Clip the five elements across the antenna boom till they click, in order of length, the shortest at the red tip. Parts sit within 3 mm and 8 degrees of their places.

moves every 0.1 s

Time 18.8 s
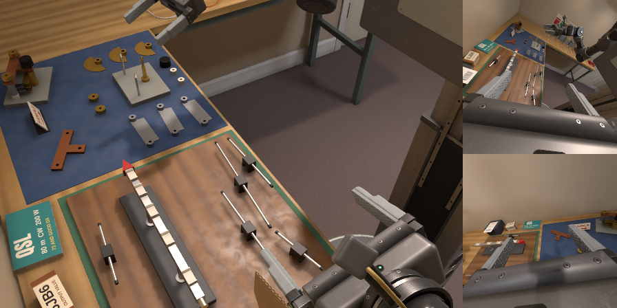C547 R452624455429534438435504576110e551631515 L521601321464539585584473548110e606592259

hold
R504502495501497500500
R510505488503493500500
R518510476505488500500
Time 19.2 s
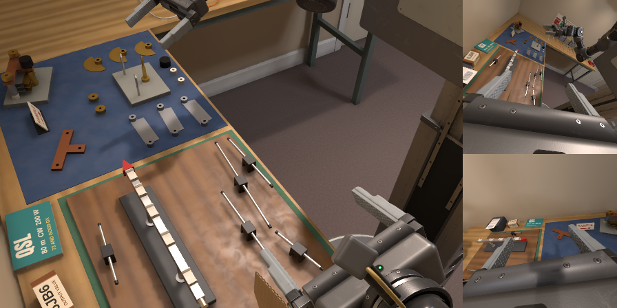C547 R454625452433536435431502572110e551630515 L521601321464539585584473548110e606592259

R527514464507483500500
R533516457508481500500
R535517455508480500460
R536517455508480500460
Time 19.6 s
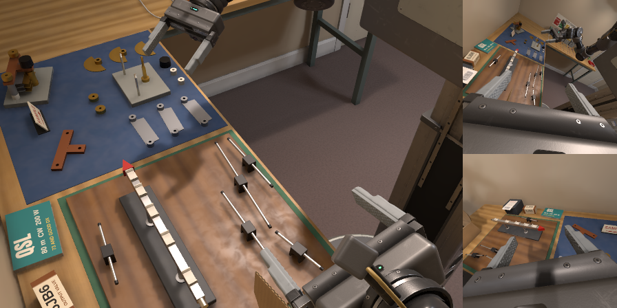C547 R465631438449542425416496555096e548630516 L521601321464539585584473548110e606592259

R536516455507480500460
R537516455507480500460e477504492
R536515456508480500466e470502492
R536515456508480500500e463495496
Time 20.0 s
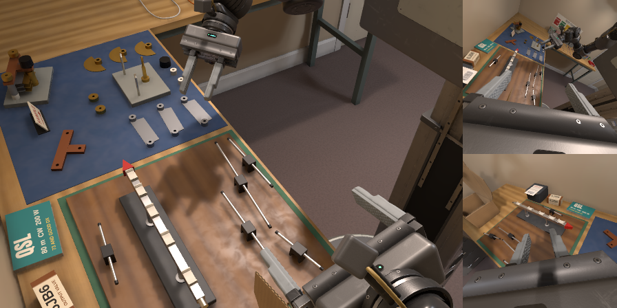C547 R482638418473551419404491526033e539631513 L521601321464539585584473548110e606592259

R536515457508480500500e458492495
R536515457508480499500e452492491
R536515457508480500500e449496480
R536515457508480500500e446495474
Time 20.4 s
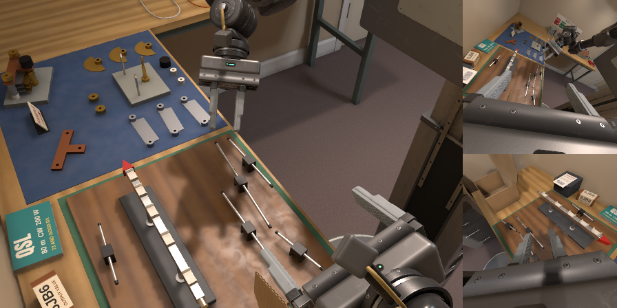C547 R497644400495560420401489498033e522628508 L521601321464539585584473548110e606592259

R536516457508481500500e444494467
R535516459508481499500e444492460
R535517459508480499500e447494451
R535518459508480500500e452494444
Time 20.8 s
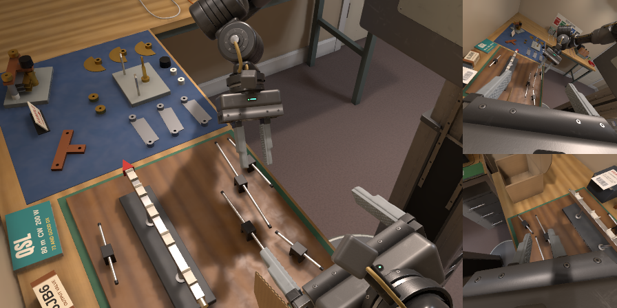C547 R511651384515569429405491471033e501627492 L521601321464539585584473548110e606592259

R535519459508480500500e458493439
R534522460508480500500e466494436
R533524462508480500500e474495434
R530527467508481500500e483497439
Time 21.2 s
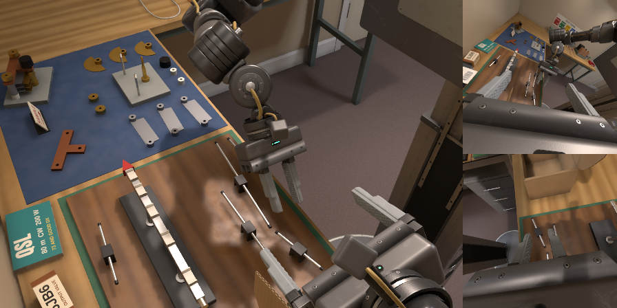C547 R525661369533576443417495445033e487625467 L521601321464539585584473548110e606592259

R524528474508482500500e491498446
R516524484506486500500e495497462
R509518492504490499500e495496478
R503511498502495500500e496496490
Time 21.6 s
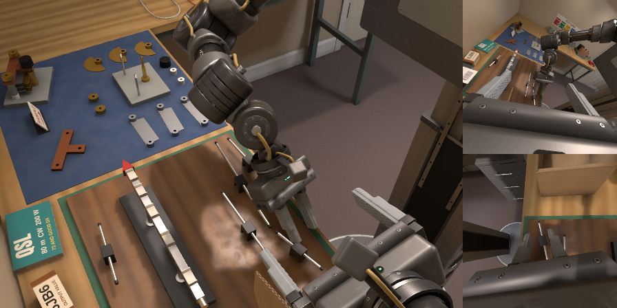C547 R531670363542579456428500431033e485624451 L521601321464539585584473548110e606592259

R500505500501498500500
hold
hold
hold
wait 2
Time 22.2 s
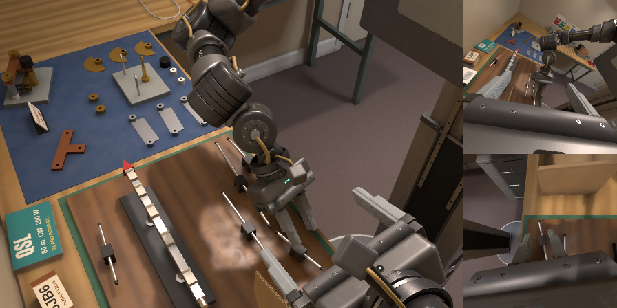C547 R531670363542580457428500430033e484623450 L521601321464539585584473548110e606592259

R500508500
R501517501
R502525501500499500500
R501528501
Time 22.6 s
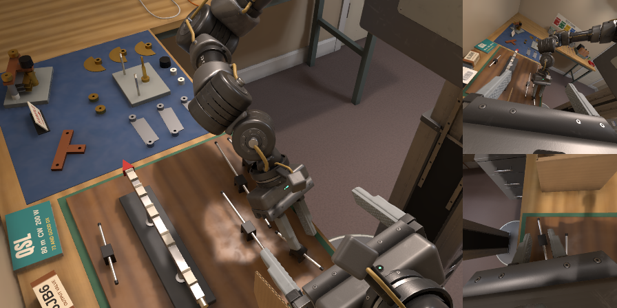C547 R531675363542580457428500430033e486625451 L521601321464539585584473548110e606592259

R500523500
R500515500
R500507500
hold
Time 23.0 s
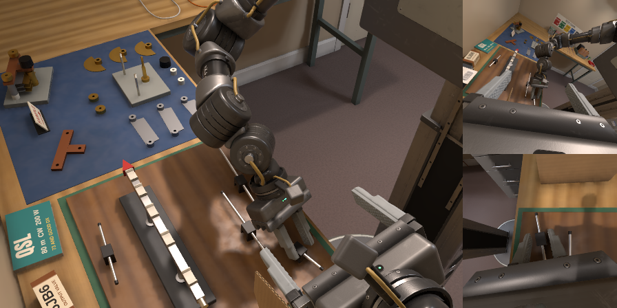C547 R531683363543580457429500429033e489628452 L521601321464539585584473548110e606592259

hold
hold
R500499500499500500467
hold
hold
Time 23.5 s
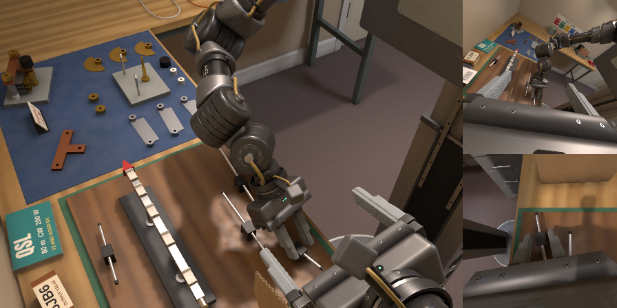C547 R531683363543579457429500430025e489628453 L521601321464539585584473548110e606592259

hold
hold
hold
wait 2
R500487500
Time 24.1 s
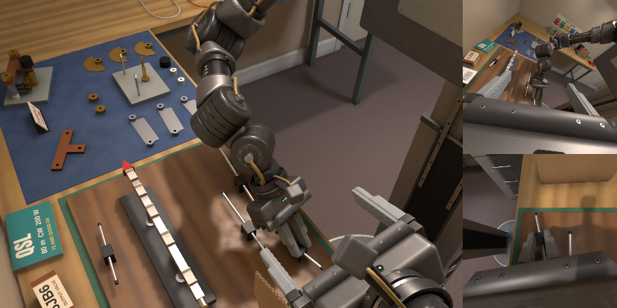C547 R531683363543579457429500430019e489628453 L521601321464539585584473548110e606592259

R500473500500501500500
R497460500500506500500
R494456501501512500500
R489459503501517500500
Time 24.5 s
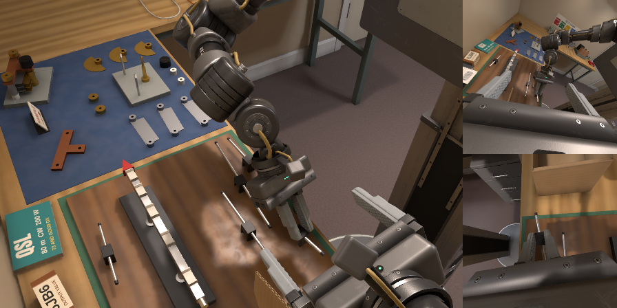C547 R530667363537580453422500438019e484623452 L521601321464539585584473548110e606592259

R485464504500519500500
R480472506499519499500
R476478508500520499500
R472486509500520500500
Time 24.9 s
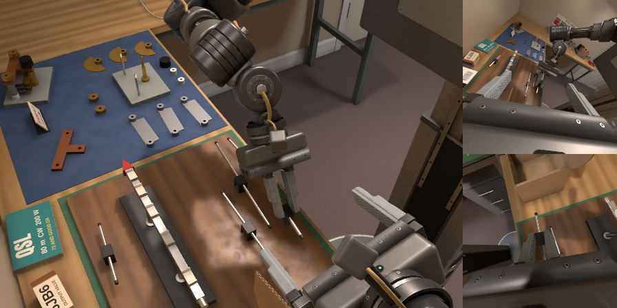C547 R523657365526579445409500458019e480618457 L521601321464539585584473548110e606592259

R468492511500520500500
R464497514500520500500
R460499516500520500500
R458500517500520501500
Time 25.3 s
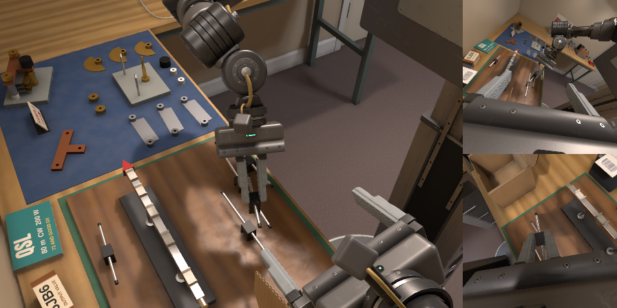C547 R506655371507579440401500488019e478615466 L521601321464539585584473548110e606592259

R457500517500520500500
R456500518500519500500
R455500518500520500500
R457500518500520501500
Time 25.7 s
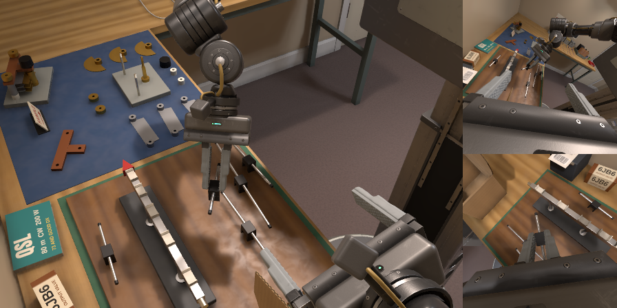C547 R488655378491580440401500516019e479611477 L521601321464539585584473548110e606592259

R456500519500520501500
R456500519500520500500
R456500519500520500500
R459500518500520500500
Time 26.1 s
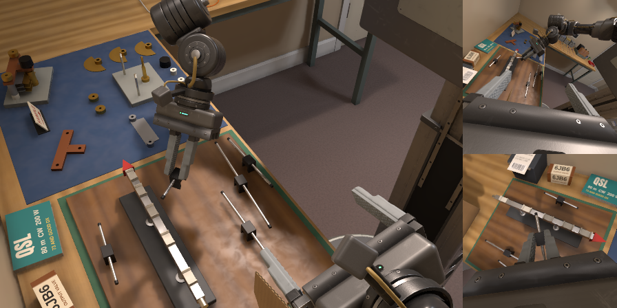C547 R473655384477580444408500539019e479608484 L521601321464539585584473548110e606592259

R460500518500520500500
R464500516500520500500
R468500515500520501500
R472499513500520501500
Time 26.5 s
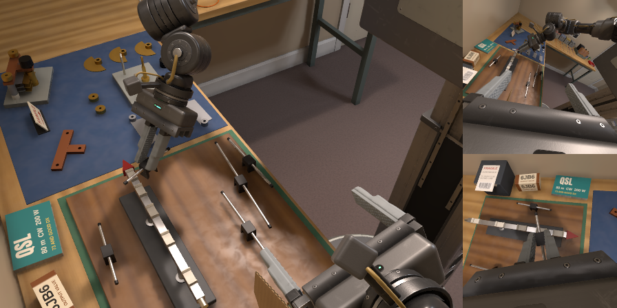C547 R457655391460579454424500565019e478606486 L521601321464539585584473548110e606592259

R476499511500520500500
R481500509501519500500
R486501508501518500500e491496482
R490500506501514500500e490493484
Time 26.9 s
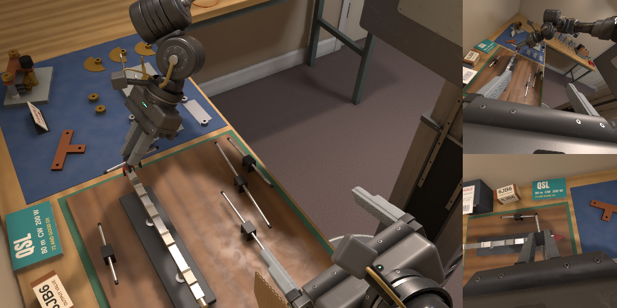C547 R450655394451580464441500581019e476605481 L521601321464539585584473548110e606592259

R493499504500510500500e492493489
R497500502500505500500e495496493
R499500501
hold
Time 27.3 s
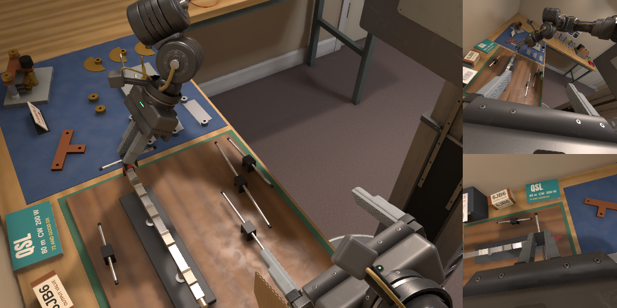C547 R448655396448580469449500586019e474603478 L521601321464539585584473548110e606592259

hold
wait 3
R500508500500501500500
R500515500
R500519500
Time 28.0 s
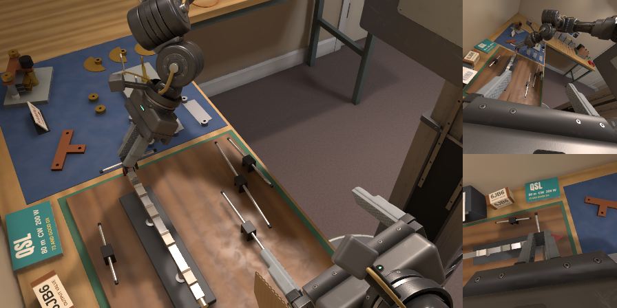C547 R448658395448580470450500586019e475605479 L521601321464539585584473548110e606592259

R500518500
R501516500
R501514500
R499514499
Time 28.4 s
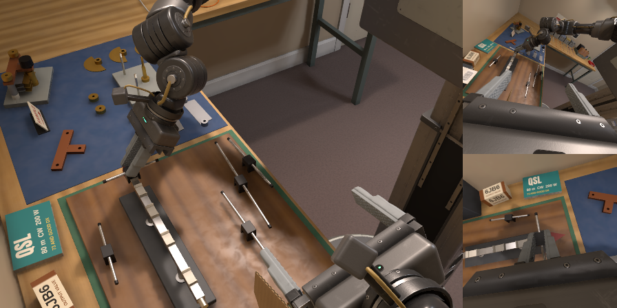C547 R448665395448580470450500586019e478608481 L521601321464539585584473548110e606592259

R497513499
R497515498
R496518498
R496518498
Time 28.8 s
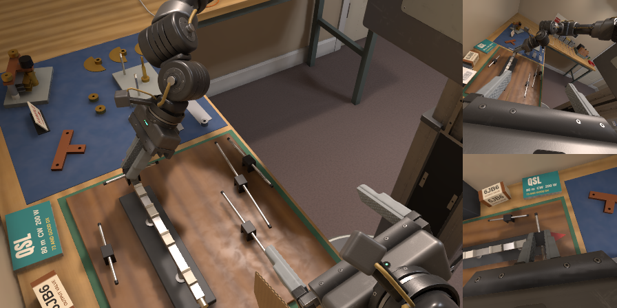C547 R447666395446578469450500587019e479609483 L522601322464539585584474548110e606592259

R496517498
hold
hold
R498510499
R500503500
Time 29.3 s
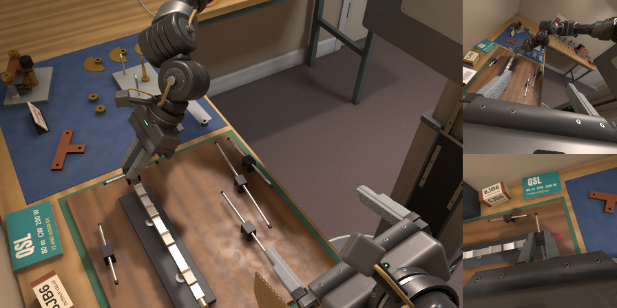C547 R447666395446578469450500587019e479609483 L522601321464539585584474548110e606592259

R501500500
R502498500
R502497500
hold
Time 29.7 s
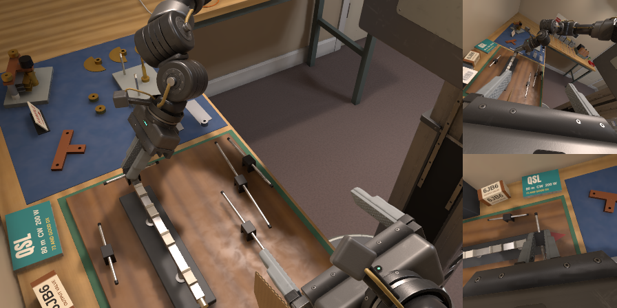C547 R448666396447579470450500587019e478609482 L521601321464539585583473548110e606592259

hold
hold
R501497500500500500514
hold
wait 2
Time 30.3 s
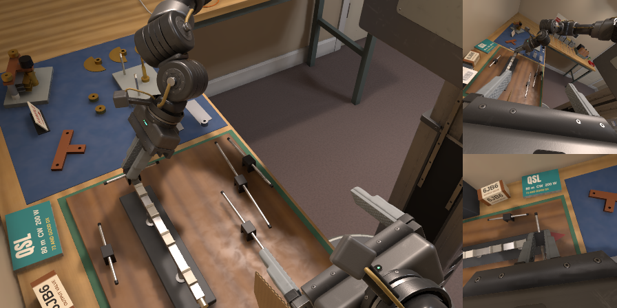C547 R448666396447579470450500587019e478609482 L521601321464539585583473548110e606592259

hold
hold
hold
hold
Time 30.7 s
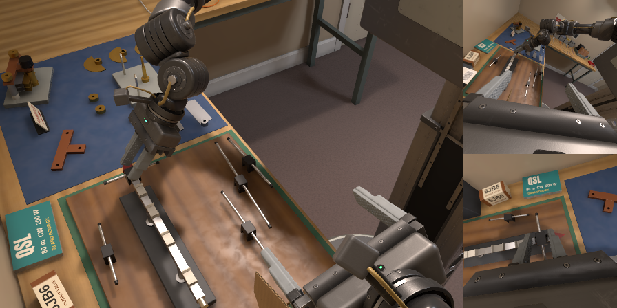C547 R448665396447579470450500587033e478608482 L521601321464539585584473548110e606592259

R500497500
R501487500
R501479498500496500500
R501477496501490500500
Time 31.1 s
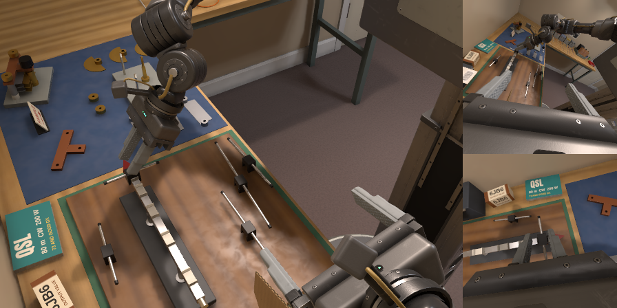C547 R448659395448579468447500585033e477606481 L521601321464539585584473548110e606592259

R499482494501485500500
R498489491501481499500
R498497489501479499500
R498501486501479500500
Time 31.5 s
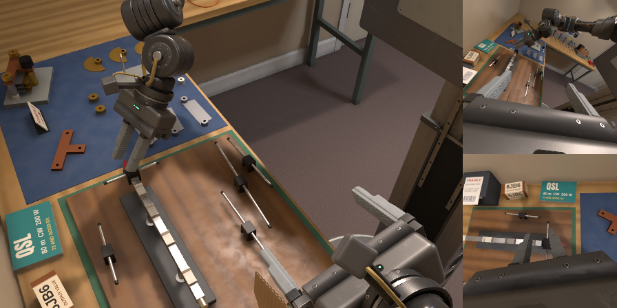C547 R448656391459580457427499568033e475602484 L521601321464539585584473548110e606592259

R497503483501479500500
R496504479501479500500
R495504477501480499500
R494506476501480499500
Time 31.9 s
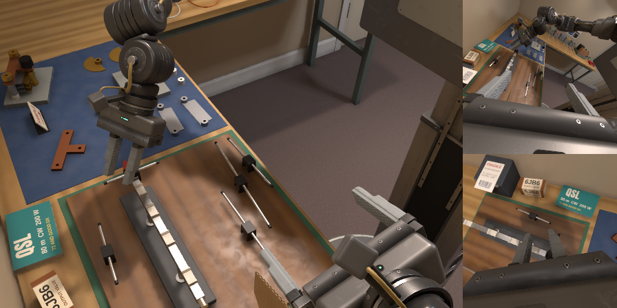C547 R446657383473581449411499545033e474602481 L521601321464539585584473548110e606592259

R494506475501479500500
R494507475501479500500
R494508475501479500500
R494509475501479500500
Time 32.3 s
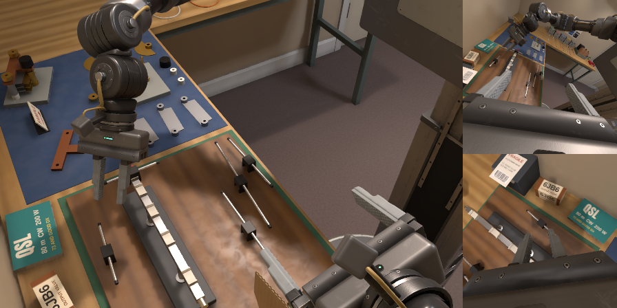C547 R444661373489582444401498517033e471602471 L521601321464539585584473548110e606592259

R495510477501479500500
R495510479501480499500
R496511482501480499500
R497512484501479500500
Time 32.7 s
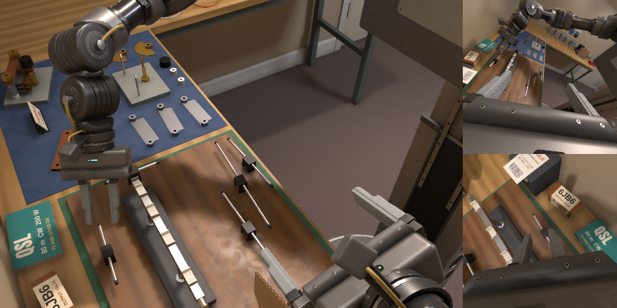C547 R442665364506583444401499488033e468599457 L521601321464539585583473548110e606592259

R499513487501479500500
R500513491502480500500
R500511494501483500500
R500508496501487500500
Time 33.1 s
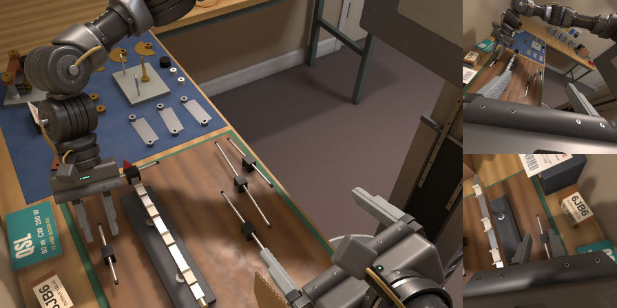C547 R442670361520584449407500463033e467595442 L521601321464539585584473548110e606592259

R500504498501492500500
hold
hold
hold
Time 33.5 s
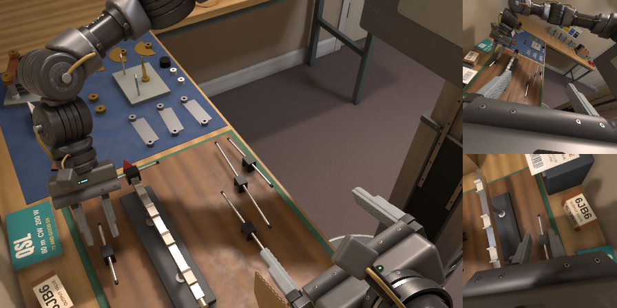C547 R442670360523584451409500458033e467593436 L521601321464539585584473548110e606592259

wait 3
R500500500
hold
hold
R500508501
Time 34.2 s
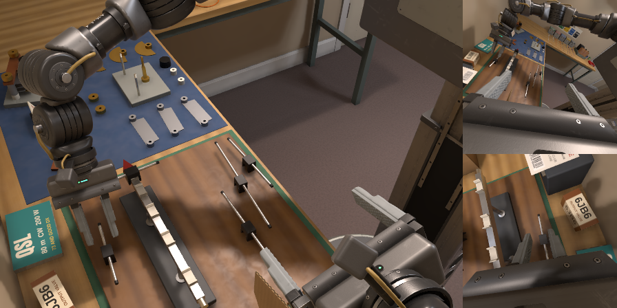C547 R442671360523584451409500459033e467593436 L521601321464539585584473548110e606592259

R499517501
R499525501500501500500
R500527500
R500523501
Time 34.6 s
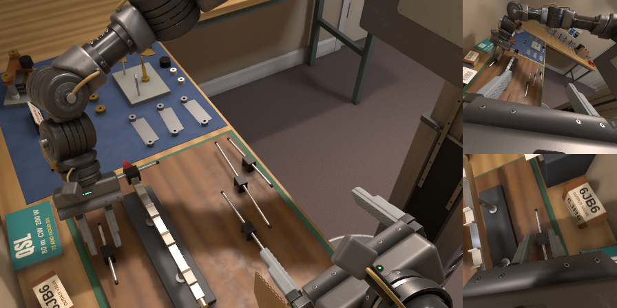C547 R441680361522584450409500459033e469596432 L521601321464539585584473548110e606592259

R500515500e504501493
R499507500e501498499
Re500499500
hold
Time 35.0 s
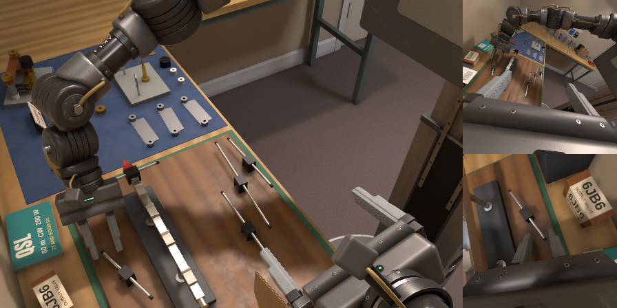C547 R441683361522584450409500459033e470597430 L521601321464539585584473548110e606592259

hold
hold
hold
R500488500
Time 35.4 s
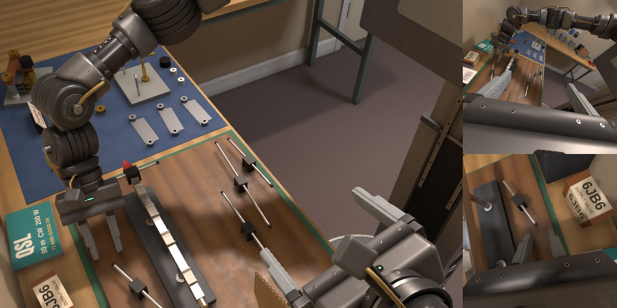C547 R441683361522584450409500459033e470597430 L521601321464539585584473548110e606592259

R501476500500499500500
R502469499501495501500
R506472497502490502500
R508480492503486502500
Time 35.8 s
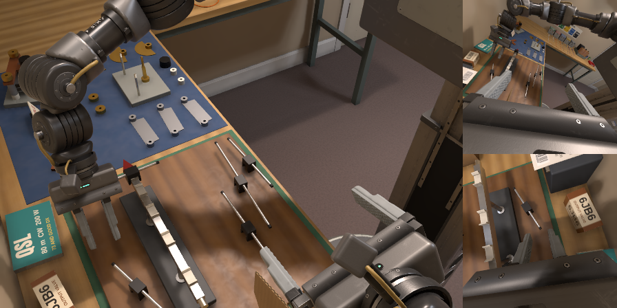C547 R443672360525585454413499451033e467591433 L521601321464539585584473548110e606592259

R512491488504484502500
R513498485504483503500e506483461
R514500484504483503500e510483462
R513500487504484503500e511486462
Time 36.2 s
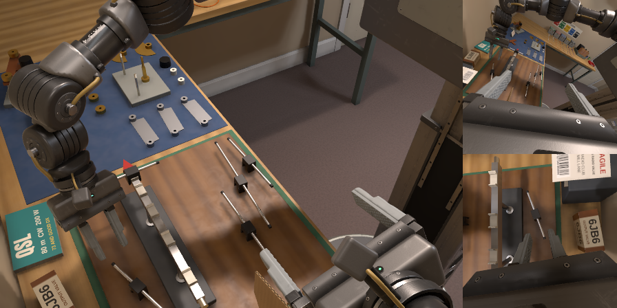C547 R448671354531588465426499433033e469584419 L521601321464539585584473548110e606592259

R512500489504485503500e513490464
R508500492503488502500e511492474
R505500495502492502500e508497483
R502500498501496501500e504499492
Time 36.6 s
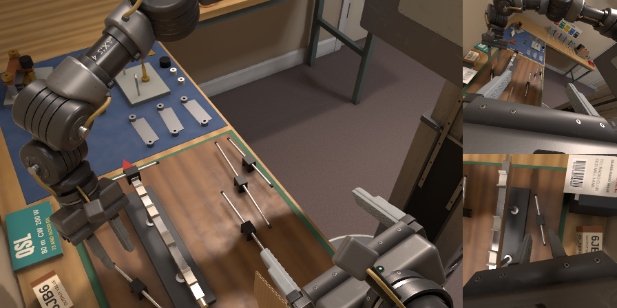C547 R451671351533591473437500422033e474581408 L521601321464539585584473548110e606592259

hold
hold
R500500501
hold
hold
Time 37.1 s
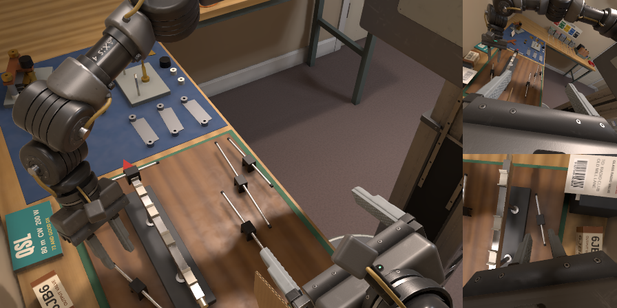C547 R451671351533591473437500422033e474581407 L521601321464539585584473548110e606592259

hold
hold
R506499494497501497500
R513499487495502494500e499502503
R519502481494502492500e500504503
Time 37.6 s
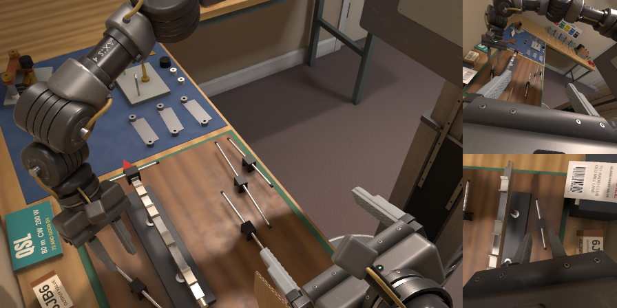C547 R452671350535589471437500423033e474582408 L521601321464539585584473548110e606592259

R520506481494502493500e501508501
R514519487e507515495
R505530494498501498500e515523488
R501529499e518525486
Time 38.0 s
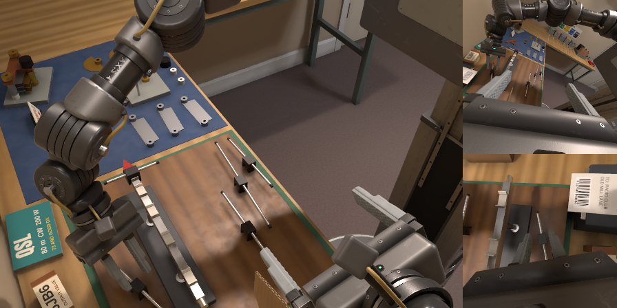C547 R459677344541584465435500424033e477587406 L521601321464539585584473548110e606592259

R500521500e514520489
R499510500
hold
hold
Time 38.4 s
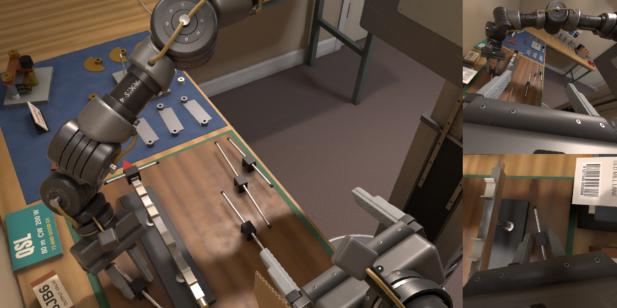C547 R459683344542584464435500424033e481593403 L521601321464539585584473548110e606592259

hold
hold
R500500500500500500467
hold
hold
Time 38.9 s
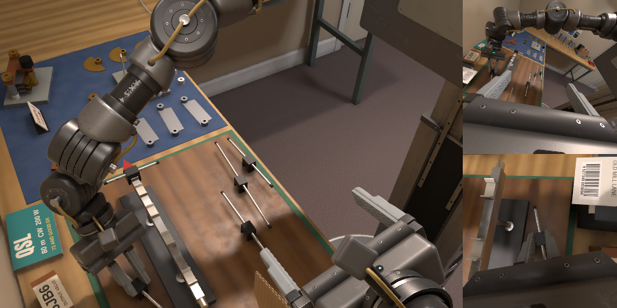C547 R459683344542584464435500424020e481593403 L521601321464539585584473548110e606592259

hold
hold
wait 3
R500487500e486484510
R500472500500501500500e475470522
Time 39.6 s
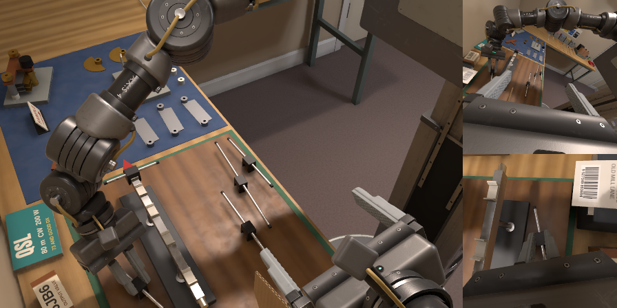C547 R459680343541584464435500424019e479591404 L521601321464539585584473548110e606592259

R499459501500507500500
R500457503500513500500
R498457504500517500500
R499463505500519499500
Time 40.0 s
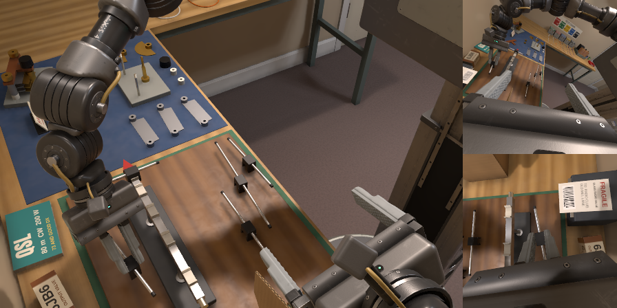C547 R458664345534584458422500438019e467578421 L521601321464539585584473548110e606592259

R499471507500520499500
R498478509500521500500
R498485512500521500500
R499492514499520500500
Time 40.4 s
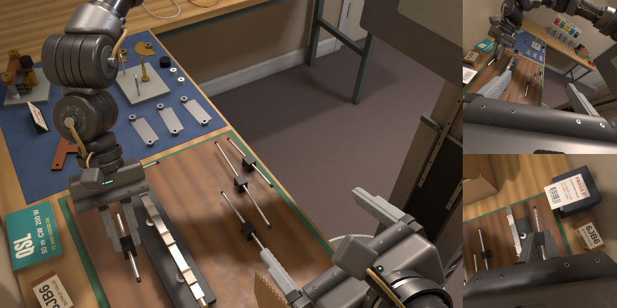C547 R457655348520584450407500463019e462576438 L521601321464539585584473548110e606592259

R499497517499520500500e498511534
R499500519500520500500
R498500521500521499500
R498500523500521499500
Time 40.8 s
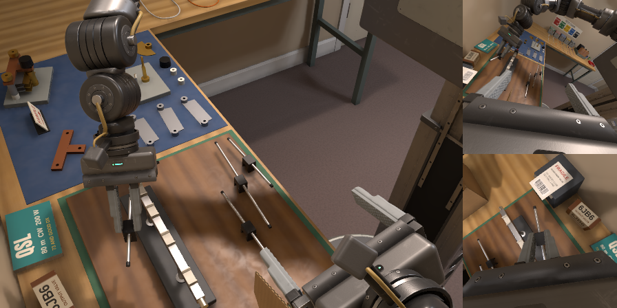C547 R456655356505584446400500491019e461579451 L521601321464539585584473548110e606592259

R499500524500521500500
R499500525500520500500
R499500525500520500500
R498500524500520500500
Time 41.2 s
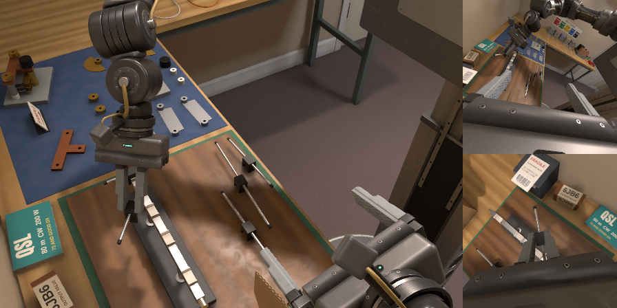C547 R456655366490584446402500519019e462581462 L521601321464539585584473548110e606592259

R499501524500521500500
R499501524500521500500
R499500523500521500500
R499500521500520500500
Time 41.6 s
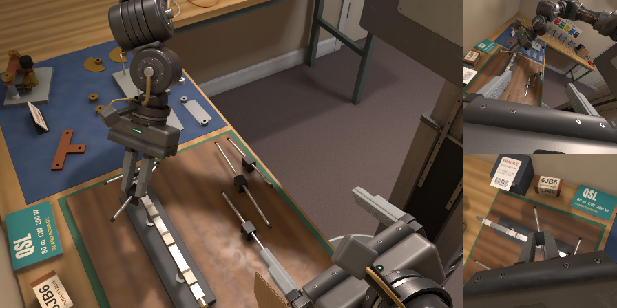C547 R455655376475584451412500547019e464582469 L521601321464539585584473548110e606592259

R499500519500520500500
R498500517501521500500
R498500515501521500500
R498500513500521500500
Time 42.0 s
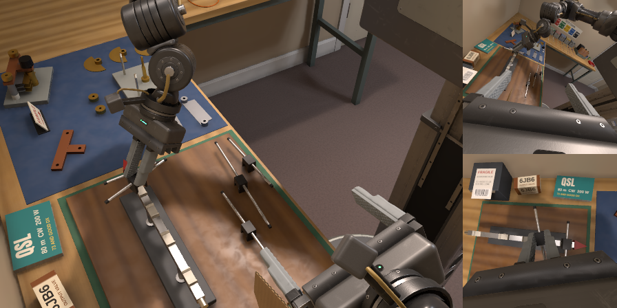C547 R454655382462584461428500570019e464583469 L521601321464539585584473548110e606592259

R499500511500520500500e497496481
R499500509501519500500e494491475
R499500506501515500500e495491476
R499500504500511500500
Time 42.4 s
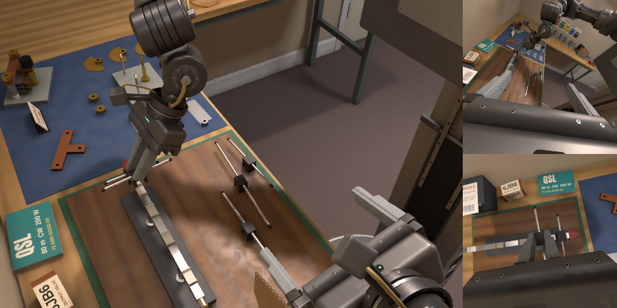C547 R454655385455584470445500584019e462580462 L521601321464539585584473548110e606592259

R500500502500506500500
hold
hold
hold
hold
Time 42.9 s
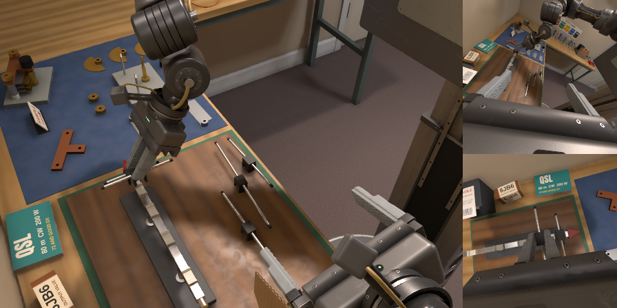C547 R454655386453584472450500586019e462580460 L521601321464539585584473548110e606592259

hold
hold
R499507501
R499515501
R499519500
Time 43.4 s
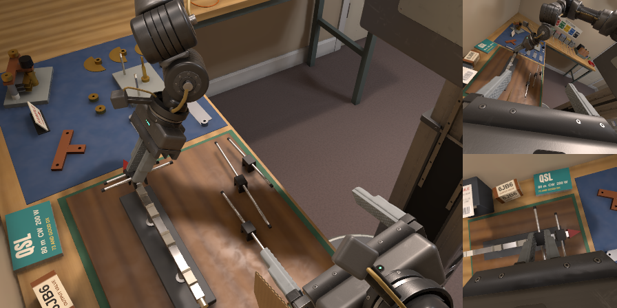C547 R454657386453584473450500586019e462582460 L521601321464539585584473548110e606592259

R500517500
R500515500
R500514500
R499514500
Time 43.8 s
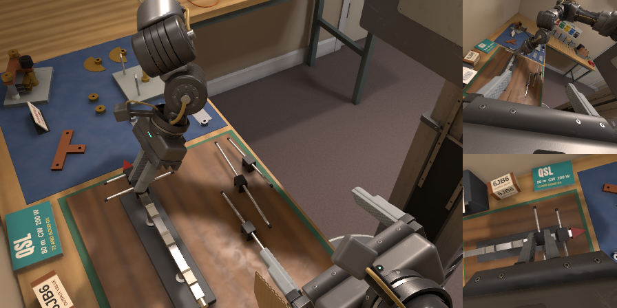C547 R453664386453584473450500586019e464586461 L521601321464539585584473548110e606592259

R498513499
R497514499
R495517498
R495518498
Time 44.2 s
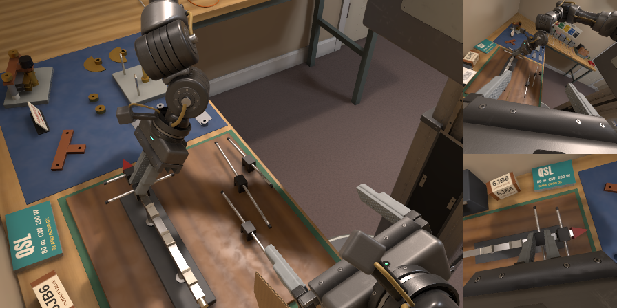C547 R453666386452583472450500586019e464588462 L522601322464539585584474548110e606592259

hold
hold
hold
hold
R498509499
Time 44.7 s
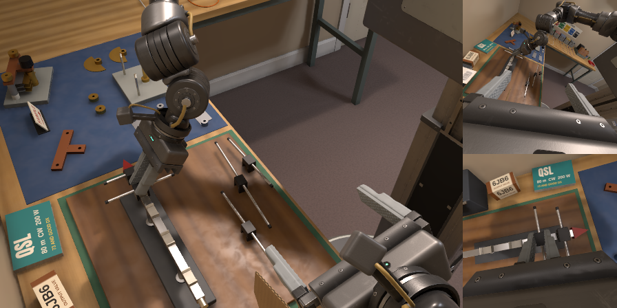C547 R453666386452583472450500586019e464588462 L522601322464539585584474548110e606592259

R500503500
R501499501
R501497501
R501496500
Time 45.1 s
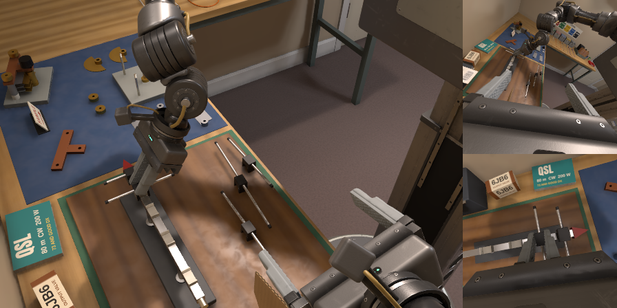C547 R453666386453584472450500586019e464588462 L521602321464539585583473548110e606592259

hold
hold
hold
hold
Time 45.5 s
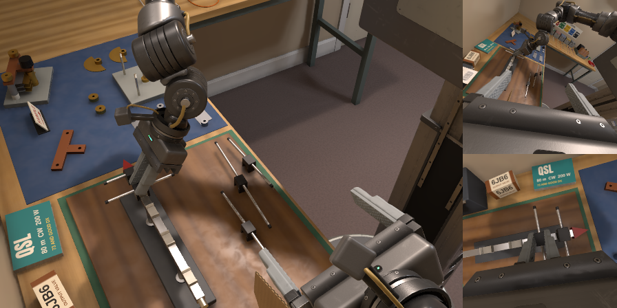C547 R453666386453584472450500586019e464588462 L521601321464539585583473548110e606592259

R501496501500500500514
hold
hold
hold
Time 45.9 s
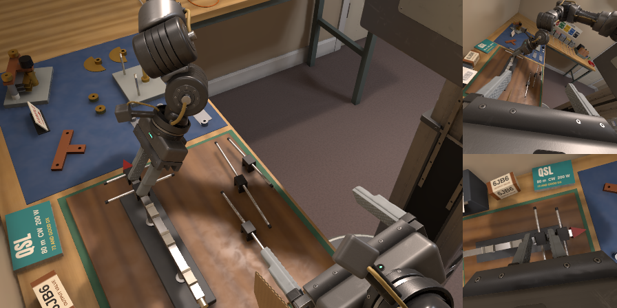C547 R454665386453584472450500586033e464587462 L521601321464539585584473548110e606592259

R501497500
R500488500
R502480500500496500500
R504477501500490500500
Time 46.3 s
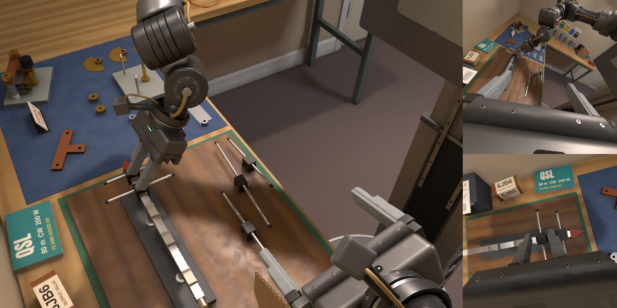C547 R454659386454584471447500585033e463584462 L521601321464539585584473548110e606592259

R508481503499485500500
R510489505499481500500
R514497507499480500500
R518500509499479500500
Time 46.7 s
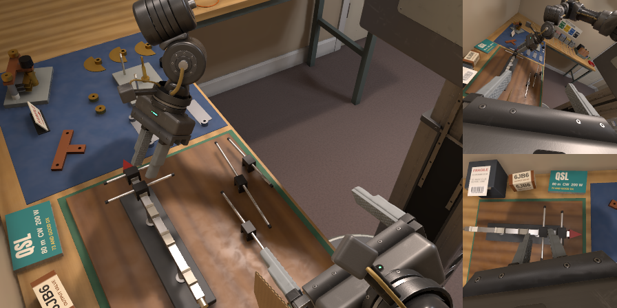C547 R459656388463583459427501568033e464582473 L521601321464539585584473548110e606592259

R522502511499479500500
R526503513498479501500
R530504516498479500500e513498536
R532504519499479500500
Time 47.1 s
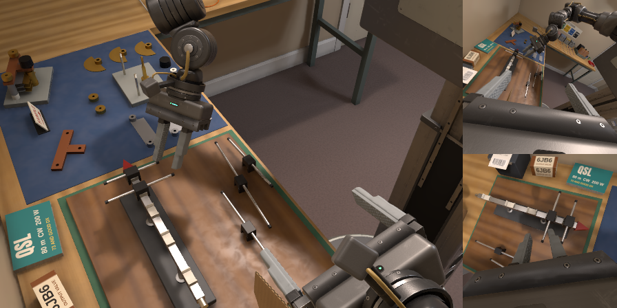C547 R469657394476582449411501545033e469582488 L521601321464539585584473548110e606592259

R534505520499479500500
R537507521499479500500
R537507522498479500500
R537507523498479500500
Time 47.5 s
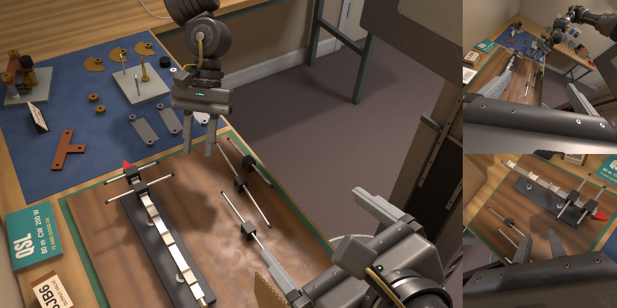C547 R483659403491581443401502517033e475582500 L521601321464539585584473548110e606592259

R536508522499479500500
R536509522499478500500
R533510520499479500500
R530510518499479500500
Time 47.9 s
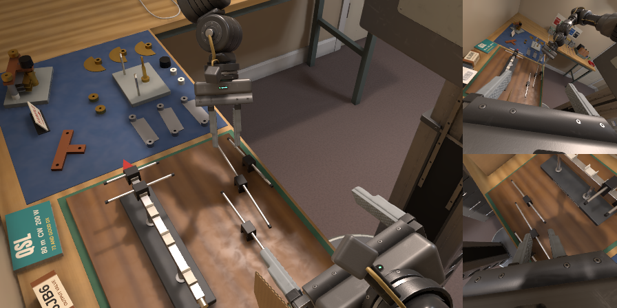C547 R497663411508581441401501488033e480581508 L521601321464539585584473548110e606592259

R527511516499479500500
R523512514499479500500
R519512513499479500500
R516512510499479500500
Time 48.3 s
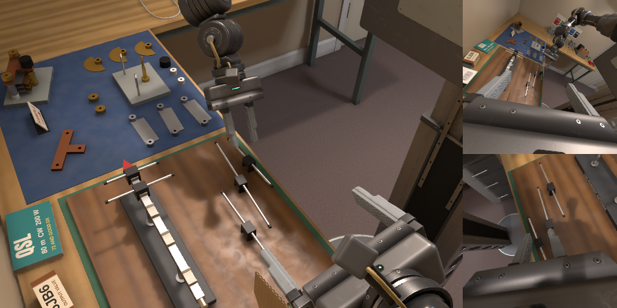C547 R505667416523580444407501463033e482582510 L521601321464539585584473548110e606592259

R512510507499482500500
R508507504500487500500e495502494
R504504503500493500500e496499495
hold
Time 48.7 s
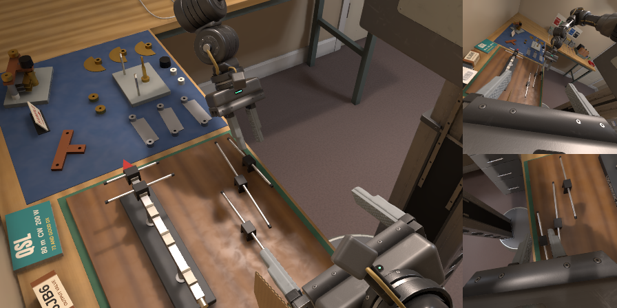C547 R509670419533579449416500446033e480583508 L521601321464539585584473548110e606592259

hold
hold
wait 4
R500508500
R499517500500499501500
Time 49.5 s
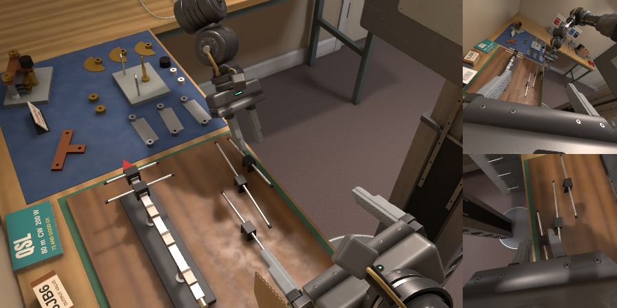C547 R509672419533579449416500445033e480583507 L521601321464539585584473548110e606592259

R499525500
R500527500500499500500
R500522500500499500500
R500515500
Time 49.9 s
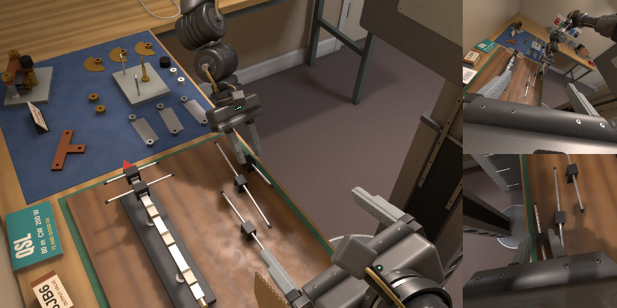C547 R508681419534580450417500444033e480588504 L521601321464539585584473548110e606592259

R500507500
hold
hold
R500500500500500500467
hold
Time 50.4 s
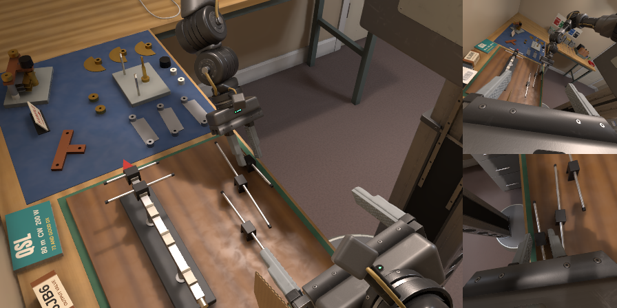C547 R509683419534580450417500444033e480590504 L521601321464539585584473548110e606592259

hold
hold
hold
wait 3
R500486500
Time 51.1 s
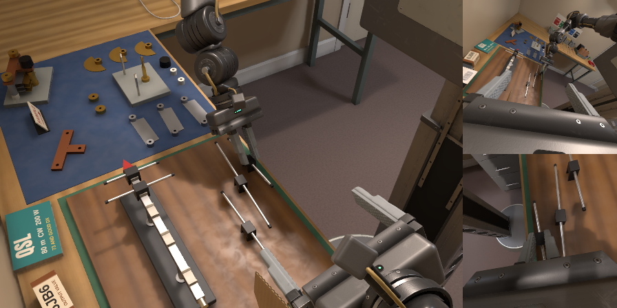C547 R509683419534580450417500444019e480590503 L521601321464539585584473548110e606592259

R499472499500501500500
R497460497500507500500
R495456495500513500500
R492458493500517500500
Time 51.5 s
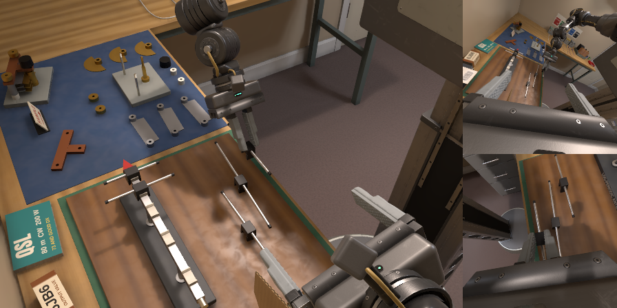C547 R507669418529580447412500452019e481582509 L521601321464539585584473548110e606592259

R489464489500520500500
R485472485500521500500
R482479482499521500500
R478487479499521500500e493501490
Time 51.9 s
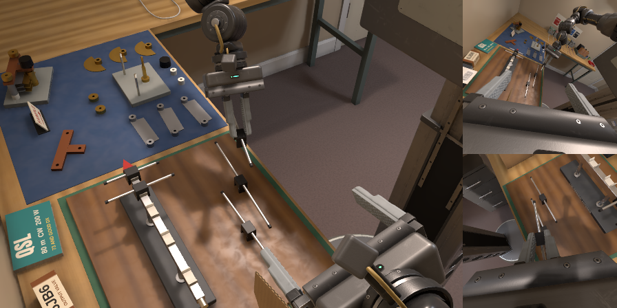C547 R502657412513580441403499478019e481578511 L521601321464539585584473548110e606592259

R476492477500521500500e488504484
R473497474500521500500e485507477
R471499472500521500500
R469500470500521500500
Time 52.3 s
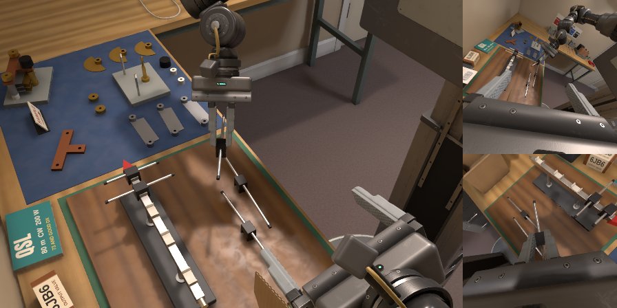C547 R491655402496580440400500507019e476581502 L521601321464539585584473548110e606592259

R468500470500521500500
R468500469500521501500
R469500470500521501500
R470499471500521500500
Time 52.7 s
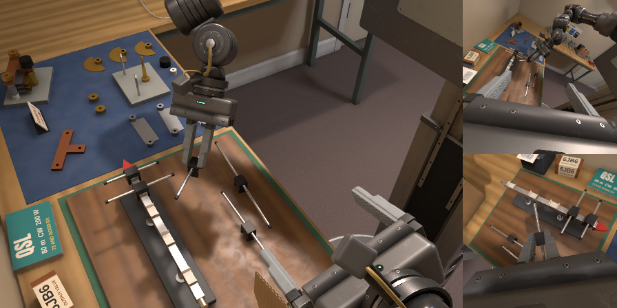C547 R481655391481580443405500532019e469585488 L521601321464539585584473548110e606592259

R470499473500521500500
R473499476500521500500
R476500479501521500500e487496450
R479500482501522500500e488493447
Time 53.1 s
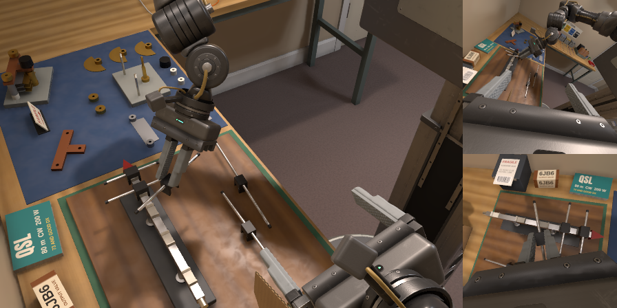C547 R468655380464580452420500560019e464585470 L521601321464539585584473548110e606592259

R482500485501522500500
R486500489500521500500
R489500493500520500500
R492500496500516500500e499493462
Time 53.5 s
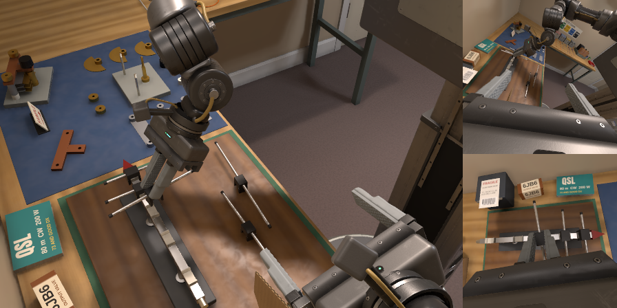C547 R462655374452580464441500580019e462583451 L521601321464539585584473548110e606592259

R495500498501511501500e499492469
Re500494483
R499500500500502500500
hold
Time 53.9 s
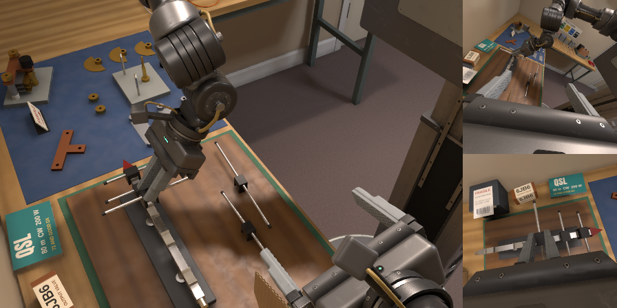C547 R461655374448579469449499586019e462581443 L521601321464539585584473548110e606592259

hold
hold
hold
R501500500
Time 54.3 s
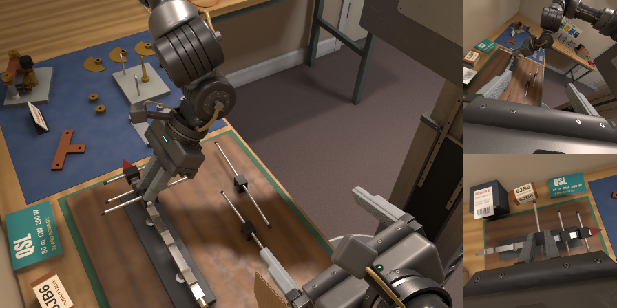C547 R460655374448580469449500586019e462581443 L521601321464539585584473548110e606592259

hold
hold
hold
R501508500e500500499
R501515500
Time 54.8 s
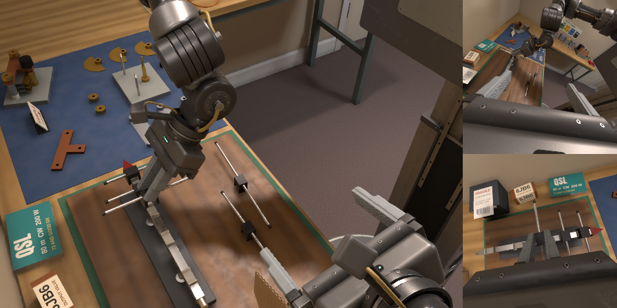C547 R461655374448580469449500586019e462581443 L521601321464539585584473548110e606592259

R501519500
R500518501
R500516501
R500514501
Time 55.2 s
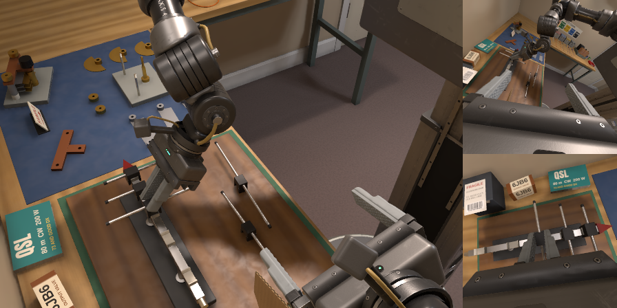C547 R461663374448580469449500586019e463585444 L521601321464539585584473548110e606592259

R499513500
R498513498
R497515498
R496518498
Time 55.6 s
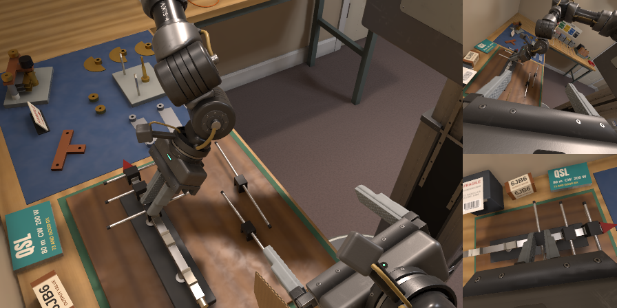C547 R461666374447578469449500586019e464587446 L522601322464539585584474548110e606592259

hold
R496517498
hold
hold
R498510499
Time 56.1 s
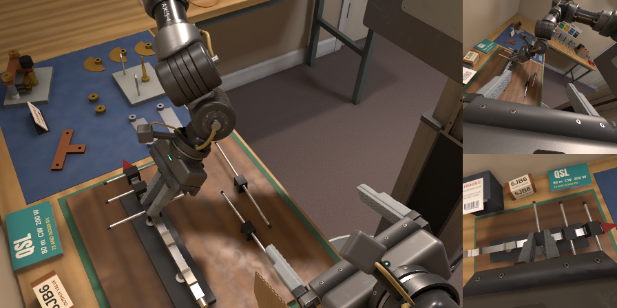C547 R460666374446578468449500586019e464588446 L522601322464539585584474548110e606592259

R500503501
R501500501
R502498501
R502497501
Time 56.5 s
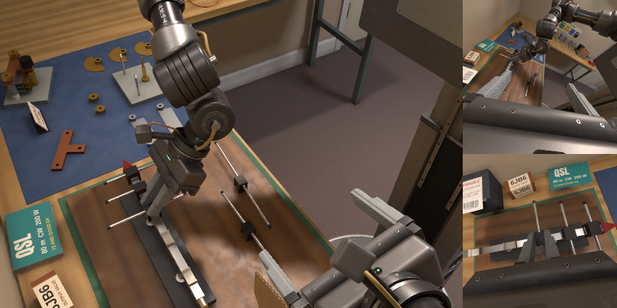C547 R460666374447579469449500586019e464587445 L521602321464539585583473548110e606592259

hold
hold
hold
R502497501501500500514
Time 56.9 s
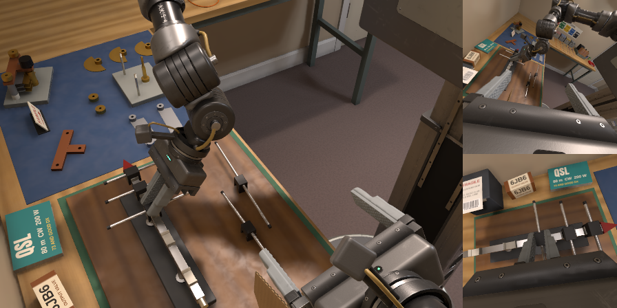C547 R461666374447579469449500586019e464587445 L521601321464539585583473548110e606592259

hold
hold
hold
hold
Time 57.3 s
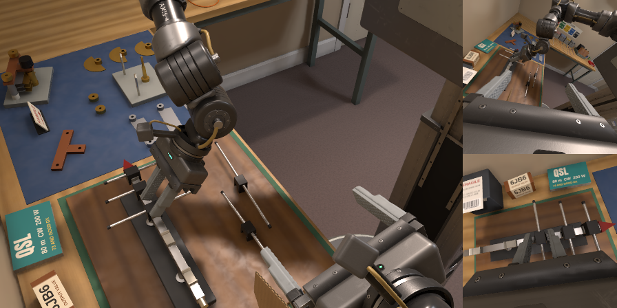C547 R461665374447579470449499586033e464587445 L521601321464539585584473548110e606592259

hold
R499495499
R500486500
R502479499500496500500
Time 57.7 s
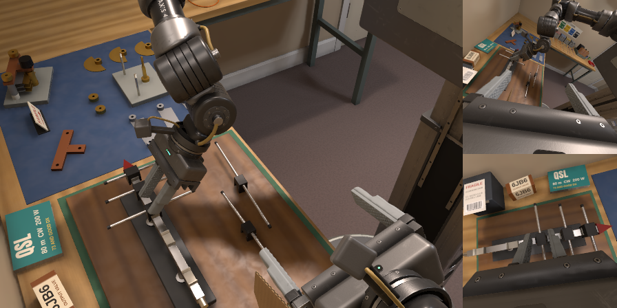C547 R461662374448579469449499586033e463585444 L521601321464539585584473548110e606592259

R504477499500491500500
R506481498500485500500
R509490499500482499500
R512497499500480499500
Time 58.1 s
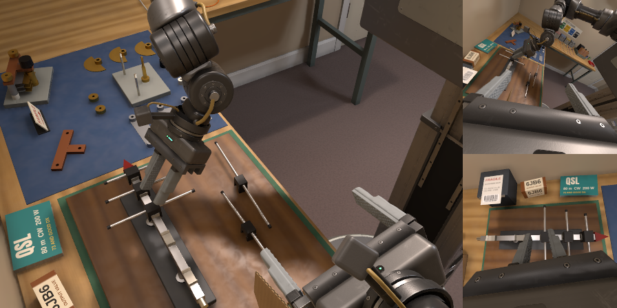C547 R464656373455580460432499574033e462581451 L521601321464539585584473548110e606592259

R515501499500480500500e501501530
R519502498499480500500
R522503498499480500500
R524503498499479500500
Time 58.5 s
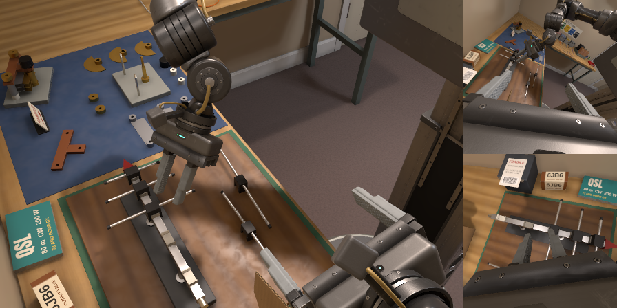C547 R472656373468580449415499552033e463582462 L521601321464539585584473548110e606592259

R526504499500479500500
R528505500500480500500
R531506500500480499500
R531507500500480499500
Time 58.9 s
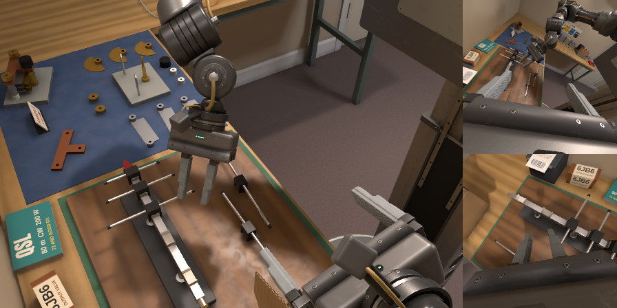C547 R483659373484580442404500527033e464585468 L521601321464539585584473548110e606592259

R531507500499480500500
R530508500499480500500
R529509501500480500500
R527510501500480500500e500503498
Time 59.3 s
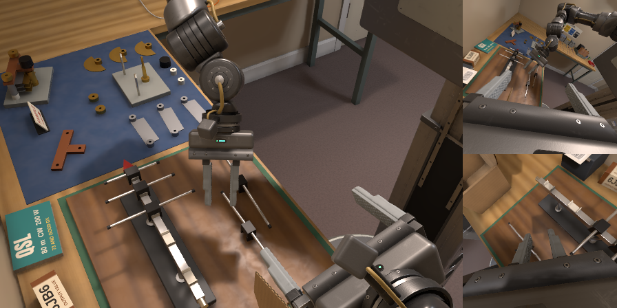C547 R495662373500580440400500499033e465588470 L521601321464539585584473548110e606592259

R525510501500480500500
R522511501500480500500
R520511501500480499500
R516512502500480499500
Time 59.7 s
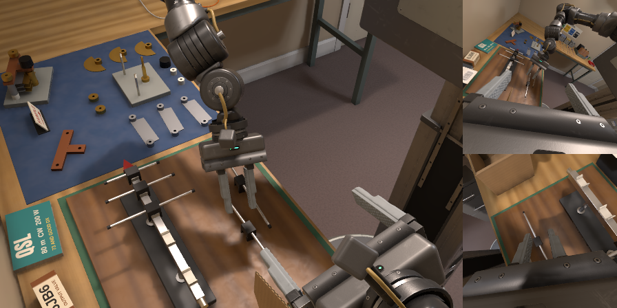C547 R504666373517579442404500471033e465590468 L521601321464539585584473548110e606592259

R513512502500480500500
R510510501500483500500
R507507500500488500500
R504504500500493500500
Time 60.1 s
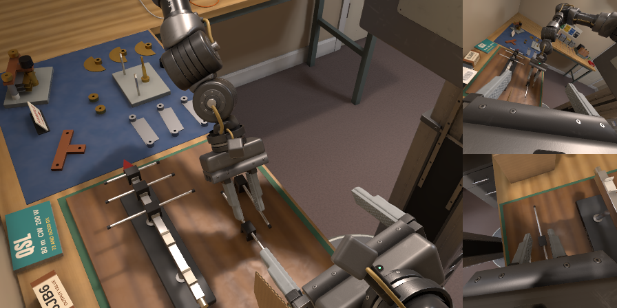C547 R507670374528579446412500453033e465591465 L521601321464539585584473548110e606592259

hold
R501500501500499500500
hold
hold
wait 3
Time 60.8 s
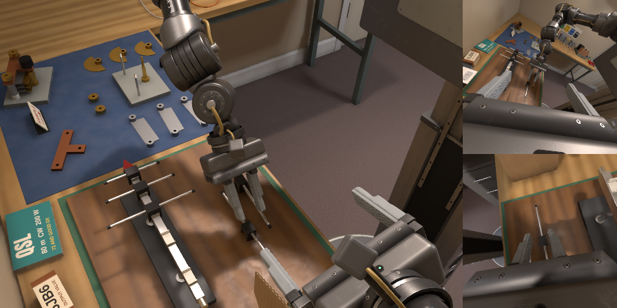C547 R508670374530579447413500450033e465591465 L521601321464539585584473548110e606592259

R500508500
R500517500
R500525500500499500500
R500527500
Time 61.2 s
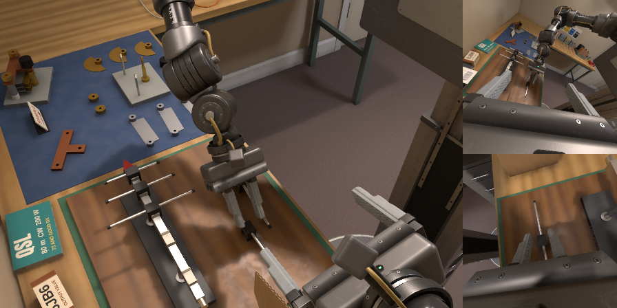C547 R507677374530579447414500450033e466594464 L521601321464539585584473548110e606592259

R500522501
R500515501
R500507500
hold
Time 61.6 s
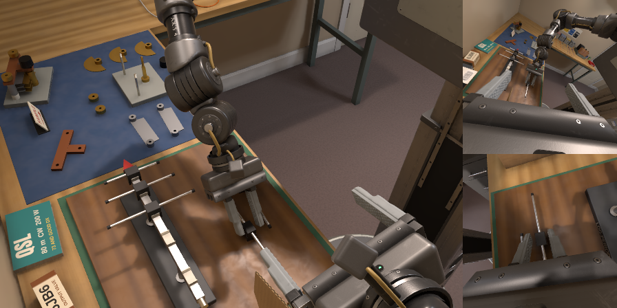C547 R507683374530579447414500450033e468598463 L521601321464539585584473548110e606592259

hold
R500500500
hold
R500500500500500500467
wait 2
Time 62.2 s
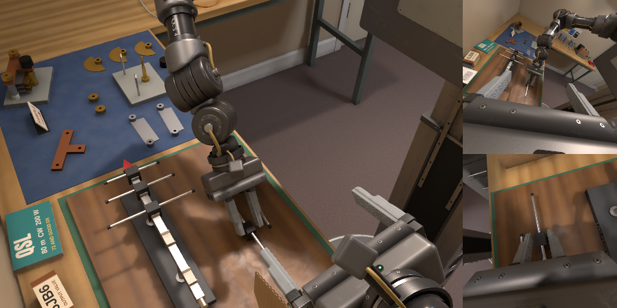C547 R507683374530579447414500450023e468598463 L521601321464539585584473548110e606592259

hold
hold
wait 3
R500486500
R500472500500501500500
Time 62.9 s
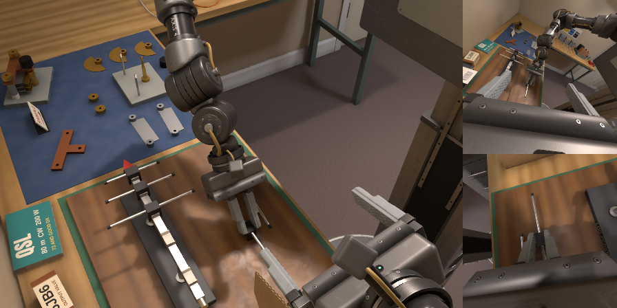C547 R508681374530579447414500450019e468597463 L521601321464539585584473548110e606592259

R498460499501506500500e491476505
R496457499501512500500e492476507
R493458497500517500500e494479507
R491465496500519500500e495484505
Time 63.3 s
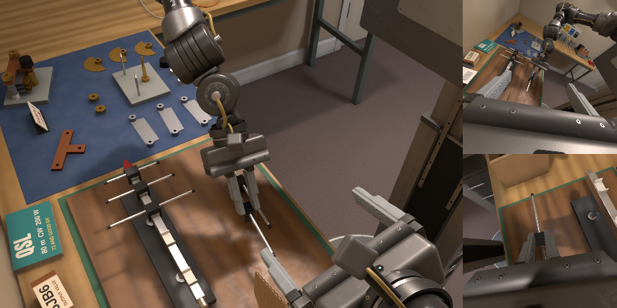C547 R506667374524580445409500460019e465589466 L521601321464539585584473548110e606592259

R488472494500520500500e496488500
R485479493500520500500e496490497
R483486492500520500500e497494494
R481492491500520500500e497496491
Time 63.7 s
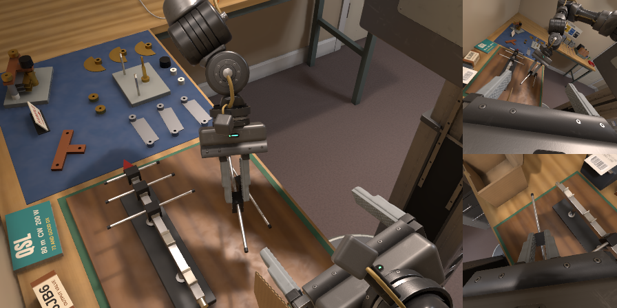C547 R500656371506580440401500490019e463584465 L521601321464539585584473548110e606592259

R479497490500520500500e498499488
R477499490500521500500e498500486
R476500490500520500500e498498483
R475500490500520500500
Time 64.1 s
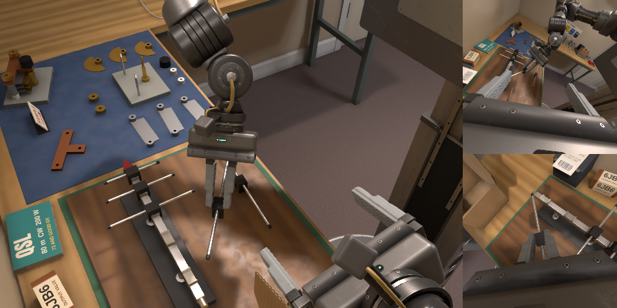C547 R491655367490580441402500518019e463584460 L521601321464539585584473548110e606592259

R475500489500520501500
R476500490500520501500
R476500490500520500500
R477500491500520500500
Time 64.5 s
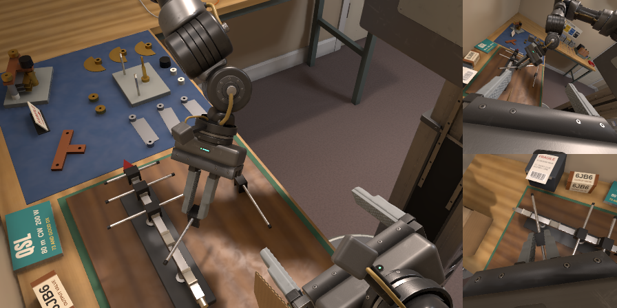C547 R481655362474580446410500544019e462583451 L521601321464539585584473548110e606592259

R479500493500520500500
R481500494500521500500
R483499495501521500500
R486499496501521501500e504492458
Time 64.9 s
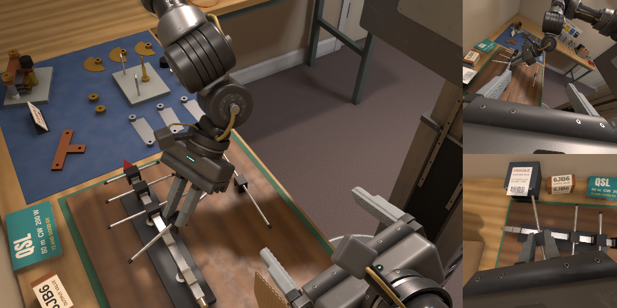C547 R474655360461580453424501565019e463581438 L521601321464539585584473548110e606592259

R489500497501520500500e506488457
R491500498500519500500e508484458
R494500500500515500500e508486466
R496499501500511501500e505490476
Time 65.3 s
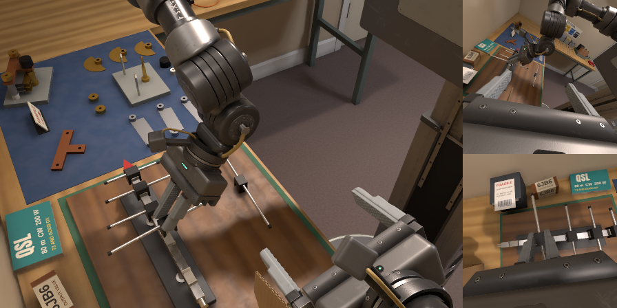C547 R470655359450580465443500582019e466576423 L521601321464539585584473548110e606592259

R498500501e503494487
R499500501500502500500
R500500500
hold
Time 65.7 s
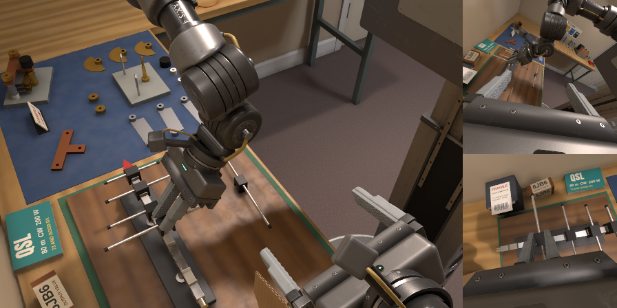C547 R469655359448579469449500586019e466574420 L521601321464539585584473548110e606592259

hold
hold
hold
R501508501e502500497
R501516501e502501496
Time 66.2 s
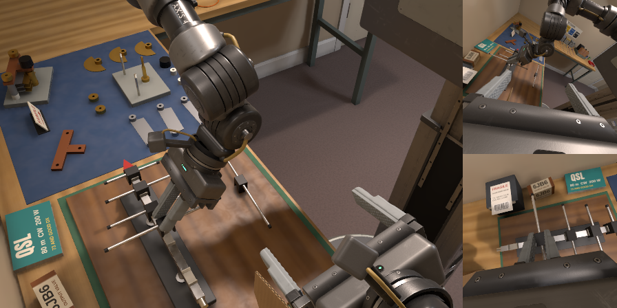C547 R469656359448580469449500586019e466574420 L521601321464539585584473548110e606592259

R500519501e503504497
R500518500
R500516501
R500515501
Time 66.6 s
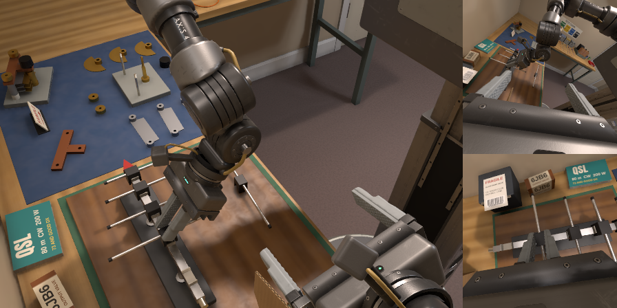C547 R469663359448579469449500586019e467577419 L521601321464539585584473548110e606592259

R498513500
R497513499e502514506
R497515498
R496518498
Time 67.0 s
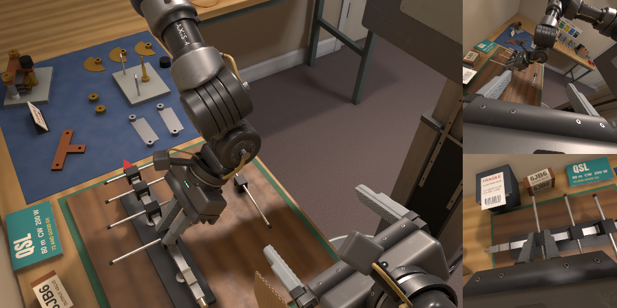C547 R469666359447578469449500586019e467581421 L522601322464539585584474548110e606592259

R496518498
hold
hold
R498510499
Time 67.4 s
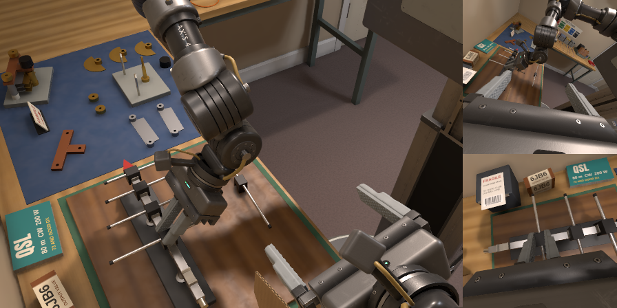C547 R469666359446578468449500586019e467581421 L522601322464539585584474548110e606592259

R500503500
R501500501
R502498501
R502497501
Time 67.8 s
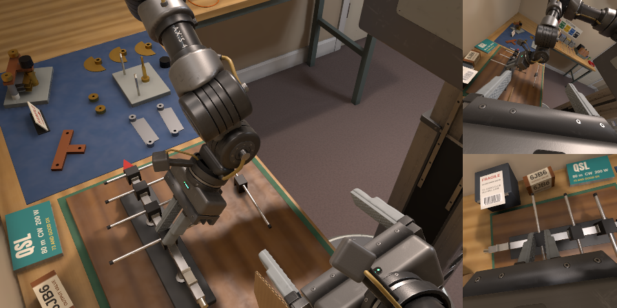C547 R469666359447579469449500586019e467581421 L521602321464539585583473548110e606592259

hold
hold
hold
R502497500500500499514
hold
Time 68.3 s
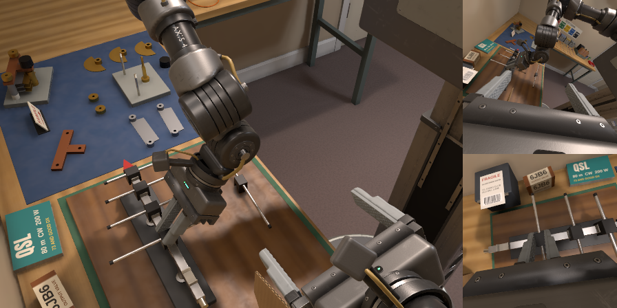C547 R469666359448579469449500586023e467581421 L521601321464539585583473548110e606592259

hold
R500500501501500500500
R500496500
R500487500
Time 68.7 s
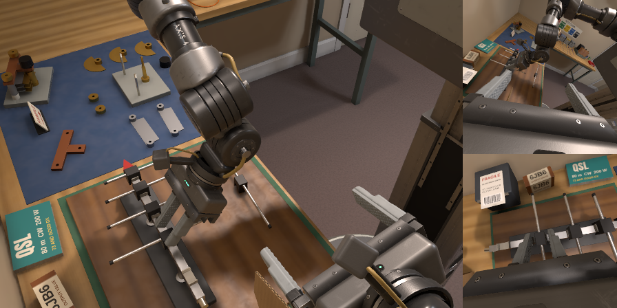C547 R469665359448580470449500586033e467580421 L521601321464539585584473548110e606592259

R501479500500497500500
R503476502500491500500
R505481505500486500500
R506489507500483500500
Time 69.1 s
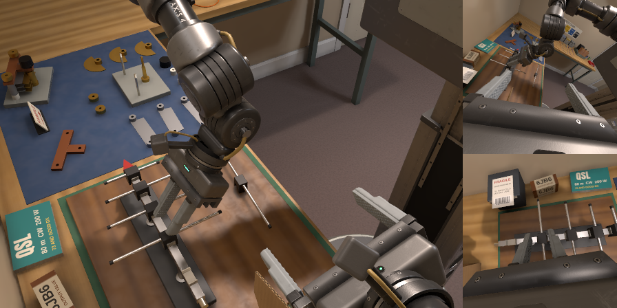C547 R470657359450580466443500582033e465574425 L521601321464539585584473548110e606592259

R508497510500481500500
R511501513500480500500
R514503517500480499500
R517503520500481499500
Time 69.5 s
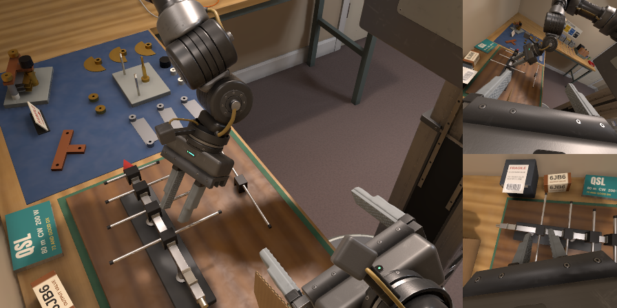C547 R475656365462580453421499562033e461575442 L521601321464539585584473548110e606592259

R518503523499481500500e499506553
R520504526499480500500
R521506528499480500500
R522507530500480500500
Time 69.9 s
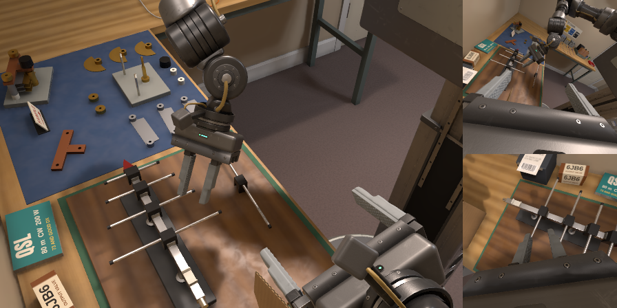C547 R482658375476580444408500539033e462578463 L521601321464539585584473548110e606592259

R523507531500480500500
R523507531500480500500
R523508531500480500500
R522509529500480500500
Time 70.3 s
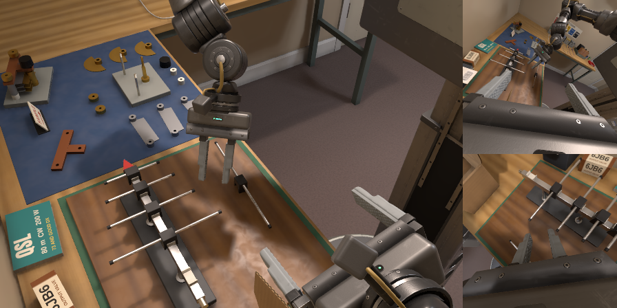C547 R491661387492580440401500513033e466581481 L521601321464539585584473548110e606592259

R521510528500480500500
R519511525500481499500
R517511522500481499500
R515512519500480500500e503495511
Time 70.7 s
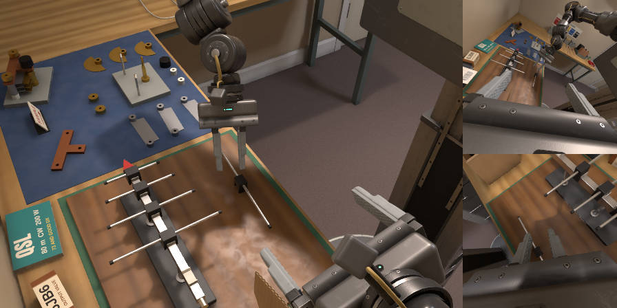C547 R498664396506580440401500489033e470581492 L521601321464539585584473548110e606592259

R512512516500480500500e501496505
R510512513500481500500
R508510510500484500500
R506507507500488500500
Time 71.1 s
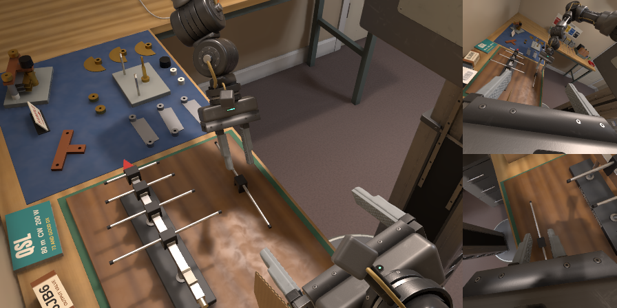C547 R503669403523580444408500461033e471580493 L521601321464539585584473548110e606592259

R503504504500493500500
hold
hold
hold
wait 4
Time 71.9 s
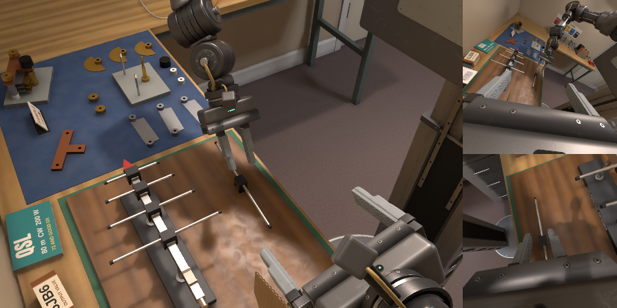C547 R504670404527580446410500456033e471580493 L521601321464539585584473548110e606592259

R500508500
R501517500501499500500
R501525500
R500527500
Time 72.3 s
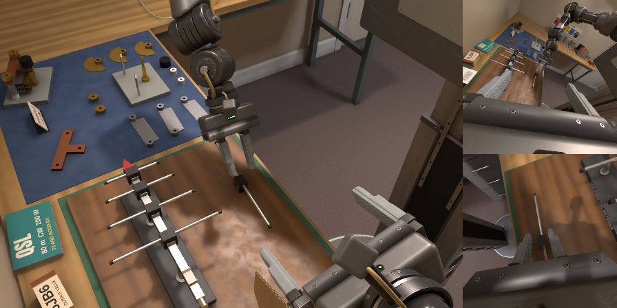C547 R504675404527580446411500455033e470584490 L521601321464539585584473548110e606592259

R500523500
R500515500
R500507500
hold
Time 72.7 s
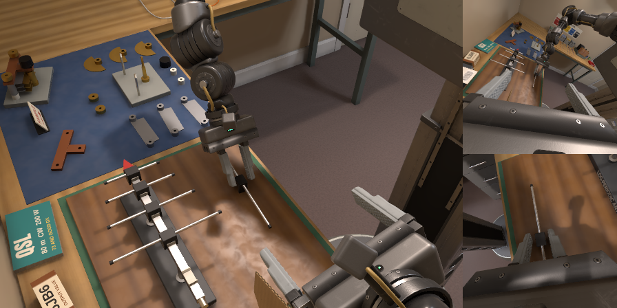C547 R504683404527580447411500455033e471588488 L521601321464539585584473548110e606592259

hold
hold
R500499500500500500467
hold
hold
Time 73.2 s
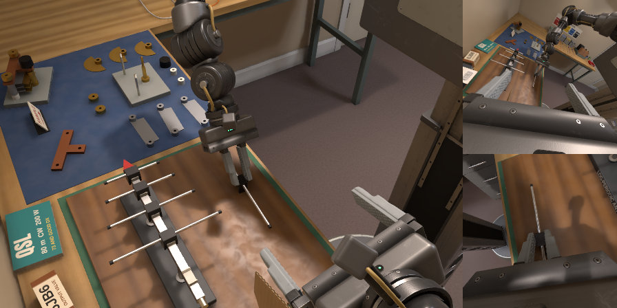C547 R504683404527580447411500455019e471588489 L521601321464539585584473548110e606592259

hold
hold
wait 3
R500487500
R500473500500502500500e497482506
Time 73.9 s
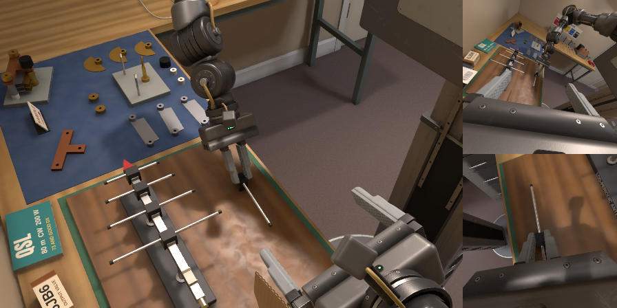C547 R504681404527580447411500455019e471587489 L521601321464539585584473548110e606592259

R498460497500507500500e498477511
R497456494500512500500
R496459489500516500500
R494464485500518500500
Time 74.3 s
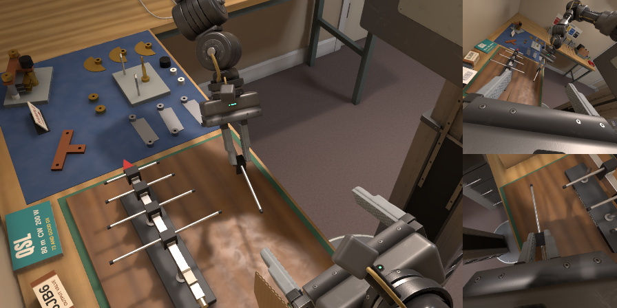C547 R502663401517580443404500472019e470579493 L521601321464539585584473548110e606592259

R491472480500519499500
R490479476500519500500
R489487471500519500500
R488492467499519500500e486501461
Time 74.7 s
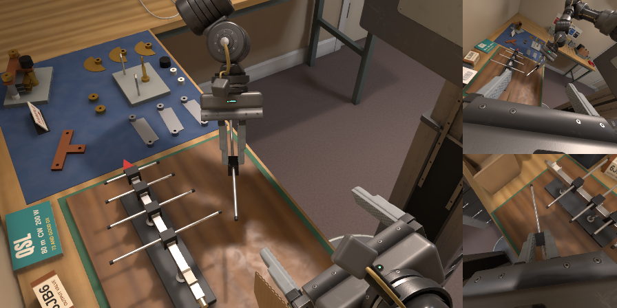C547 R498656391502580440400500498019e467577487 L521601321464539585584473548110e606592259

R486496462499520500500e484501452
R485499460500520500500
R485500458501519500500
R485500458501519500500
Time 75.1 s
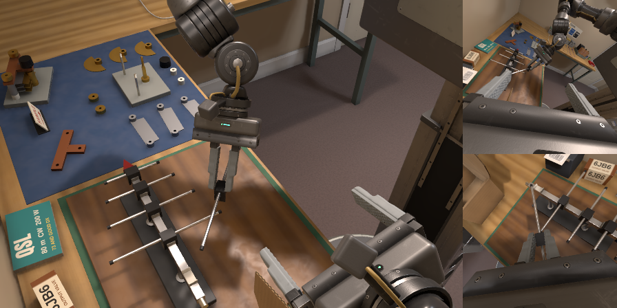C547 R493655375486580442403501524019e462577465 L521601321464539585584473548110e606592259

R485500458500519500500
R485500459500520501500
R485500459500520501500
R485499460500520500500
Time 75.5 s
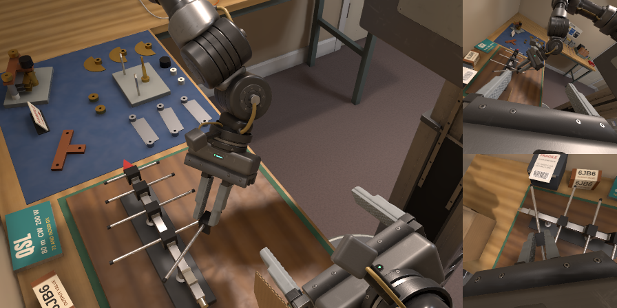C547 R487655358471580447413500549019e462574437 L521601321464539585584473548110e606592259

R487499465500520500500
R488499469500520500500e517492442
R490500474500520500500
R491500479500520500500
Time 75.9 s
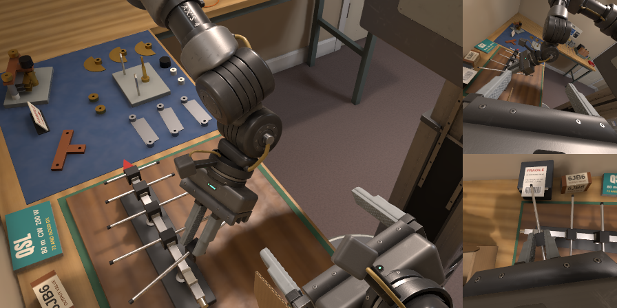C547 R482655345458580457429501571019e468571415 L521601321464539585584473548110e606592259

R493500484500519500500
R494500487500518500500e520495463
R496500492500515500500e517490469
R497499495500510501500e513492478
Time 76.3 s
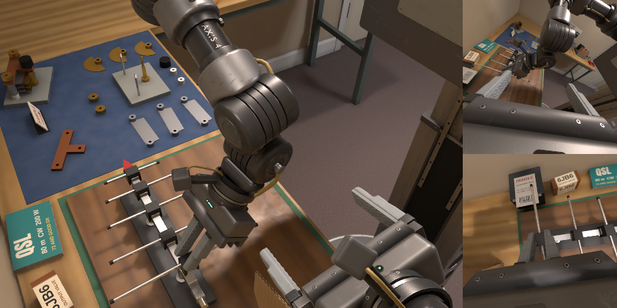C547 R480655341449580467447501585019e476570401 L521601321464539585584473548110e606592259

R499499499501505500500e507495489
hold
hold
hold
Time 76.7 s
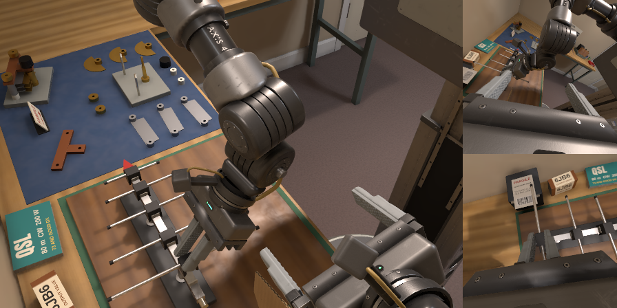C547 R480655341448580470449500586019e477569398 L521601321464539585584473548110e606592259

hold
hold
hold
hold
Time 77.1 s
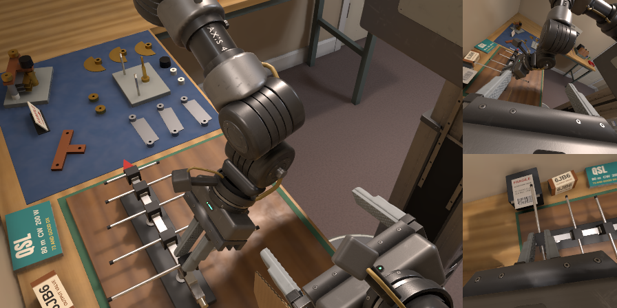C547 R480655340448580470449500586019e477569398 L521601321464539585584473548110e606592259

R500508500e503501497
R500515500500501500500
R500519500
R500518501
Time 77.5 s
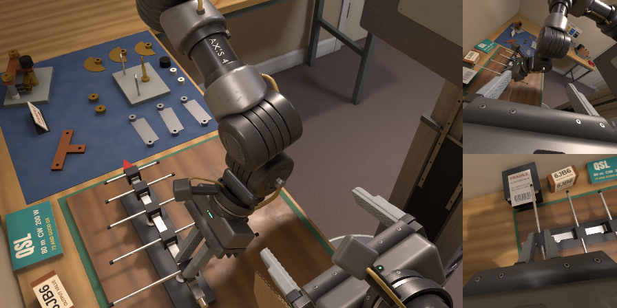C547 R480661340448580470450500587019e478571397 L521601321464539585584473548110e606592259

R501516501
R500514500
R499513499
R498513499
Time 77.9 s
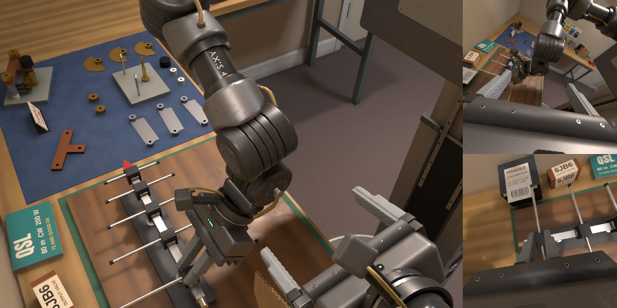C547 R480665340448580470450500587019e479575397 L521601321464539585584473548110e606592259

R497515498
R496518498500500499500
R495518498
hold
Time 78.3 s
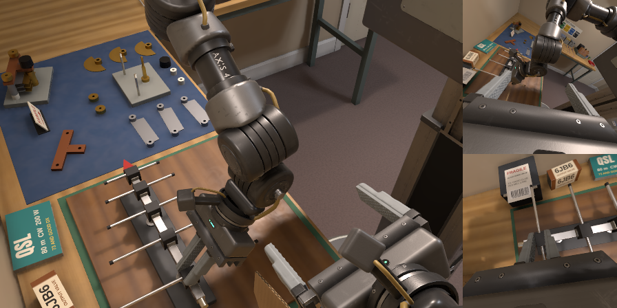C547 R480666340447579469450500587019e479576397 L522601322464540584584474548110e606592259

hold
R498510499
R500503500
R501500501
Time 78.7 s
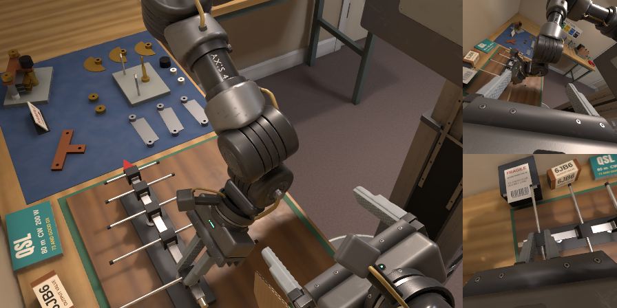C547 R480666340447579469450500587019e479576397 L521602321464539585583473548110e606592259

R502498501
R502497501
hold
hold
hold
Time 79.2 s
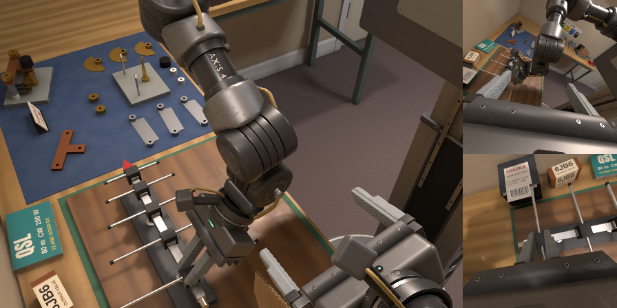C547 R480666341448580470450500587019e479576397 L521601321464539585583473548110e606592259

R501497500500500500514
hold
hold
hold
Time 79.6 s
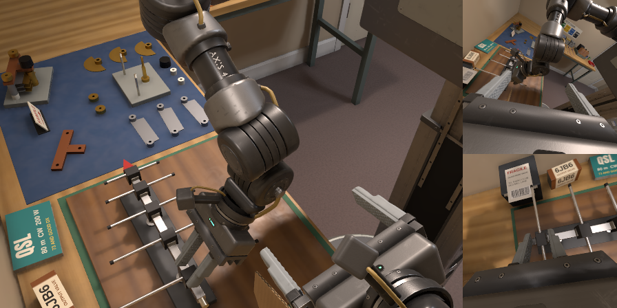C547 R480665341448580470450500587033e479575397 L521601321464539585584473548110e606592259

R500499501
R500492501
R503483502e499483496
R510470505e505465487
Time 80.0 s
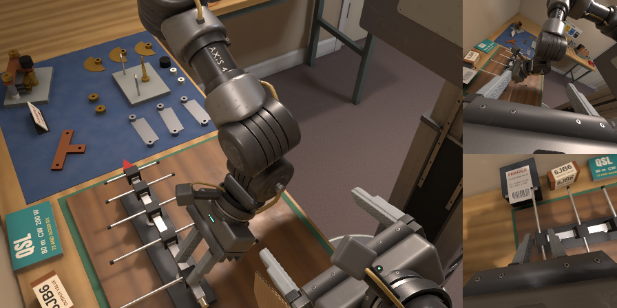C547 R480662341448580470450500587033e479573397 L521601321464539585584473548110e606592259

R518461509500500500540e511448479
R526460514500500500540e520441472
R532464518500500500540e530441469
R533472519501500500540e535447470
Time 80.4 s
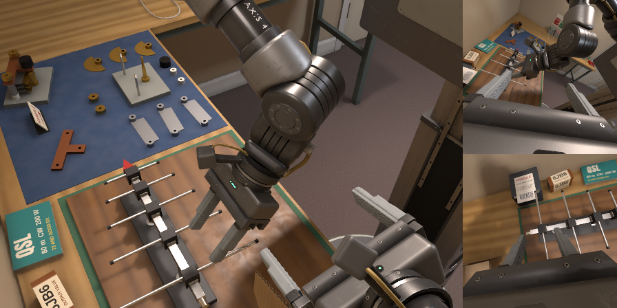C547 R490647346448579469449501586064e486551388 L521601321464539585584473548110e606592259

R529478519501501500540e535460474
R522487514501501500532
R514492509
R506497504
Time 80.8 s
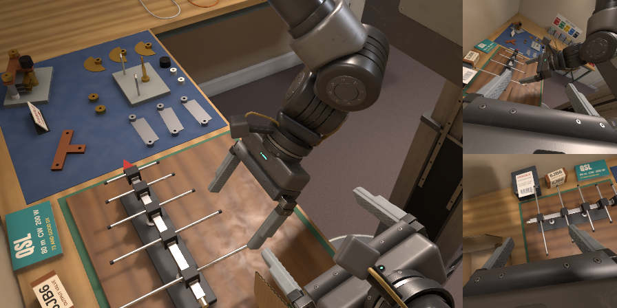C547 R499640352448580469450500587110e496540380 L521601321464539585584473548110e606592259

R502499502
hold
hold
hold
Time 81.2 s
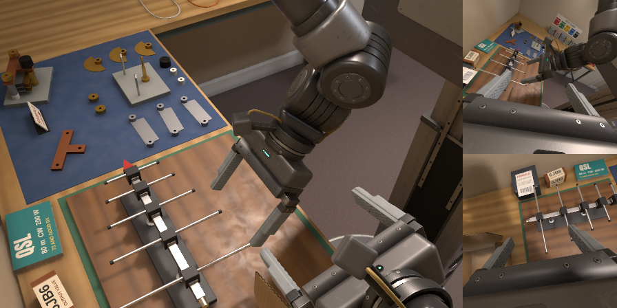C547 R500640352448580470450500587110e497540380 L521601321464539585584473548110e606592259

hold
hold
hold
hold
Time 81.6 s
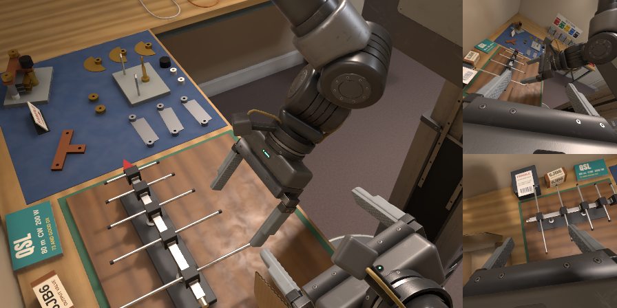C547 R499640352448580470450500587110e497540380 L521601321464539585584473548110e606592259

hold
hold
hold
hold
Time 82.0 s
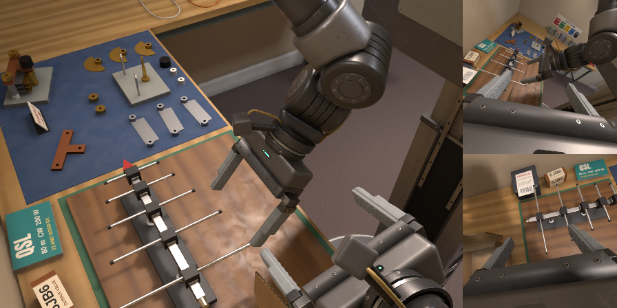C547 R500640352448580470450500587110e497540380 L521601321464539585584473548110e606592259

done
